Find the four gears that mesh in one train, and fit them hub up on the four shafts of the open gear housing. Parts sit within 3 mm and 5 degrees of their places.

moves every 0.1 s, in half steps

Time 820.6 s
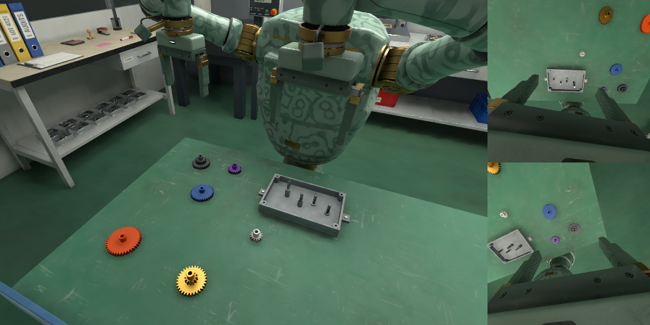C538 R464568407500600501417500556110e435527472 L527558345500600500418500557110e597520353

hold
B501496500
B502487500
R498500501 L498498501 B504474500
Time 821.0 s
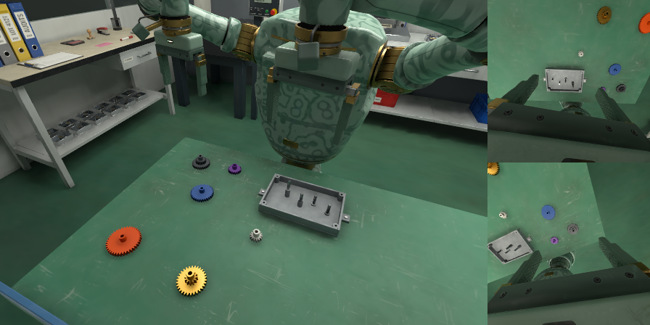C538 R461567408500600501417499556110e433527473 L524559347499600500417500556110e595520354

B506461500
B507452499
B508445499
L500500502 B509443500
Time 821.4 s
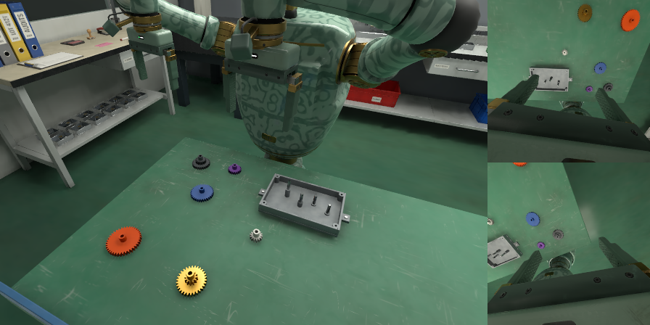C538 R441568418500600501417500557110e415527482 L504558356500600500418500557110e577520362

B509443500
B508448500
B507454500
R504498501 B505464499
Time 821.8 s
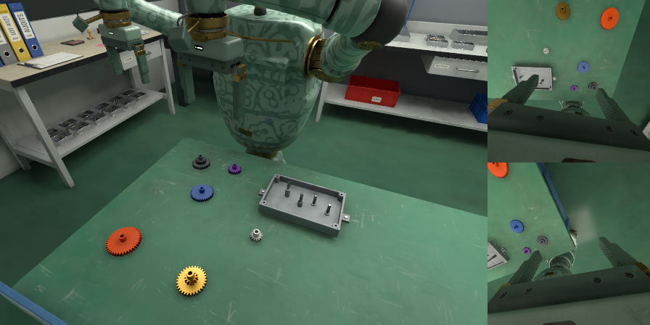C538 R420568428500600501417500556110e394527492 L483558366500600500418500557110e556520372

B503477499
B502490500
hold
hold
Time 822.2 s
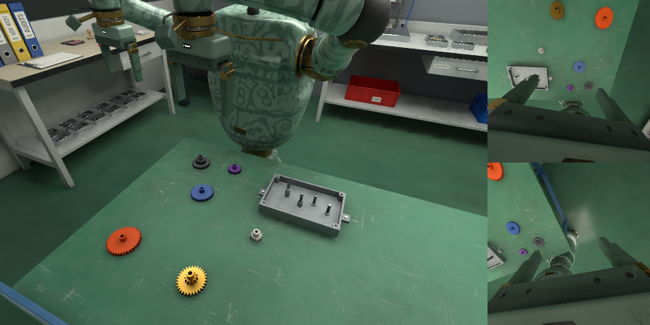C538 R417568429500600501417500556110e388527495 L480559367500600500418500557110e550520375

hold
hold
hold
hold
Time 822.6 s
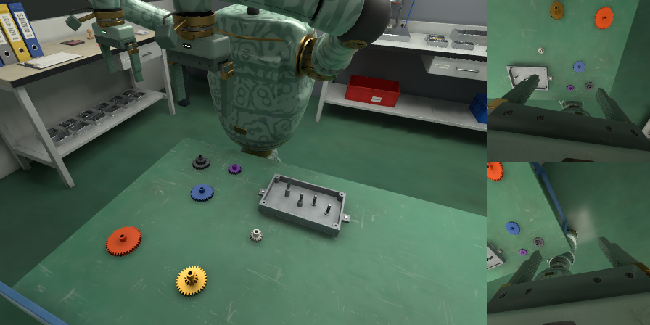C538 R417568430500600501418500557110e388527495 L480558368500600500418500557110e550520375

hold
hold
hold
L507512496500500500460
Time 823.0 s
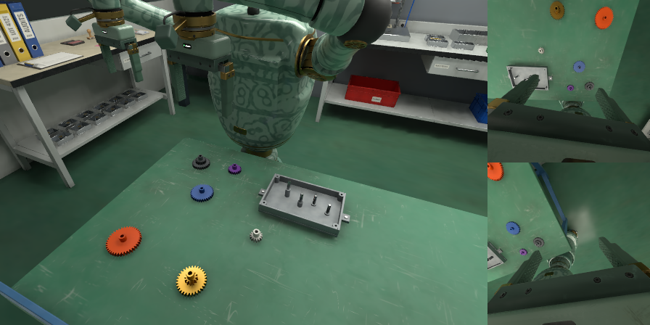C538 R417568430500600501418500557110e388527494 L480559368500600500418500557110e550520375

L517526490500500500460
L529544482500500500460
L537558476500500500465
L544572470
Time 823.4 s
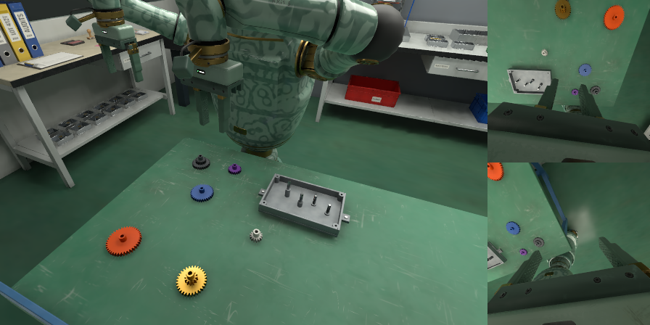C538 R417568430500600501418500557110e388527494 L487570363500600500418500557040e556526371

L549580467
L551584467
L549584467
L549584467
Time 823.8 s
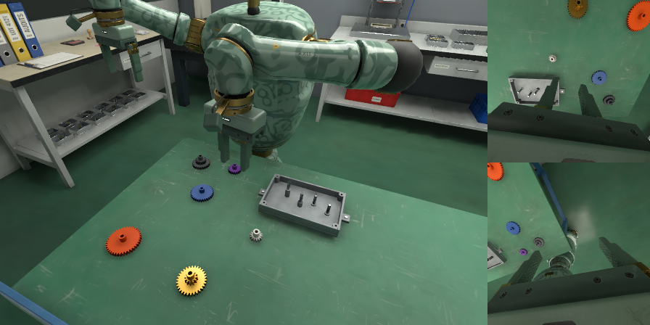C538 R417568429500600501418500557110e388527495 L496586356500600500418500557040e567538368

L549584469
L544586472
L540590473
L534588477
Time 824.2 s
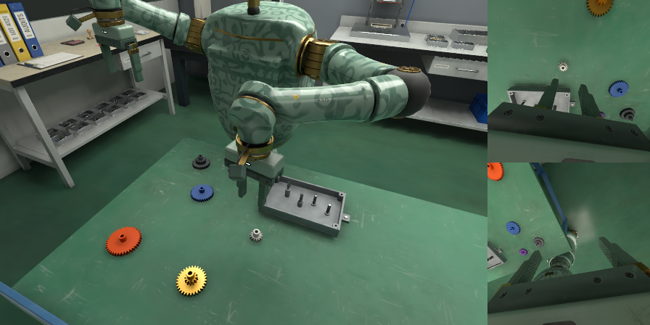C538 R417568430500600501418500557110e388527495 L506608349500600500418500557040e576550367

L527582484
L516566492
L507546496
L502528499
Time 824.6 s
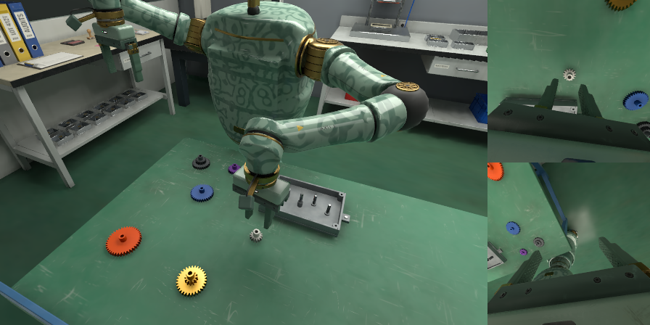C538 R417568429500600501418500557110e388527494 L509621347500600500418500557040e578558368

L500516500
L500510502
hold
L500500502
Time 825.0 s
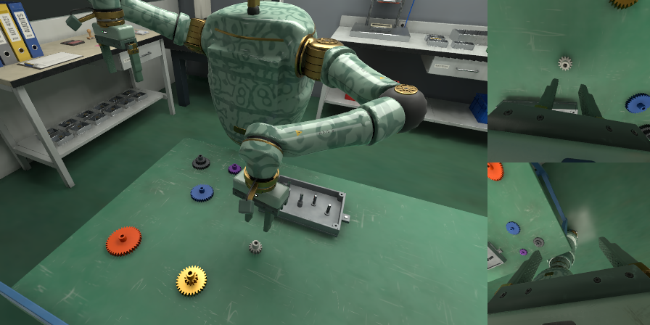C538 R417568429500600501418500557110e388527494 L509623347500600500418500557040e578559368

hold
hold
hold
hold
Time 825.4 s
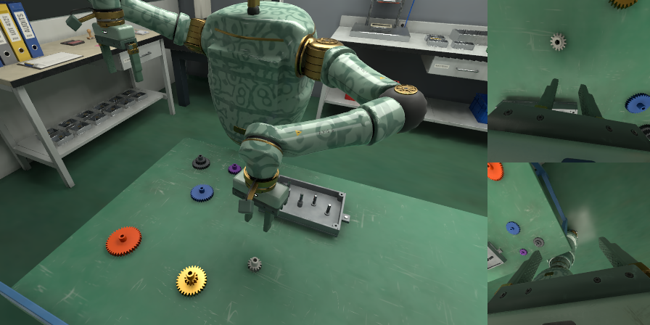C538 R417568429500600501418500557110e388527494 L509623347500600500418500557040e578559368

hold
L502498500
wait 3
L499488496
L499478487
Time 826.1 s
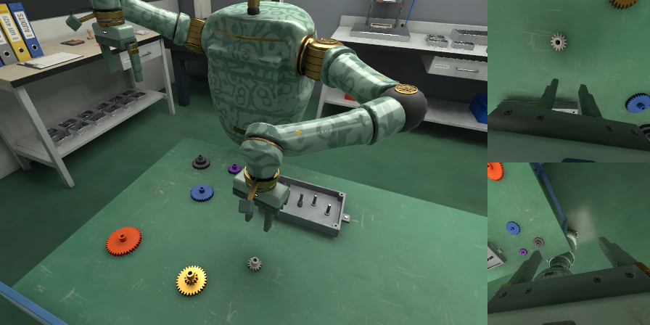C538 R417568429500600501418500557110e388527494 L509622346500600500418500557040e578559368

L498476467
L496482448
L497492436
L498502434500498498500
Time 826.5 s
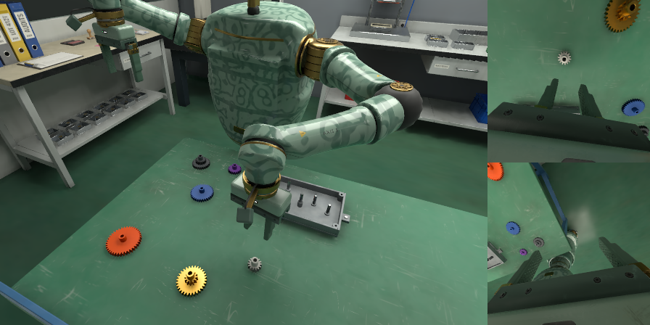C538 R417568429500600501418500557110e388527494 L508618336500600500418500557040e574558367

L498512448
L498516467
L500516484
L501514494
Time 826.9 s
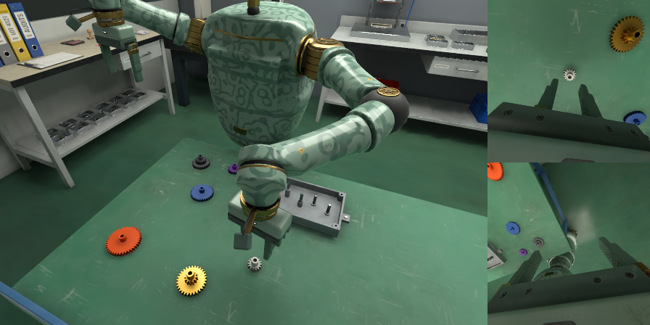C538 R417568429500600501418500557110e388527494 L508621328501600501417500556040e569560366

L500510500
L500506502
hold
hold
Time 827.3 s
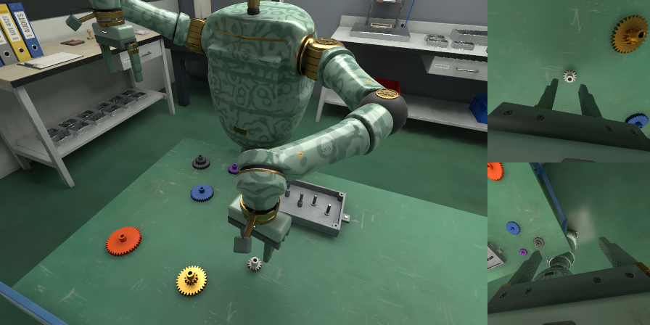C538 R417568429500600501418500557110e388527494 L508623328501600500417500556040e569561366

hold
L498510500500500502500
L496524499500500502490
L496532499
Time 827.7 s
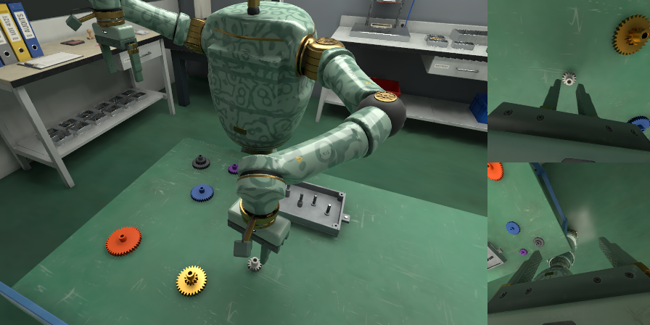C538 R417568430500600501418500557110e388527494 L507625328500600500417500556030e569562366

L498534500
L500530502
L501522502
L500510500
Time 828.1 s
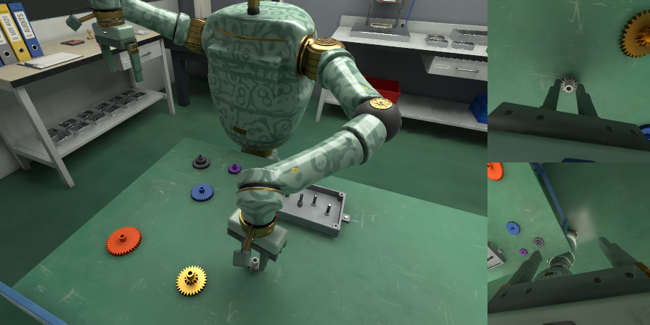C538 R417568429500600501418500557110e388527494 L507632328500600500417500556030e568565366

hold
hold
hold
L501500502500500502470
hold
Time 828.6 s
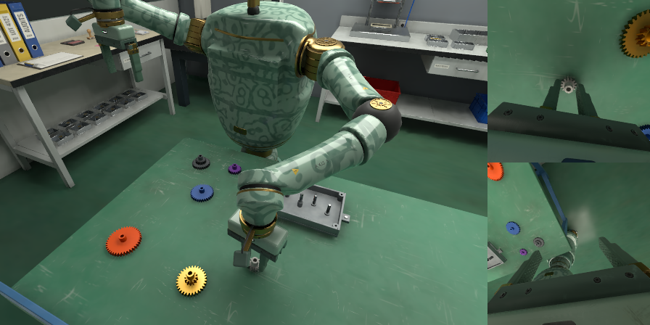C538 R417568429500600501418500557110e388527494 L507633328499600500417499556017e568565366

hold
L500498500
L500488500
L502472500
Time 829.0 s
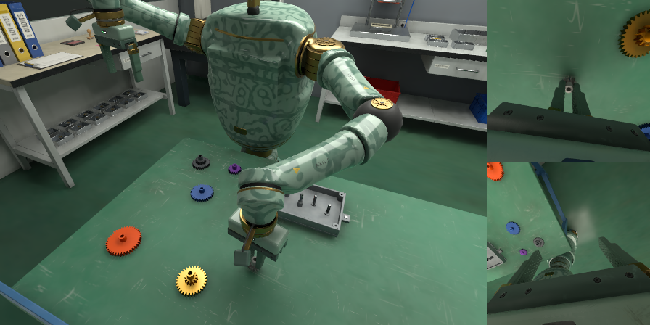C538 R417568429500600501418500557110e388527494 L507631327499600500417499556014e568565366

L507452506
L515432514
L533426524
L552432539
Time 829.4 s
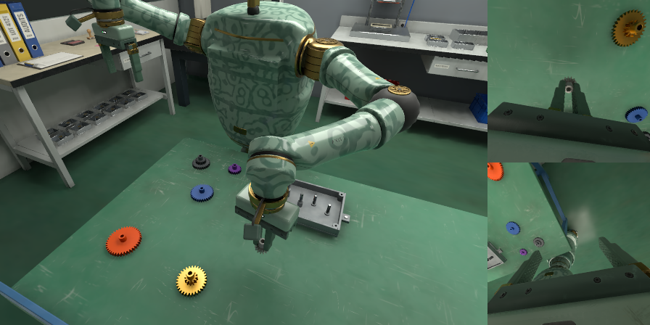C538 R417568429500600501418500557110e388527494 L512617331499600499417499556014e574559367

L570448552
L580464561
L587478564502502499500
L591490567
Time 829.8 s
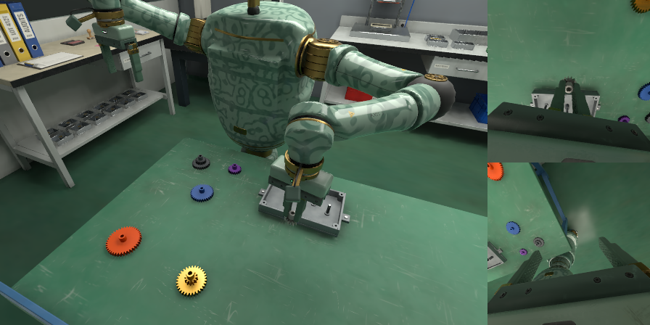C538 R417568429500600501418500557110e388527494 L530610344499600499418500557014e594555373

L593498568
L592502570
L589508567
L583514563
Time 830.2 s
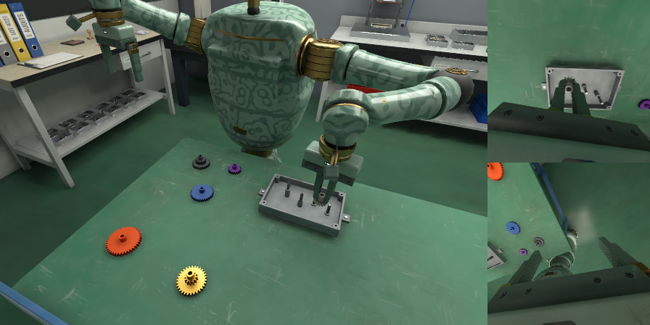C538 R417568430500600501418500557110e388527494 L547611356499600499418500557014e613557387

L568518551
L547524536
L528526521
L513520507
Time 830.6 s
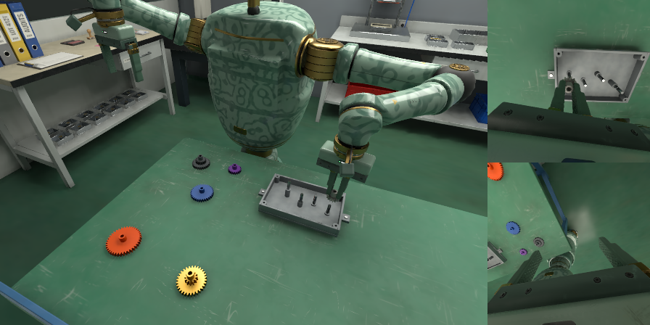C538 R417568430500600501418500557110e388527495 L558616364499600500418500557014e622558398

L503512503
L500508502
L500504500
L500502500
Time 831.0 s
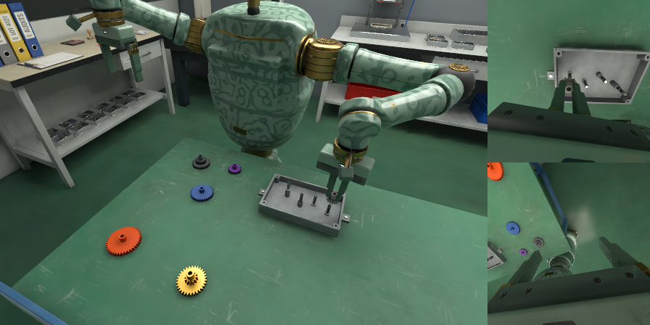C538 R417568430500600501418500557110e388527494 L558618364499600500418500557014e622558398

hold
hold
hold
L498508501
L496516501498500500500
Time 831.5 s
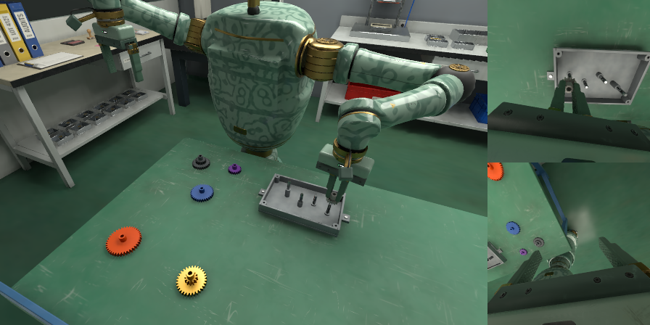C538 R417568430500600501418500557110e388527494 L558619365499600500418500557014e622558398

L498518501
L500514500
L500512500
L500512500
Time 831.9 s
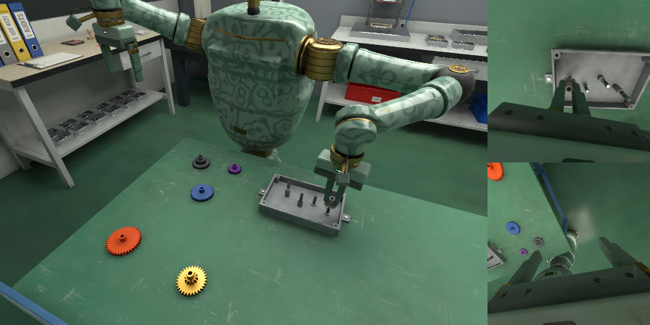C538 R417568430500600501418500557110e388527494 L557622364500600499418500557014e622558397

L500518502
L501524502
L502526500
L502524500
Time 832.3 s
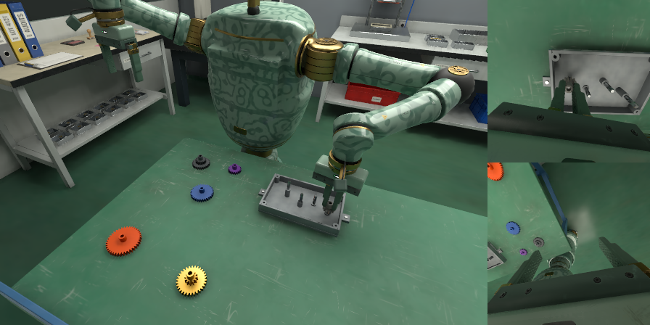C538 R417568429500600501418500557110e388527494 L557627364499600499418500557014e621558397

L502518500
L502512500
L502506500
hold
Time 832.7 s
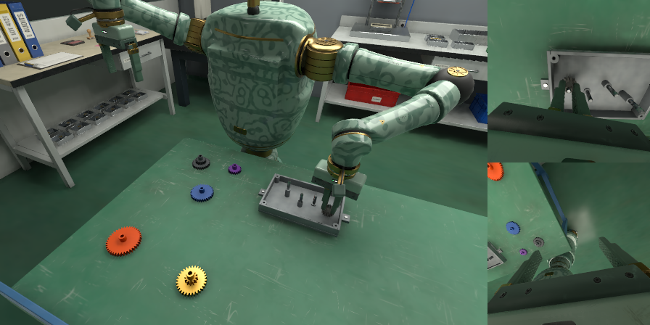C538 R417568430500600501418500557110e388527494 L557630364499600499418500557014e621559396

hold
L501504502500500498514
hold
hold
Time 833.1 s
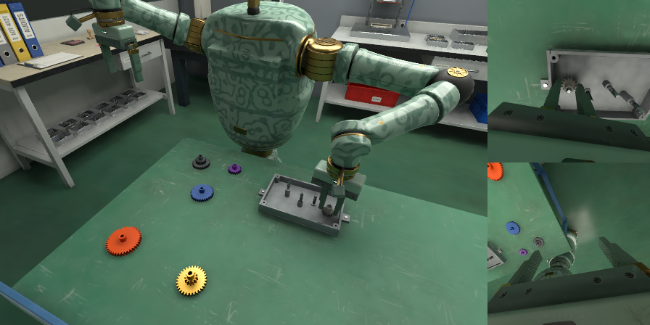C538 R417568429500600501418500557110e388527494 L557630365500600499418500557029e621559396

hold
L500496500
L500482500
L498464500
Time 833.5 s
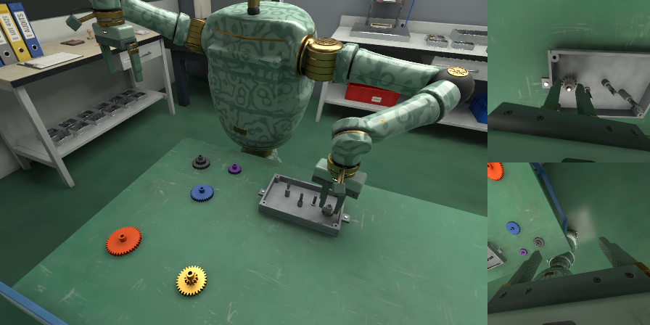C538 R417568429500600501418500557110e388527494 L557628365500600499418501557028e621559396

L495442497
L487428493500500500512
L460440478500500502500
L431464463
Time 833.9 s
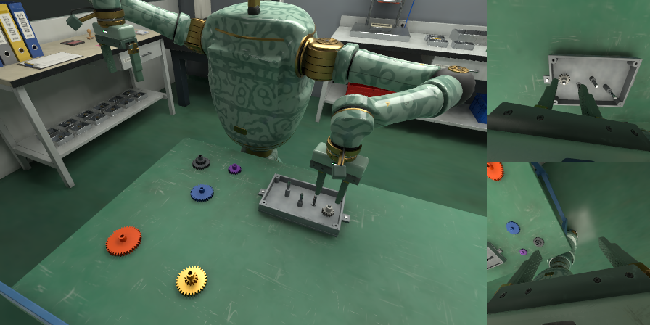C538 R417568430500600501418500557110e388527494 L551615361499600499418500557040e619558394

L413484450498500501500e430492425
L408496447496500501500
L406498446495500503500
L406500448495500503500
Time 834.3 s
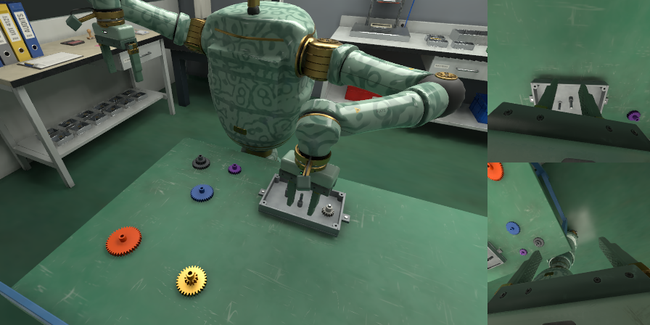C538 R417568430500600501418500557110e388527494 L531614350498600497418500557040e602556379

L404500446495498505500
L404500446493498504500
L404500446493500504500
L406500446493500504500
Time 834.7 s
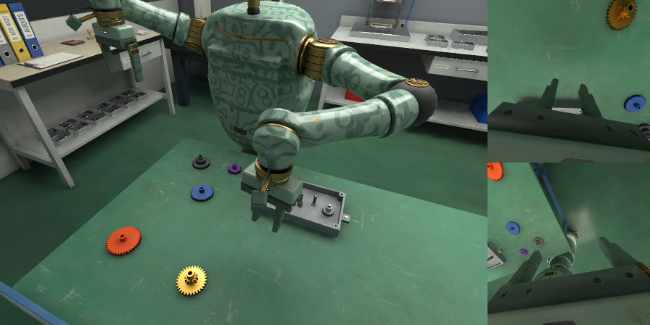C538 R417568430500600501418500557110e388527494 L510614338496600493417500556040e583556369

L406500446495500505500
L404500446495500505500
L404500446493500502500
L406500446493500502500
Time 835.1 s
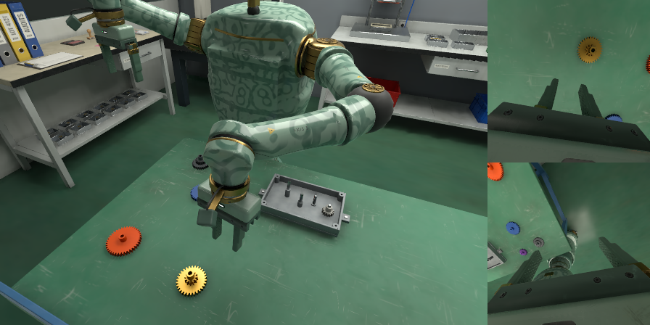C538 R417568429500600501418500557110e388527494 L490614327494599491417500556040e561558365

L410502447
L419508454495500503500
L448522469495500503500
L475534484
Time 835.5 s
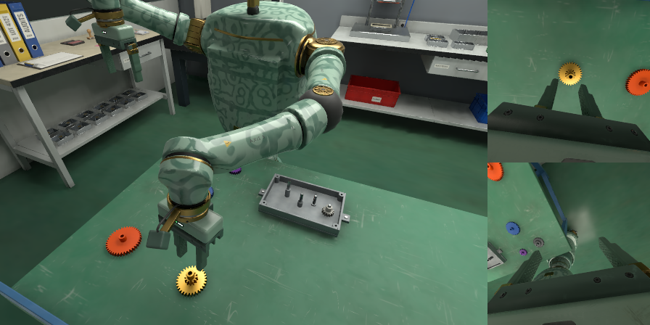C538 R417568429500600501418500557110e388527494 L476616319493599490417500556040e538560368

L494530492
L499518496
L500510500
L500506500
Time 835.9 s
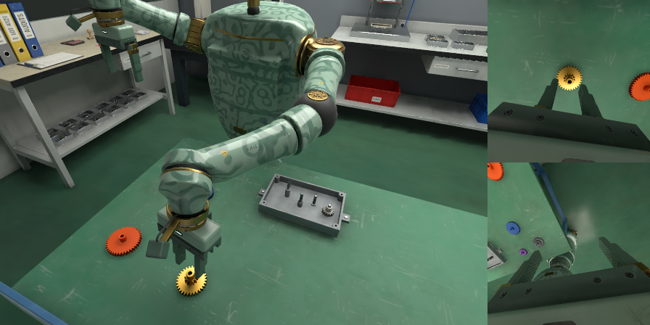C538 R417568430500600501418500557110e388527494 L474621318492599489417500556040e536563368

L502502500
hold
hold
hold
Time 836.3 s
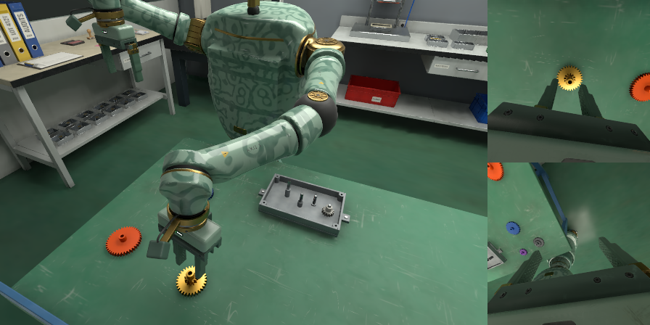C538 R417568429500600501418500557110e388527494 L475622318492599488417500556040e536563368

L498514501500500500490
L496530501
L496534501
L498528500e495508503
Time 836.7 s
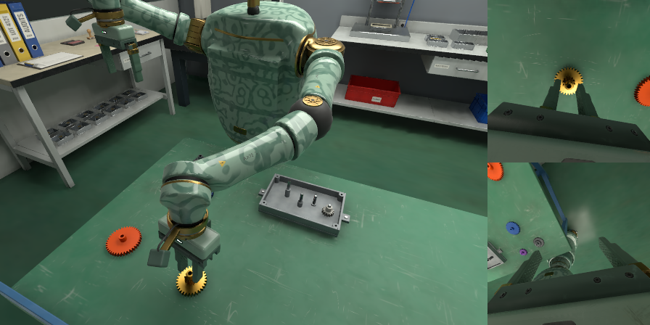C538 R417568429500600501418500557110e388527494 L474627318492599489417500556030e535566369

L500516500e500502502
hold
hold
hold
L500498502500500500470
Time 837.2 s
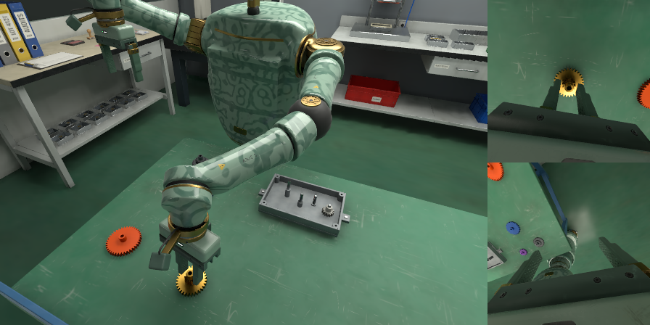C538 R417568430500600501418500557110e388527494 L474629318492599488417500556030e534566369

hold
hold
hold
L502496500
L502484500
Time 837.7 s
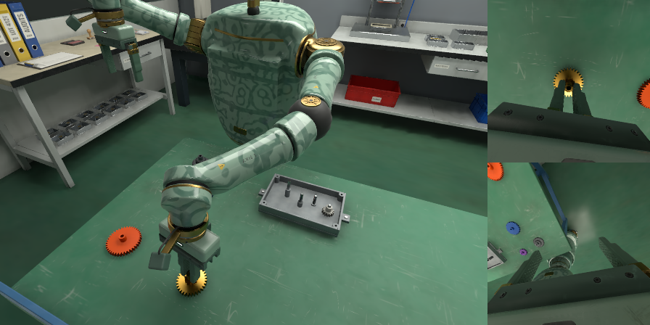C538 R417568429500600501418500557110e388527494 L474629318492599489417500556016e535566369

L503464503
L510442509
L524428518
L542428531500502500500
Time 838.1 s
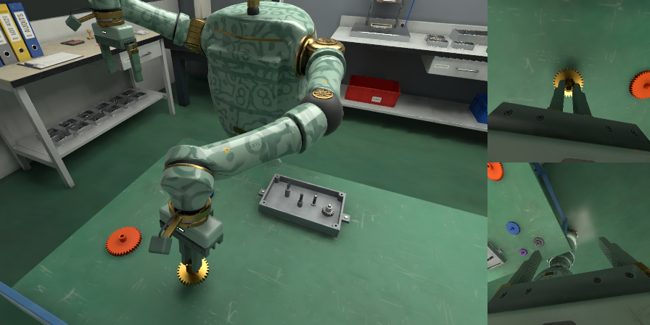C538 R417568429500600501418500557110e388527494 L476618320492599488417500556016e541561367

L556438540
L570452550502502500500
L579464556502502500500e603474498
L584476561e605478507
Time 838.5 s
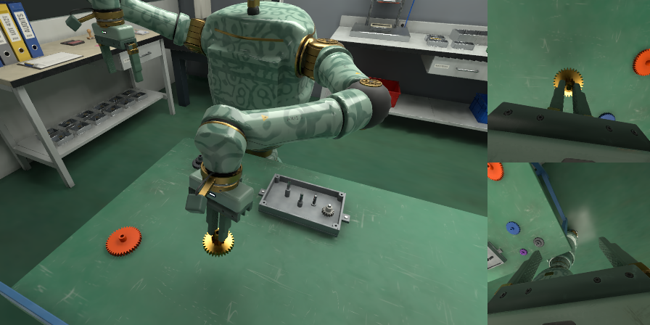C538 R417568429500600501418500557110e388527494 L490608330492599488418500557016e562554365

L587484564
L589492565502502499500
L589496565
L589498565502502500500
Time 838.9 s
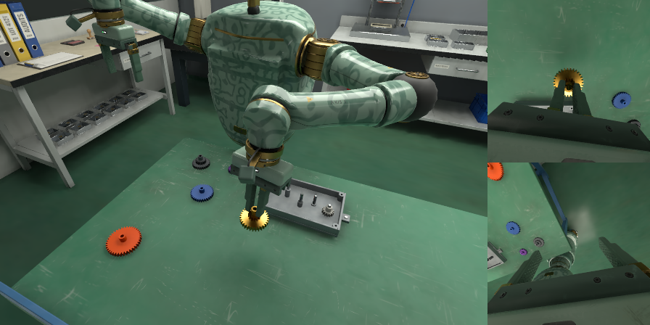C538 R417568429500600501418500557110e388527495 L509606343492599488419500558016e583553369

L589500567
L589500567500502498500
L589502565500502498500
L587504564502502499500
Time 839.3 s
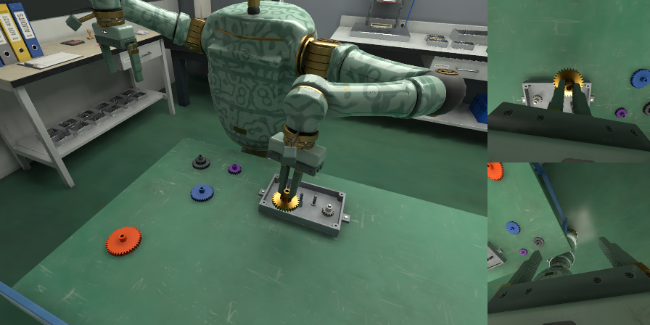C538 R417568429500600501418500557110e388527495 L525606355491599488419500559016e603554379

L587506564
L582510559
L572512552500502500500
L554518542
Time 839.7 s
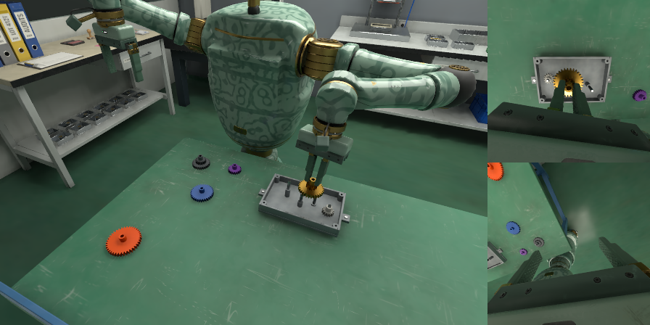C538 R417568430500600501418500557110e388527495 L545609369491599488420500560016e620557395

L537522527
L519520513
L507514506
L500508502
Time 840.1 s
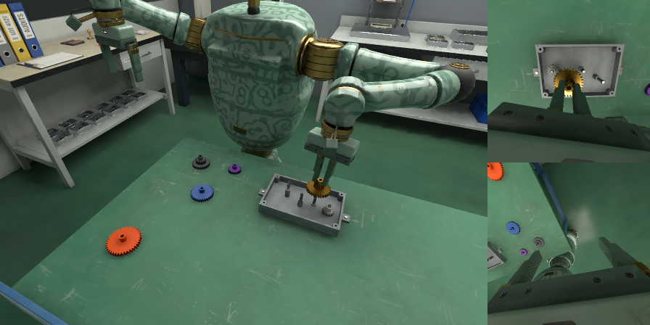C538 R417568429500600501418500557110e388527495 L550613372492599489420500561016e624558400

L500504500
L500502500
hold
hold
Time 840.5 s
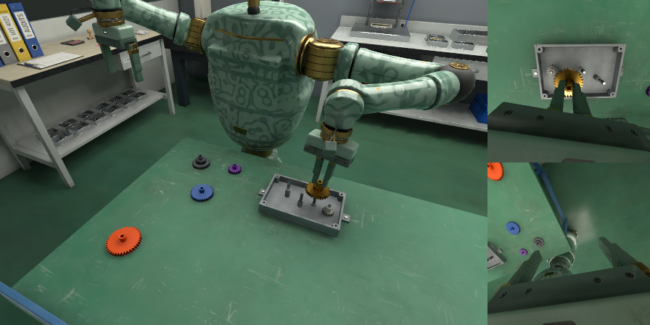C538 R417568429500600501418500557110e388527494 L550614372492599489420500561016e624558400

L501498502
hold
hold
L500506502
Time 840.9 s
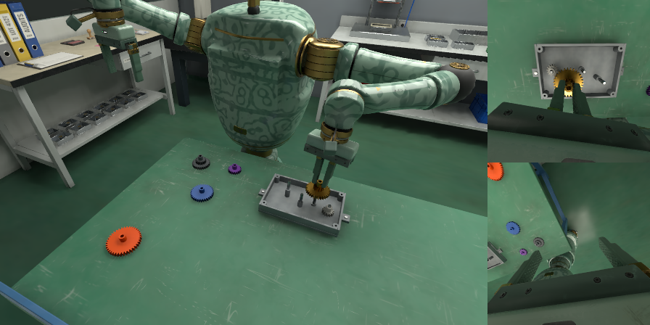C538 R417568429500600501418500557110e388527494 L550614372492599488420500561016e624558400

L499514504500498500500
L499514504
L500512502
L500510500
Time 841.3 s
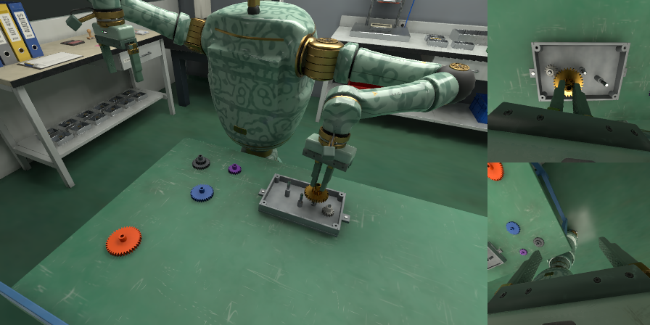C538 R417568429500600501418500557110e388527494 L550618373492599489420500560016e624558400

L502510500
L501516502
L501520502
L500520502
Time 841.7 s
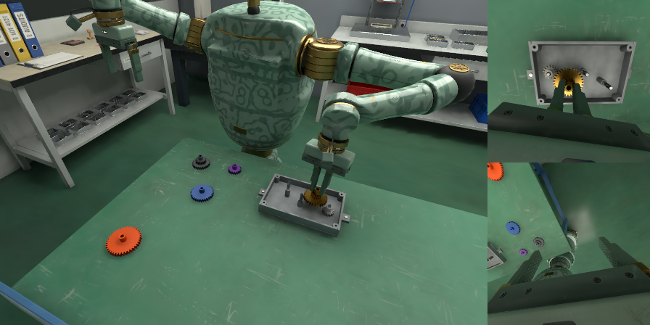C538 R417568429500600501418500557110e388527495 L550622373492599488420500560016e623558400

L500516500
L501514502
L501512502
L501510502
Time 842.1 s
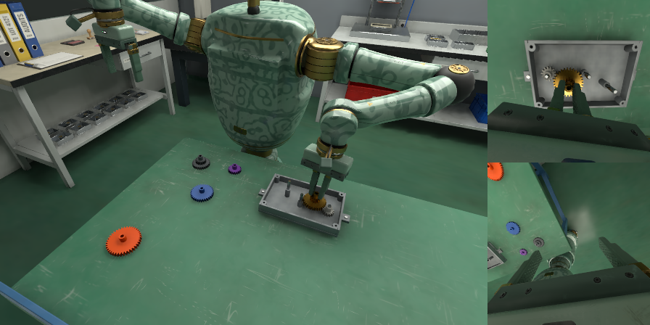C538 R417568429500600501418500557110e388527495 L550625373491599488420500560016e623558399

L501506502
hold
L501500502
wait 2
L501502502500500500512
hold
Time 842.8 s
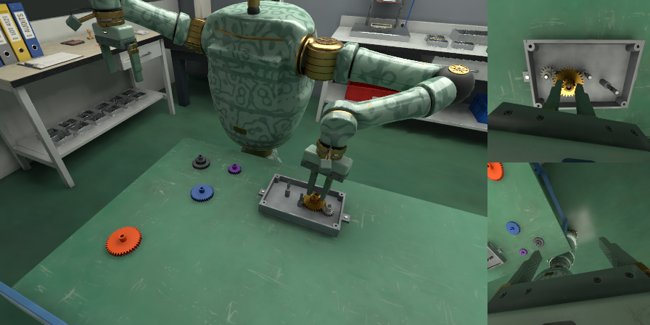C538 R417568430500600501418500557110e388527494 L550626373491599488420500560028e623558399

hold
hold
L500490500
L500474500
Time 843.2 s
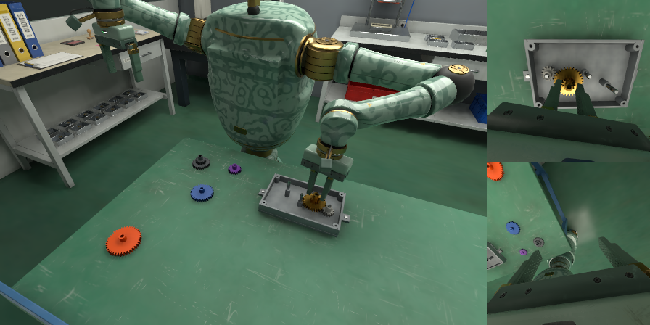C538 R417568429500600501418500557110e388527494 L550625373491599488420500560028e623558399

L496452501
L489430503
L464434512502500499512
L430462524
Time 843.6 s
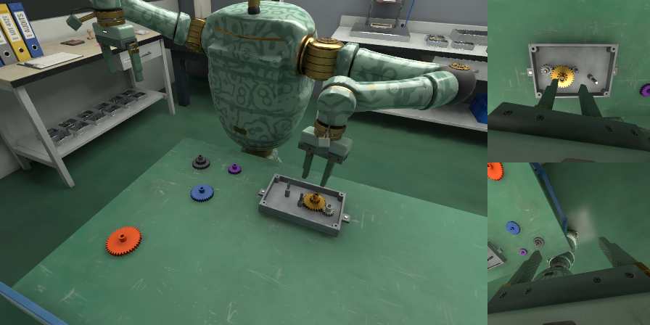C538 R417568430500600501418500557110e388527494 L544612375492599489420500560040e621557397

L406486533502500499500e417490408
L396494539503498497500
L397496541503498497500
L397498545505498497500
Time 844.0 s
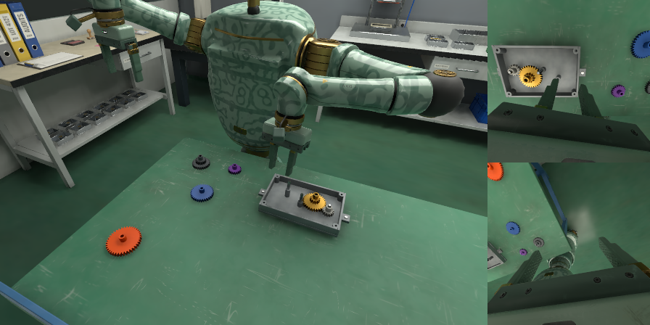C538 R417568430500600501418500557110e388527494 L522611383495599491419501559040e600554377

L398498545506498499500
L400498548506498499500
L401498552504498499500
L402498555504498499500
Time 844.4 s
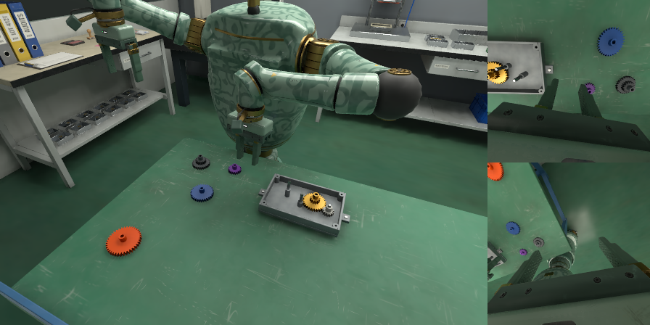C538 R417568429500600501418500557110e388527494 L501611394497600494418501558040e571551366

L403500559505498497500
L405500561505498497500
L406498564504498499500
L408498564506498501500
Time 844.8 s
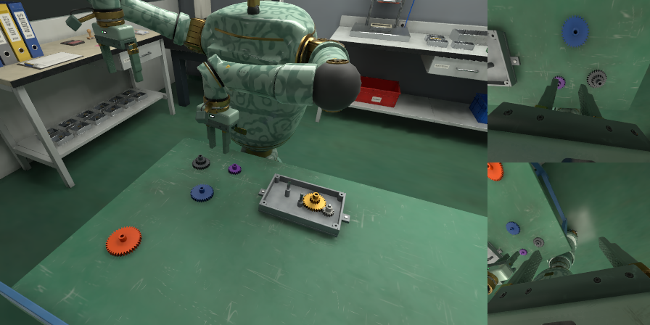C538 R417568430500600501418500557110e388527494 L480611407500600498417501556040e543547367

L413504563506500501500
L420514559504500499500
L440528545
L468538523
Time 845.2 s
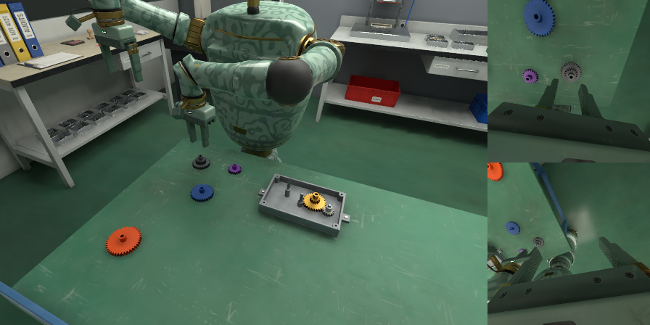C538 R417568430500600501418500557110e388527494 L466615418501600500417501556040e523548374

L490538508e489538502
L500526500
L500514500
L500508500
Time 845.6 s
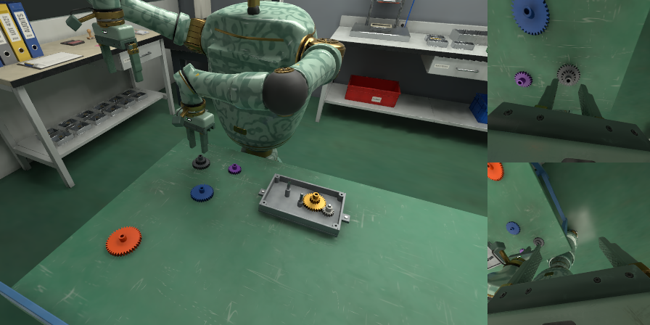C538 R417568429500600501417500557110e388527494 L465620418500600500417500556040e521553374

L500504500
hold
hold
L501510502
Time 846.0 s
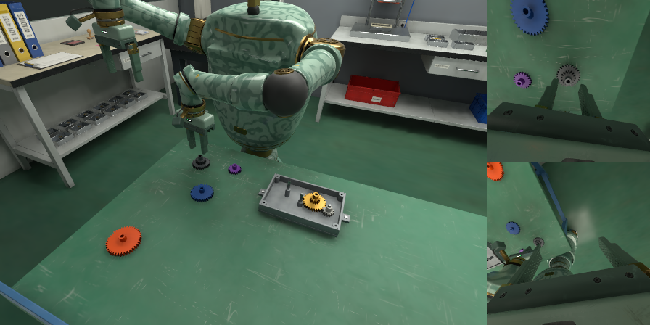C538 R417568429500600501418500557110e388527494 L465621418500600500417500556040e521554374

L503522503500500500490
L504530501
L502532500
L501528502
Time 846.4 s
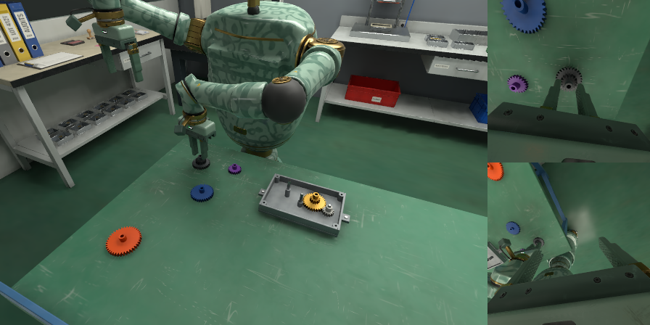C538 R417568429500600501418500557110e388527494 L465628419500600500417500556030e521558374

L501520502500500502500
L500510500
hold
hold
hold
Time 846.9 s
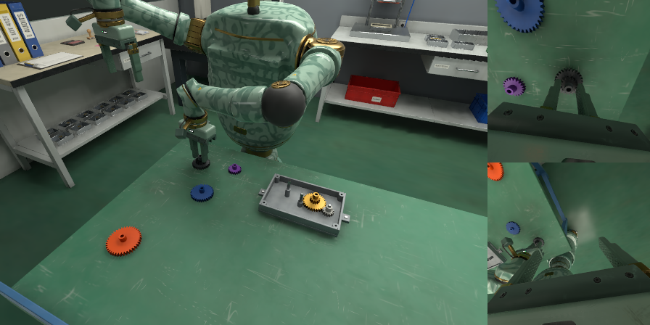C538 R417568430500600501418500557110e388527494 L465630419500600500417500556030e521560374

L501500502500500500470
hold
hold
hold
L500492500
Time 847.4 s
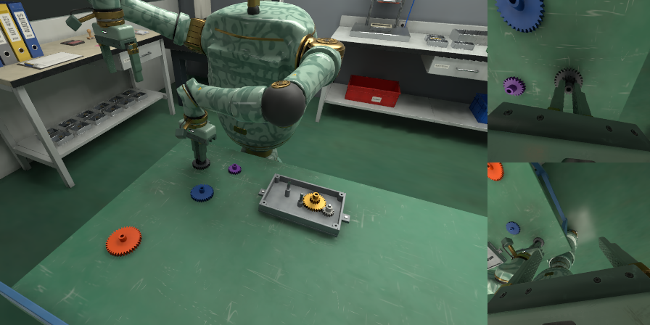C538 R417568429500600501418500557110e388527494 L465630419500600500417500556016e521560374

L502476500
L505456497
L512436493
L527426484500502500500
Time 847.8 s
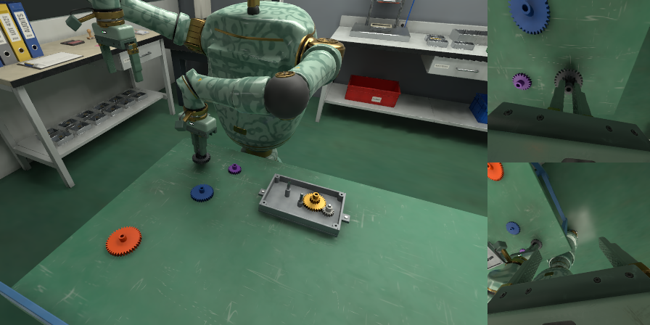C538 R417568430500600501418500557110e388527494 L466623418499600500417500556016e523554373

L543428473e552454480
L558438465500502500500
L570450457500502498500
L580462451500504498500
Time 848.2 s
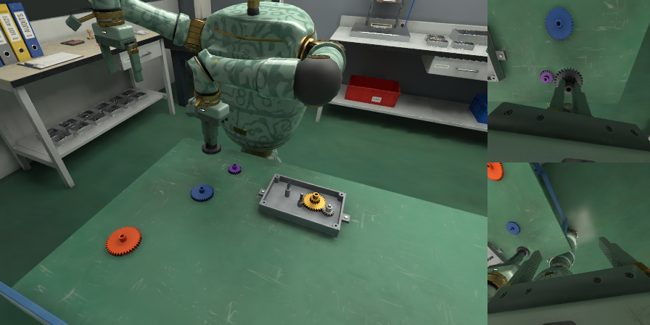C538 R417568429500600501418500557110e388527494 L478608410499600500418499558016e537545369

L585474448
L589484447500502500500
L589492445500504500500e616514495
L592496444500504498500e618522504
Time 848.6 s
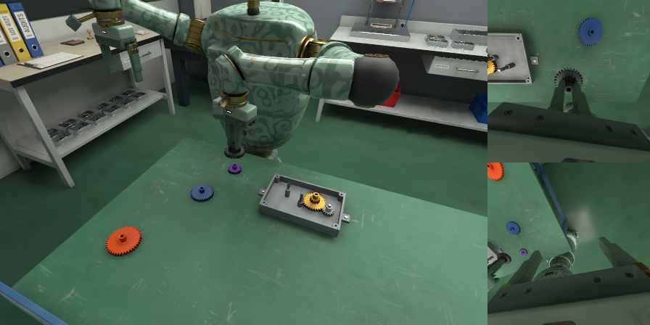C538 R417568429500600501418500557110e388527494 L494605400499600500419499559016e562545366

L592498444
L589500445499504498500
L591502446
L589502445500502500500
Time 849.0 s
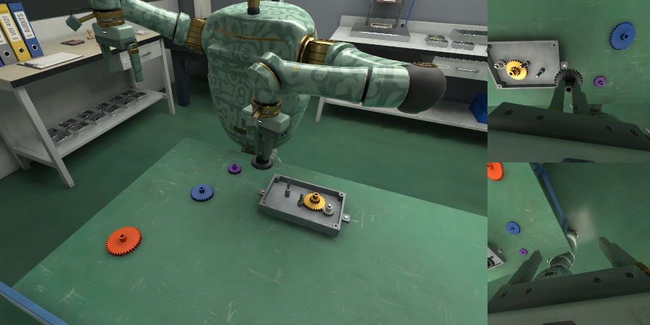C538 R417568429500600501418500557110e388527495 L513605388499600500421500562016e587549371

L589504445500502500500
L586508449
L579512453500502498500
L565516460
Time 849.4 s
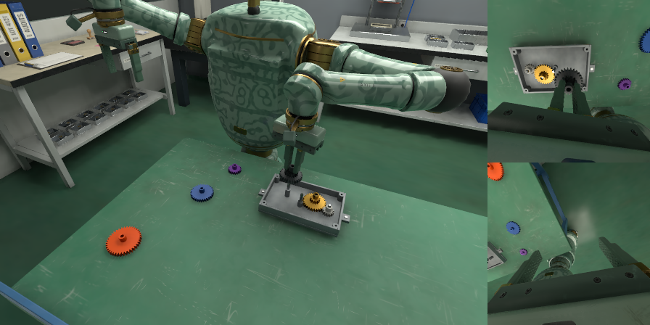C538 R417568430500600501418500557110e388527495 L533606376499600501422499563016e606554381

L546522472
L526520486
L512516495
L502510499
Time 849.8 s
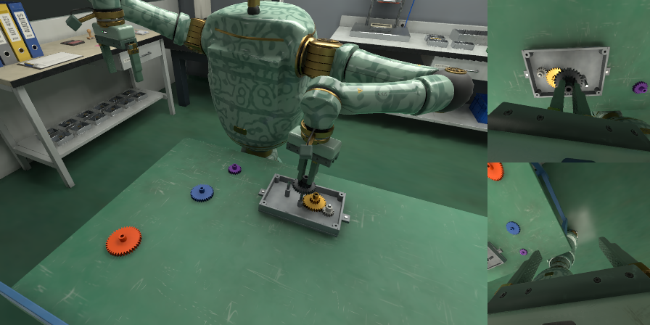C538 R417568429500600501418500557110e388527495 L540611372500600501422499563016e611556386

L500506500
L500504502
hold
L500500502
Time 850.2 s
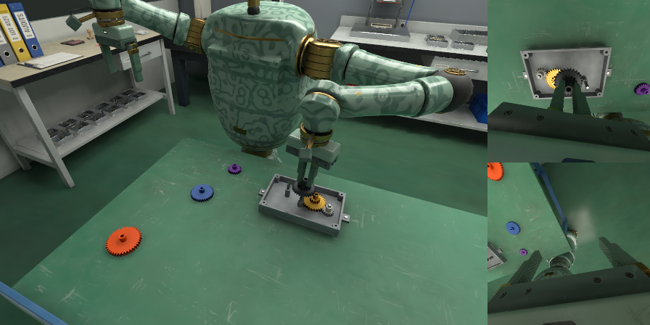C538 R417568429500600501418500557110e388527494 L540612372500600501422499563016e611556386

hold
L502498500
hold
hold
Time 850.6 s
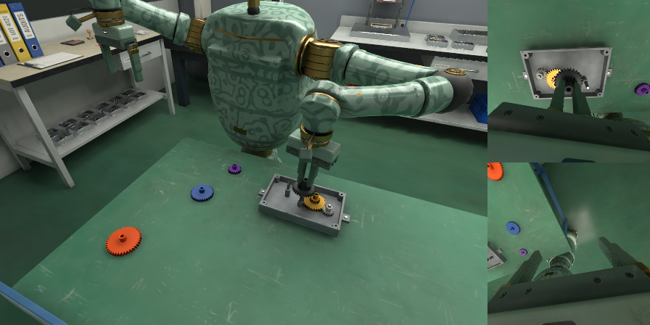C538 R417568429500600501418500557110e388527494 L540613371500600501422499563016e611556386

L498504501498502500500
L498510501
L500512500498502501500
L500512500
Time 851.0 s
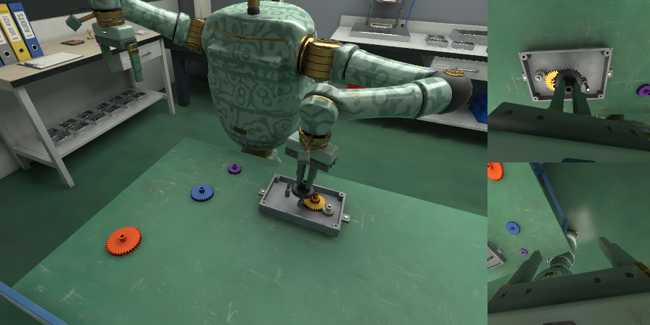C538 R417568429500600501418500557110e388527494 L540614371500600500423500564016e611557386

L500512502
L500510500
L500514500
L501520502
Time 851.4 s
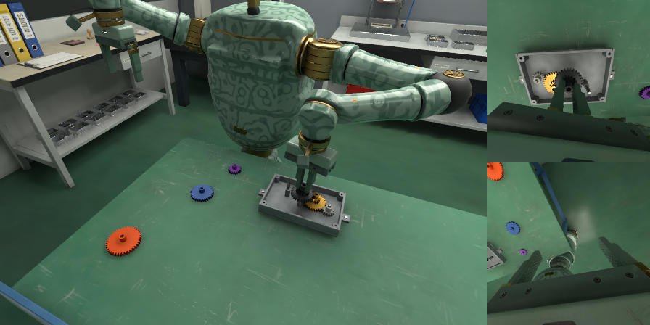C538 R417568429500600501418500557110e388527494 L540617371499600499423500564016e611558386

L501520502
L502516500
L502514500
L502512500
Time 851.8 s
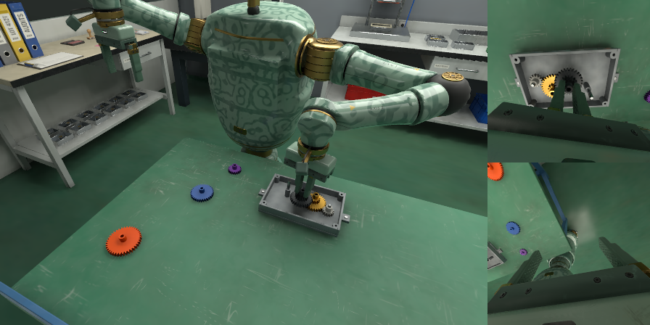C538 R417568430500600501418500557110e388527494 L540622371499600499423500564016e611558386

L502508500
L502506500
hold
hold
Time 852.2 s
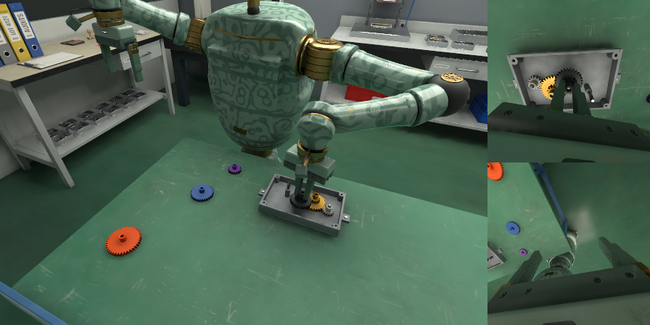C538 R417568430500600501418500557110e388527495 L540624371499600499423500564016e611559385

L502502500500500498513
hold
hold
hold
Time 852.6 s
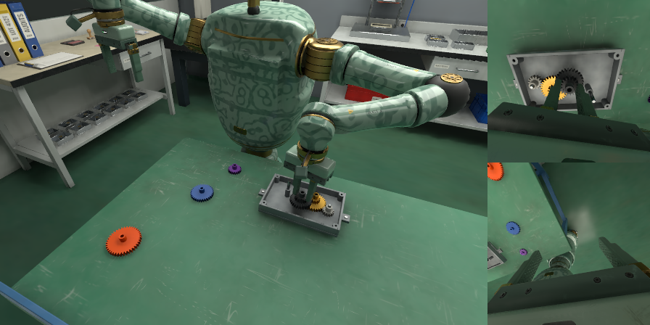C538 R417568429500600501418500557110e388527494 L540624371500600499423500564029e611559385

L500496502
L500482502
L498462501
L491440502
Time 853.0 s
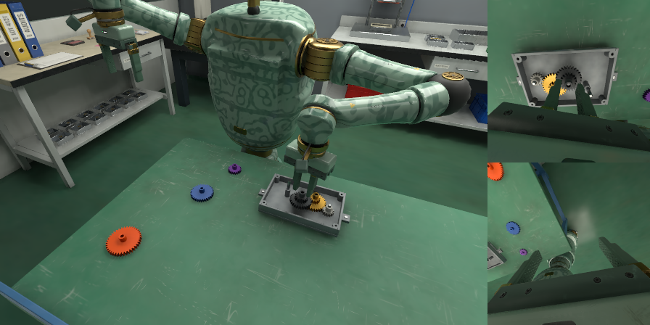C538 R417568429500600501418500557110e388527494 L540619372500600499423500564029e611558385

L478428505500500500512
L442446511500498500500
L410476515
L392494519500498500500e398482436
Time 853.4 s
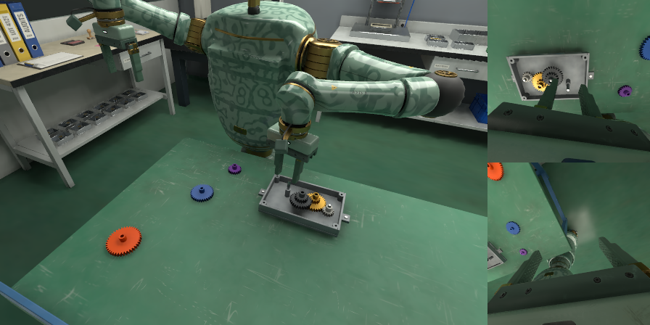C538 R417568430500600501418500557110e388527495 L525609374500600499422500563041e601555377

L388498520500496500500e386476444
L388498520500494500500e384482453
L388500522
L388502522500496502500
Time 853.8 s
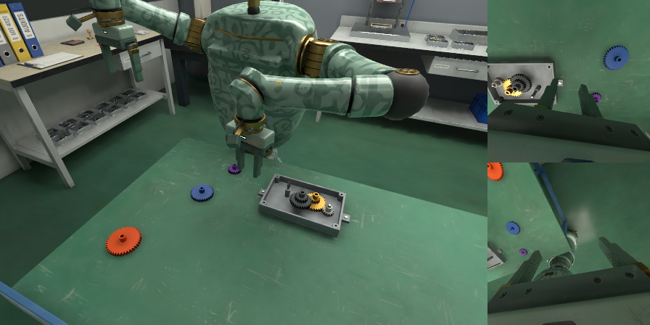C538 R417568430500600501418500557110e388527494 L501609379501600499420501561041e575551367

L388500520500494502500
L388500520500494502500
L392504521500496502500
L409526517500496502500
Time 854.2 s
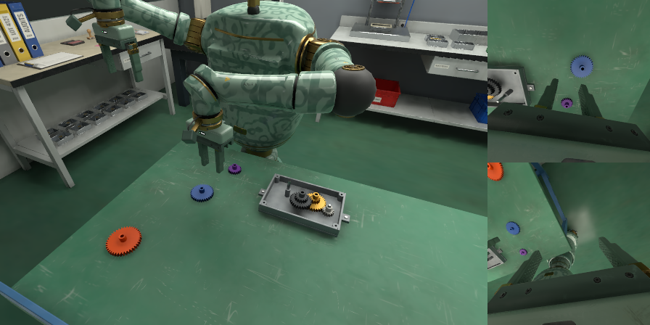C538 R417568430500600501418500557110e388527494 L478610383501600499418501558041e550549366

L433550513
L466558506
L489550502
L498536500
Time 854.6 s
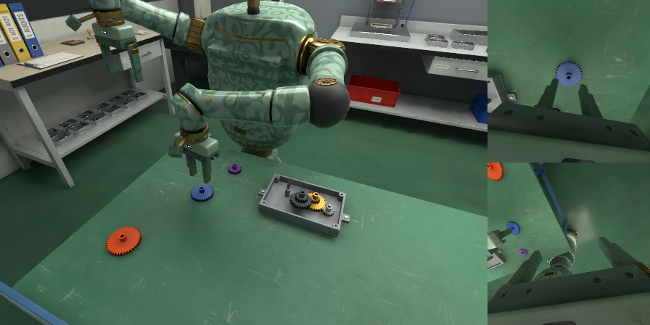C538 R417568429500600501417500557110e388527494 L471621384500600499418501557041e540556367

L500520500
L500510500
L502506500
hold
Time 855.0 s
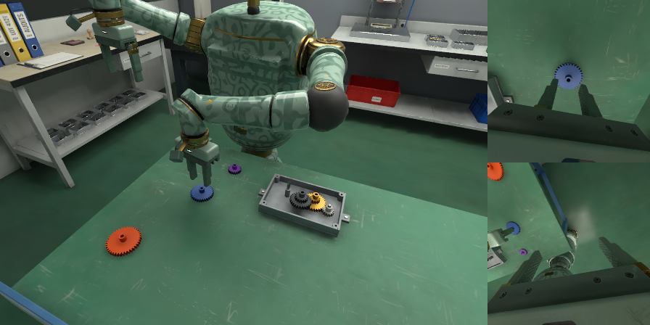C538 R417568430500600501418500557110e388527495 L471623384500600499418500557041e540558367

hold
hold
L500510500
L502522499502500500490
L502530499
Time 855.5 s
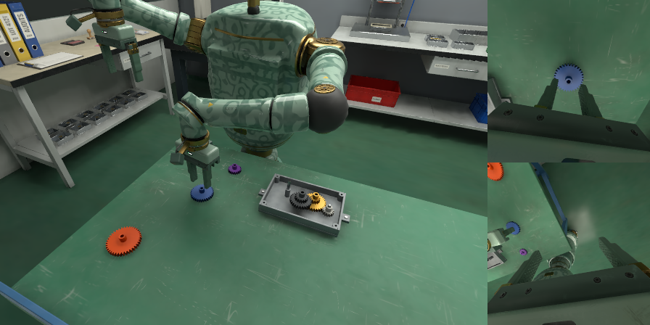C538 R417568430500600501418500557110e388527495 L471625384500600499418500557041e541560367

L500532500
L500528502
L502520500
L502512500
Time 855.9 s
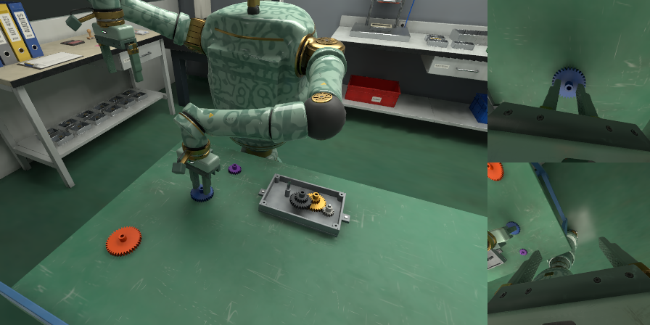C538 R417568430500600501418500557110e388527495 L471632384500600500418500557031e540564367

hold
hold
hold
L500498500500500500470
hold
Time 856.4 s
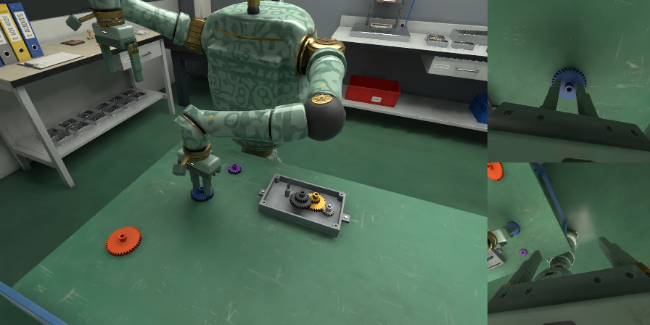C538 R417568430500600501418500557110e388527495 L471633384500600500418500557024e540564367

hold
hold
L501490502
L501476502
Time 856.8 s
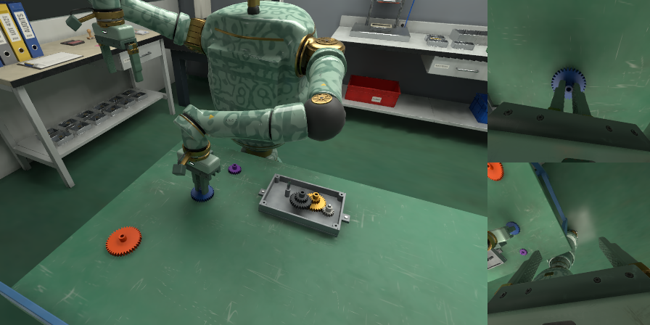C538 R417568429500600501418500557110e388527494 L471632384500600500418500557015e540564367

L504456501
L508438500
L521426499500502498500
L535422498
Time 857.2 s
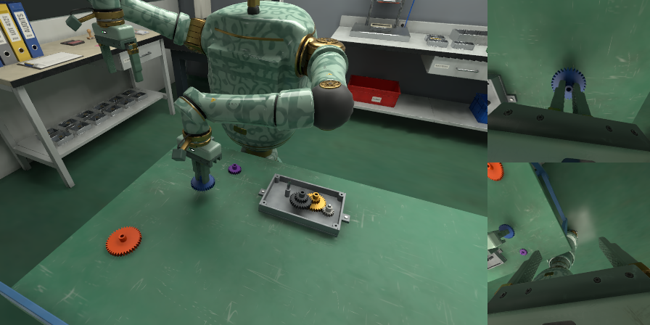C538 R417568429500600501418500557110e388527494 L473620384500600500418500557015e543555366

L554428499500504500500
L570438499e571470495
L585454498502504499500
L596470496502504499500
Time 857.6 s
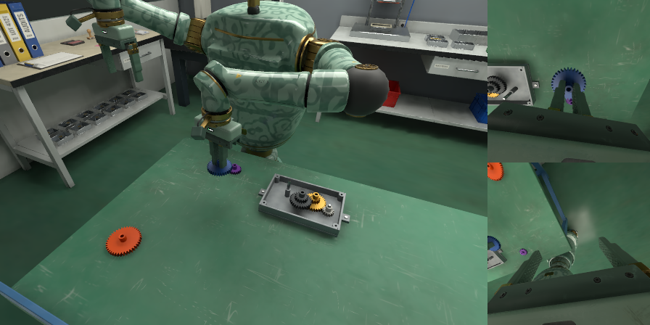C538 R417568430500600501418500557110e388527495 L487607383499600500420499559015e558548365

L602482496500504498500
L605494499500504498500
L605500499500504498500
L604504496500504498500
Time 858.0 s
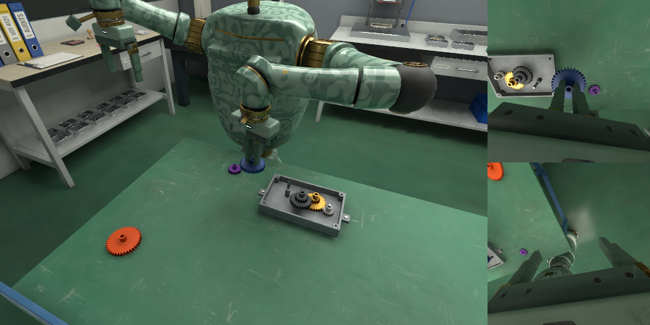C538 R417568430500600501418500557110e388527495 L509604382499600500421499562015e581548369

L601508498
L593514498500502498500
L577518498500502498500
L552524498
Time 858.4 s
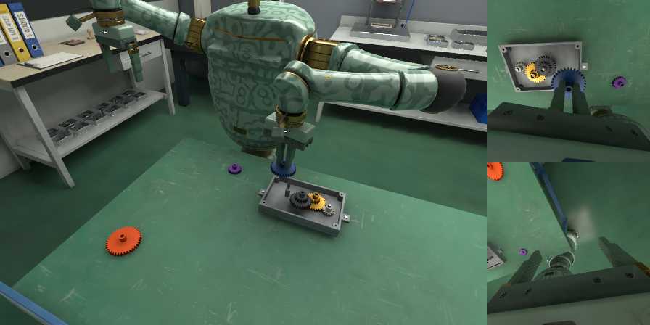C538 R417568430500600501418500557110e388527495 L529607381499600500423499563015e601553378

L529524499
L512518501
L504512501
L500508502
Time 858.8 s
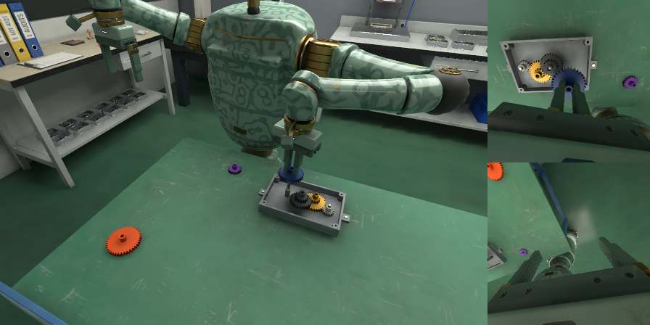C538 R417568430500600501418500557110e388527495 L532611381500600500423500563015e605555380

L500506500
hold
L500500500
hold
hold
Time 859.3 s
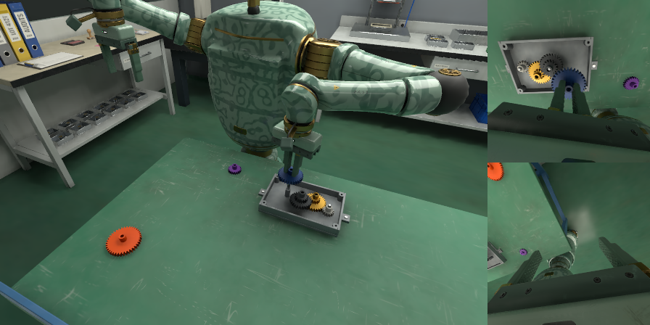C538 R417568430500600501418500557110e388527494 L532612381500600500423500563015e605555380

L500508502
L500516502500502502500
L500516500
L502514500
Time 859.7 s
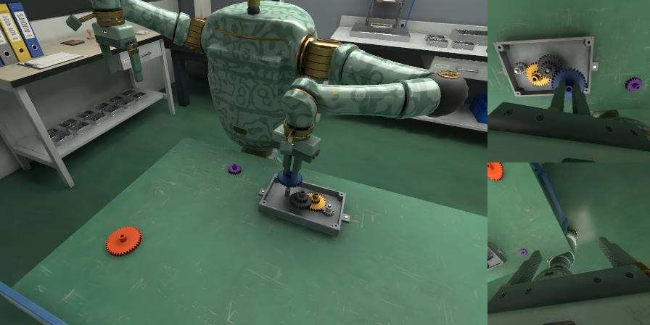C538 R417568430500600501418500557110e388527494 L532615381500600500423500564015e605556380

L502512500
L500512502
L500516500
L500522500
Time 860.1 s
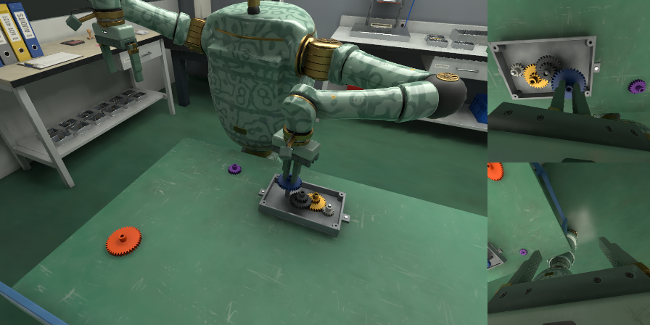C538 R417568430500600501418500557110e388527494 L532619381499600500423500564015e605557380

L500520502
L501516502
L501514502
L500514500
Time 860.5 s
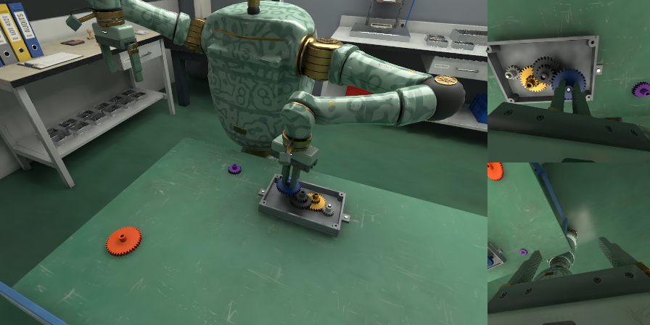C538 R417568430500600501418500557110e388527495 L532623381499600500423500564015e605558380

L500512500
L500506500
L501502502
hold
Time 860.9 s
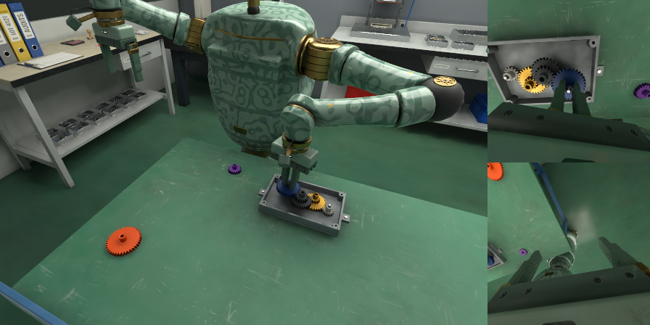C538 R417568430500600501418500557110e388527495 L532624381499600500423500564015e604559380

L501502502500500500500
hold
L502502500500500500514
hold
L500502502
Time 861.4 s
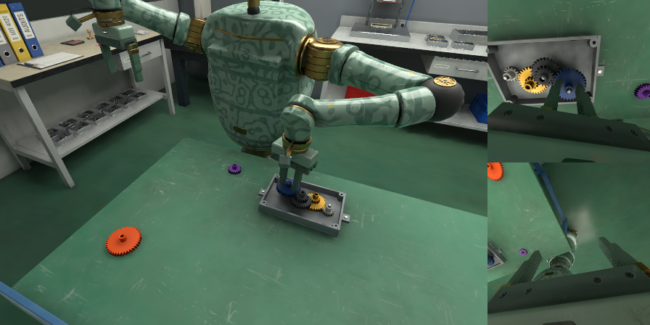C538 R417568430500600501418500557110e388527494 L532624381499600500423500564029e604559380

L500500502
L500496502
L500480500
L500462500
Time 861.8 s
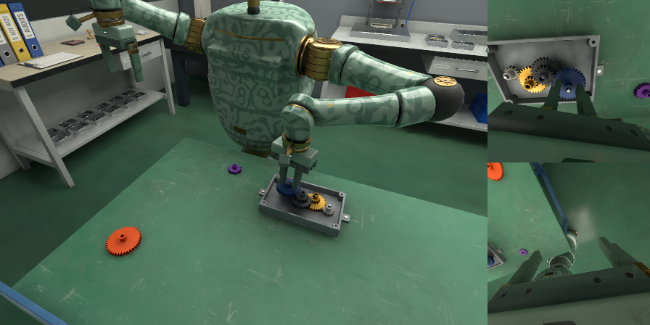C538 R417568430500600501418500557110e388527494 L532624381499600500423500564029e604559380

L499440496
L495426488500500500512
L486428466
L475436442
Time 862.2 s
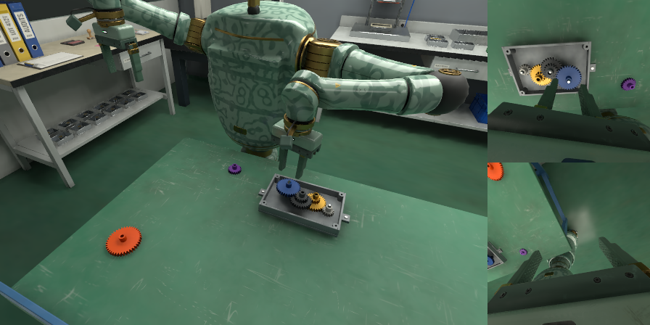C538 R417568430500600501418500557110e388527495 L531609377499600499423500564041e604554380

L468450428
L468464427
L475476441
L483484461
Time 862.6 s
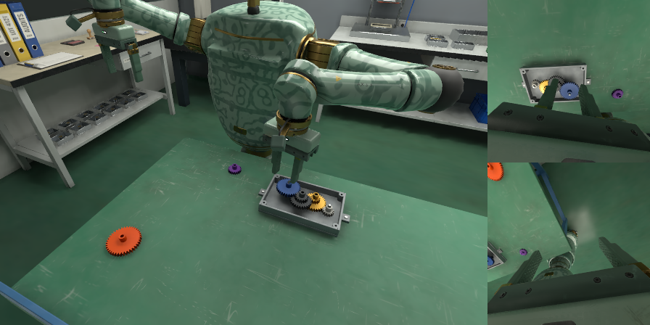C538 R417568429500600501418500557110e388527494 L524600363499600500423499564041e596551375

L492492482
hold
L500500500
hold
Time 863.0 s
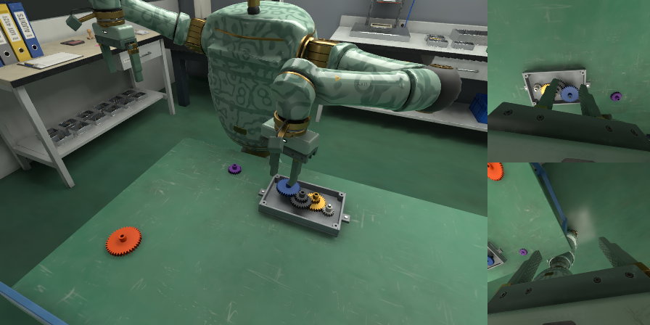C538 R417568430500600501418500557110e388527494 L523599360499600500423500564041e595551374

hold
hold
hold
hold
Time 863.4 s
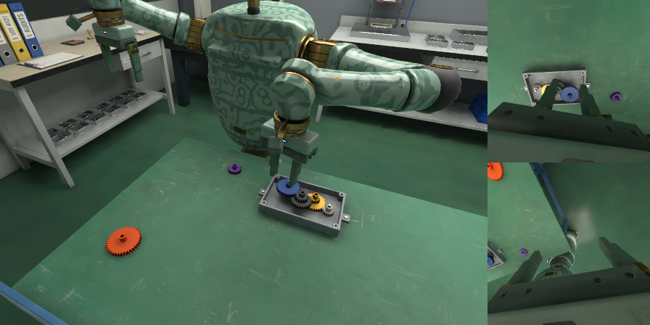C538 R417568430500600501418500557110e388527495 L523599360499600500423500564041e595551374

hold
hold
hold
hold
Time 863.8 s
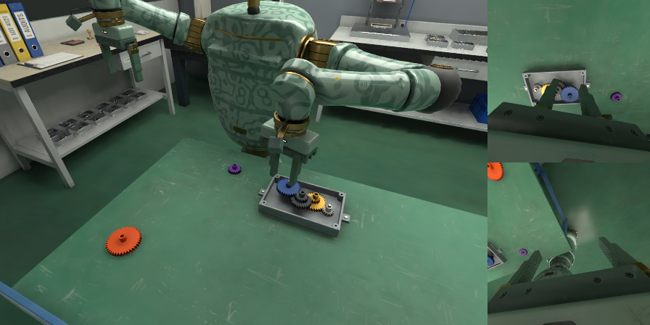C538 R417568430500600501418500557110e388527495 L523599360499600500423500564041e595551374

done
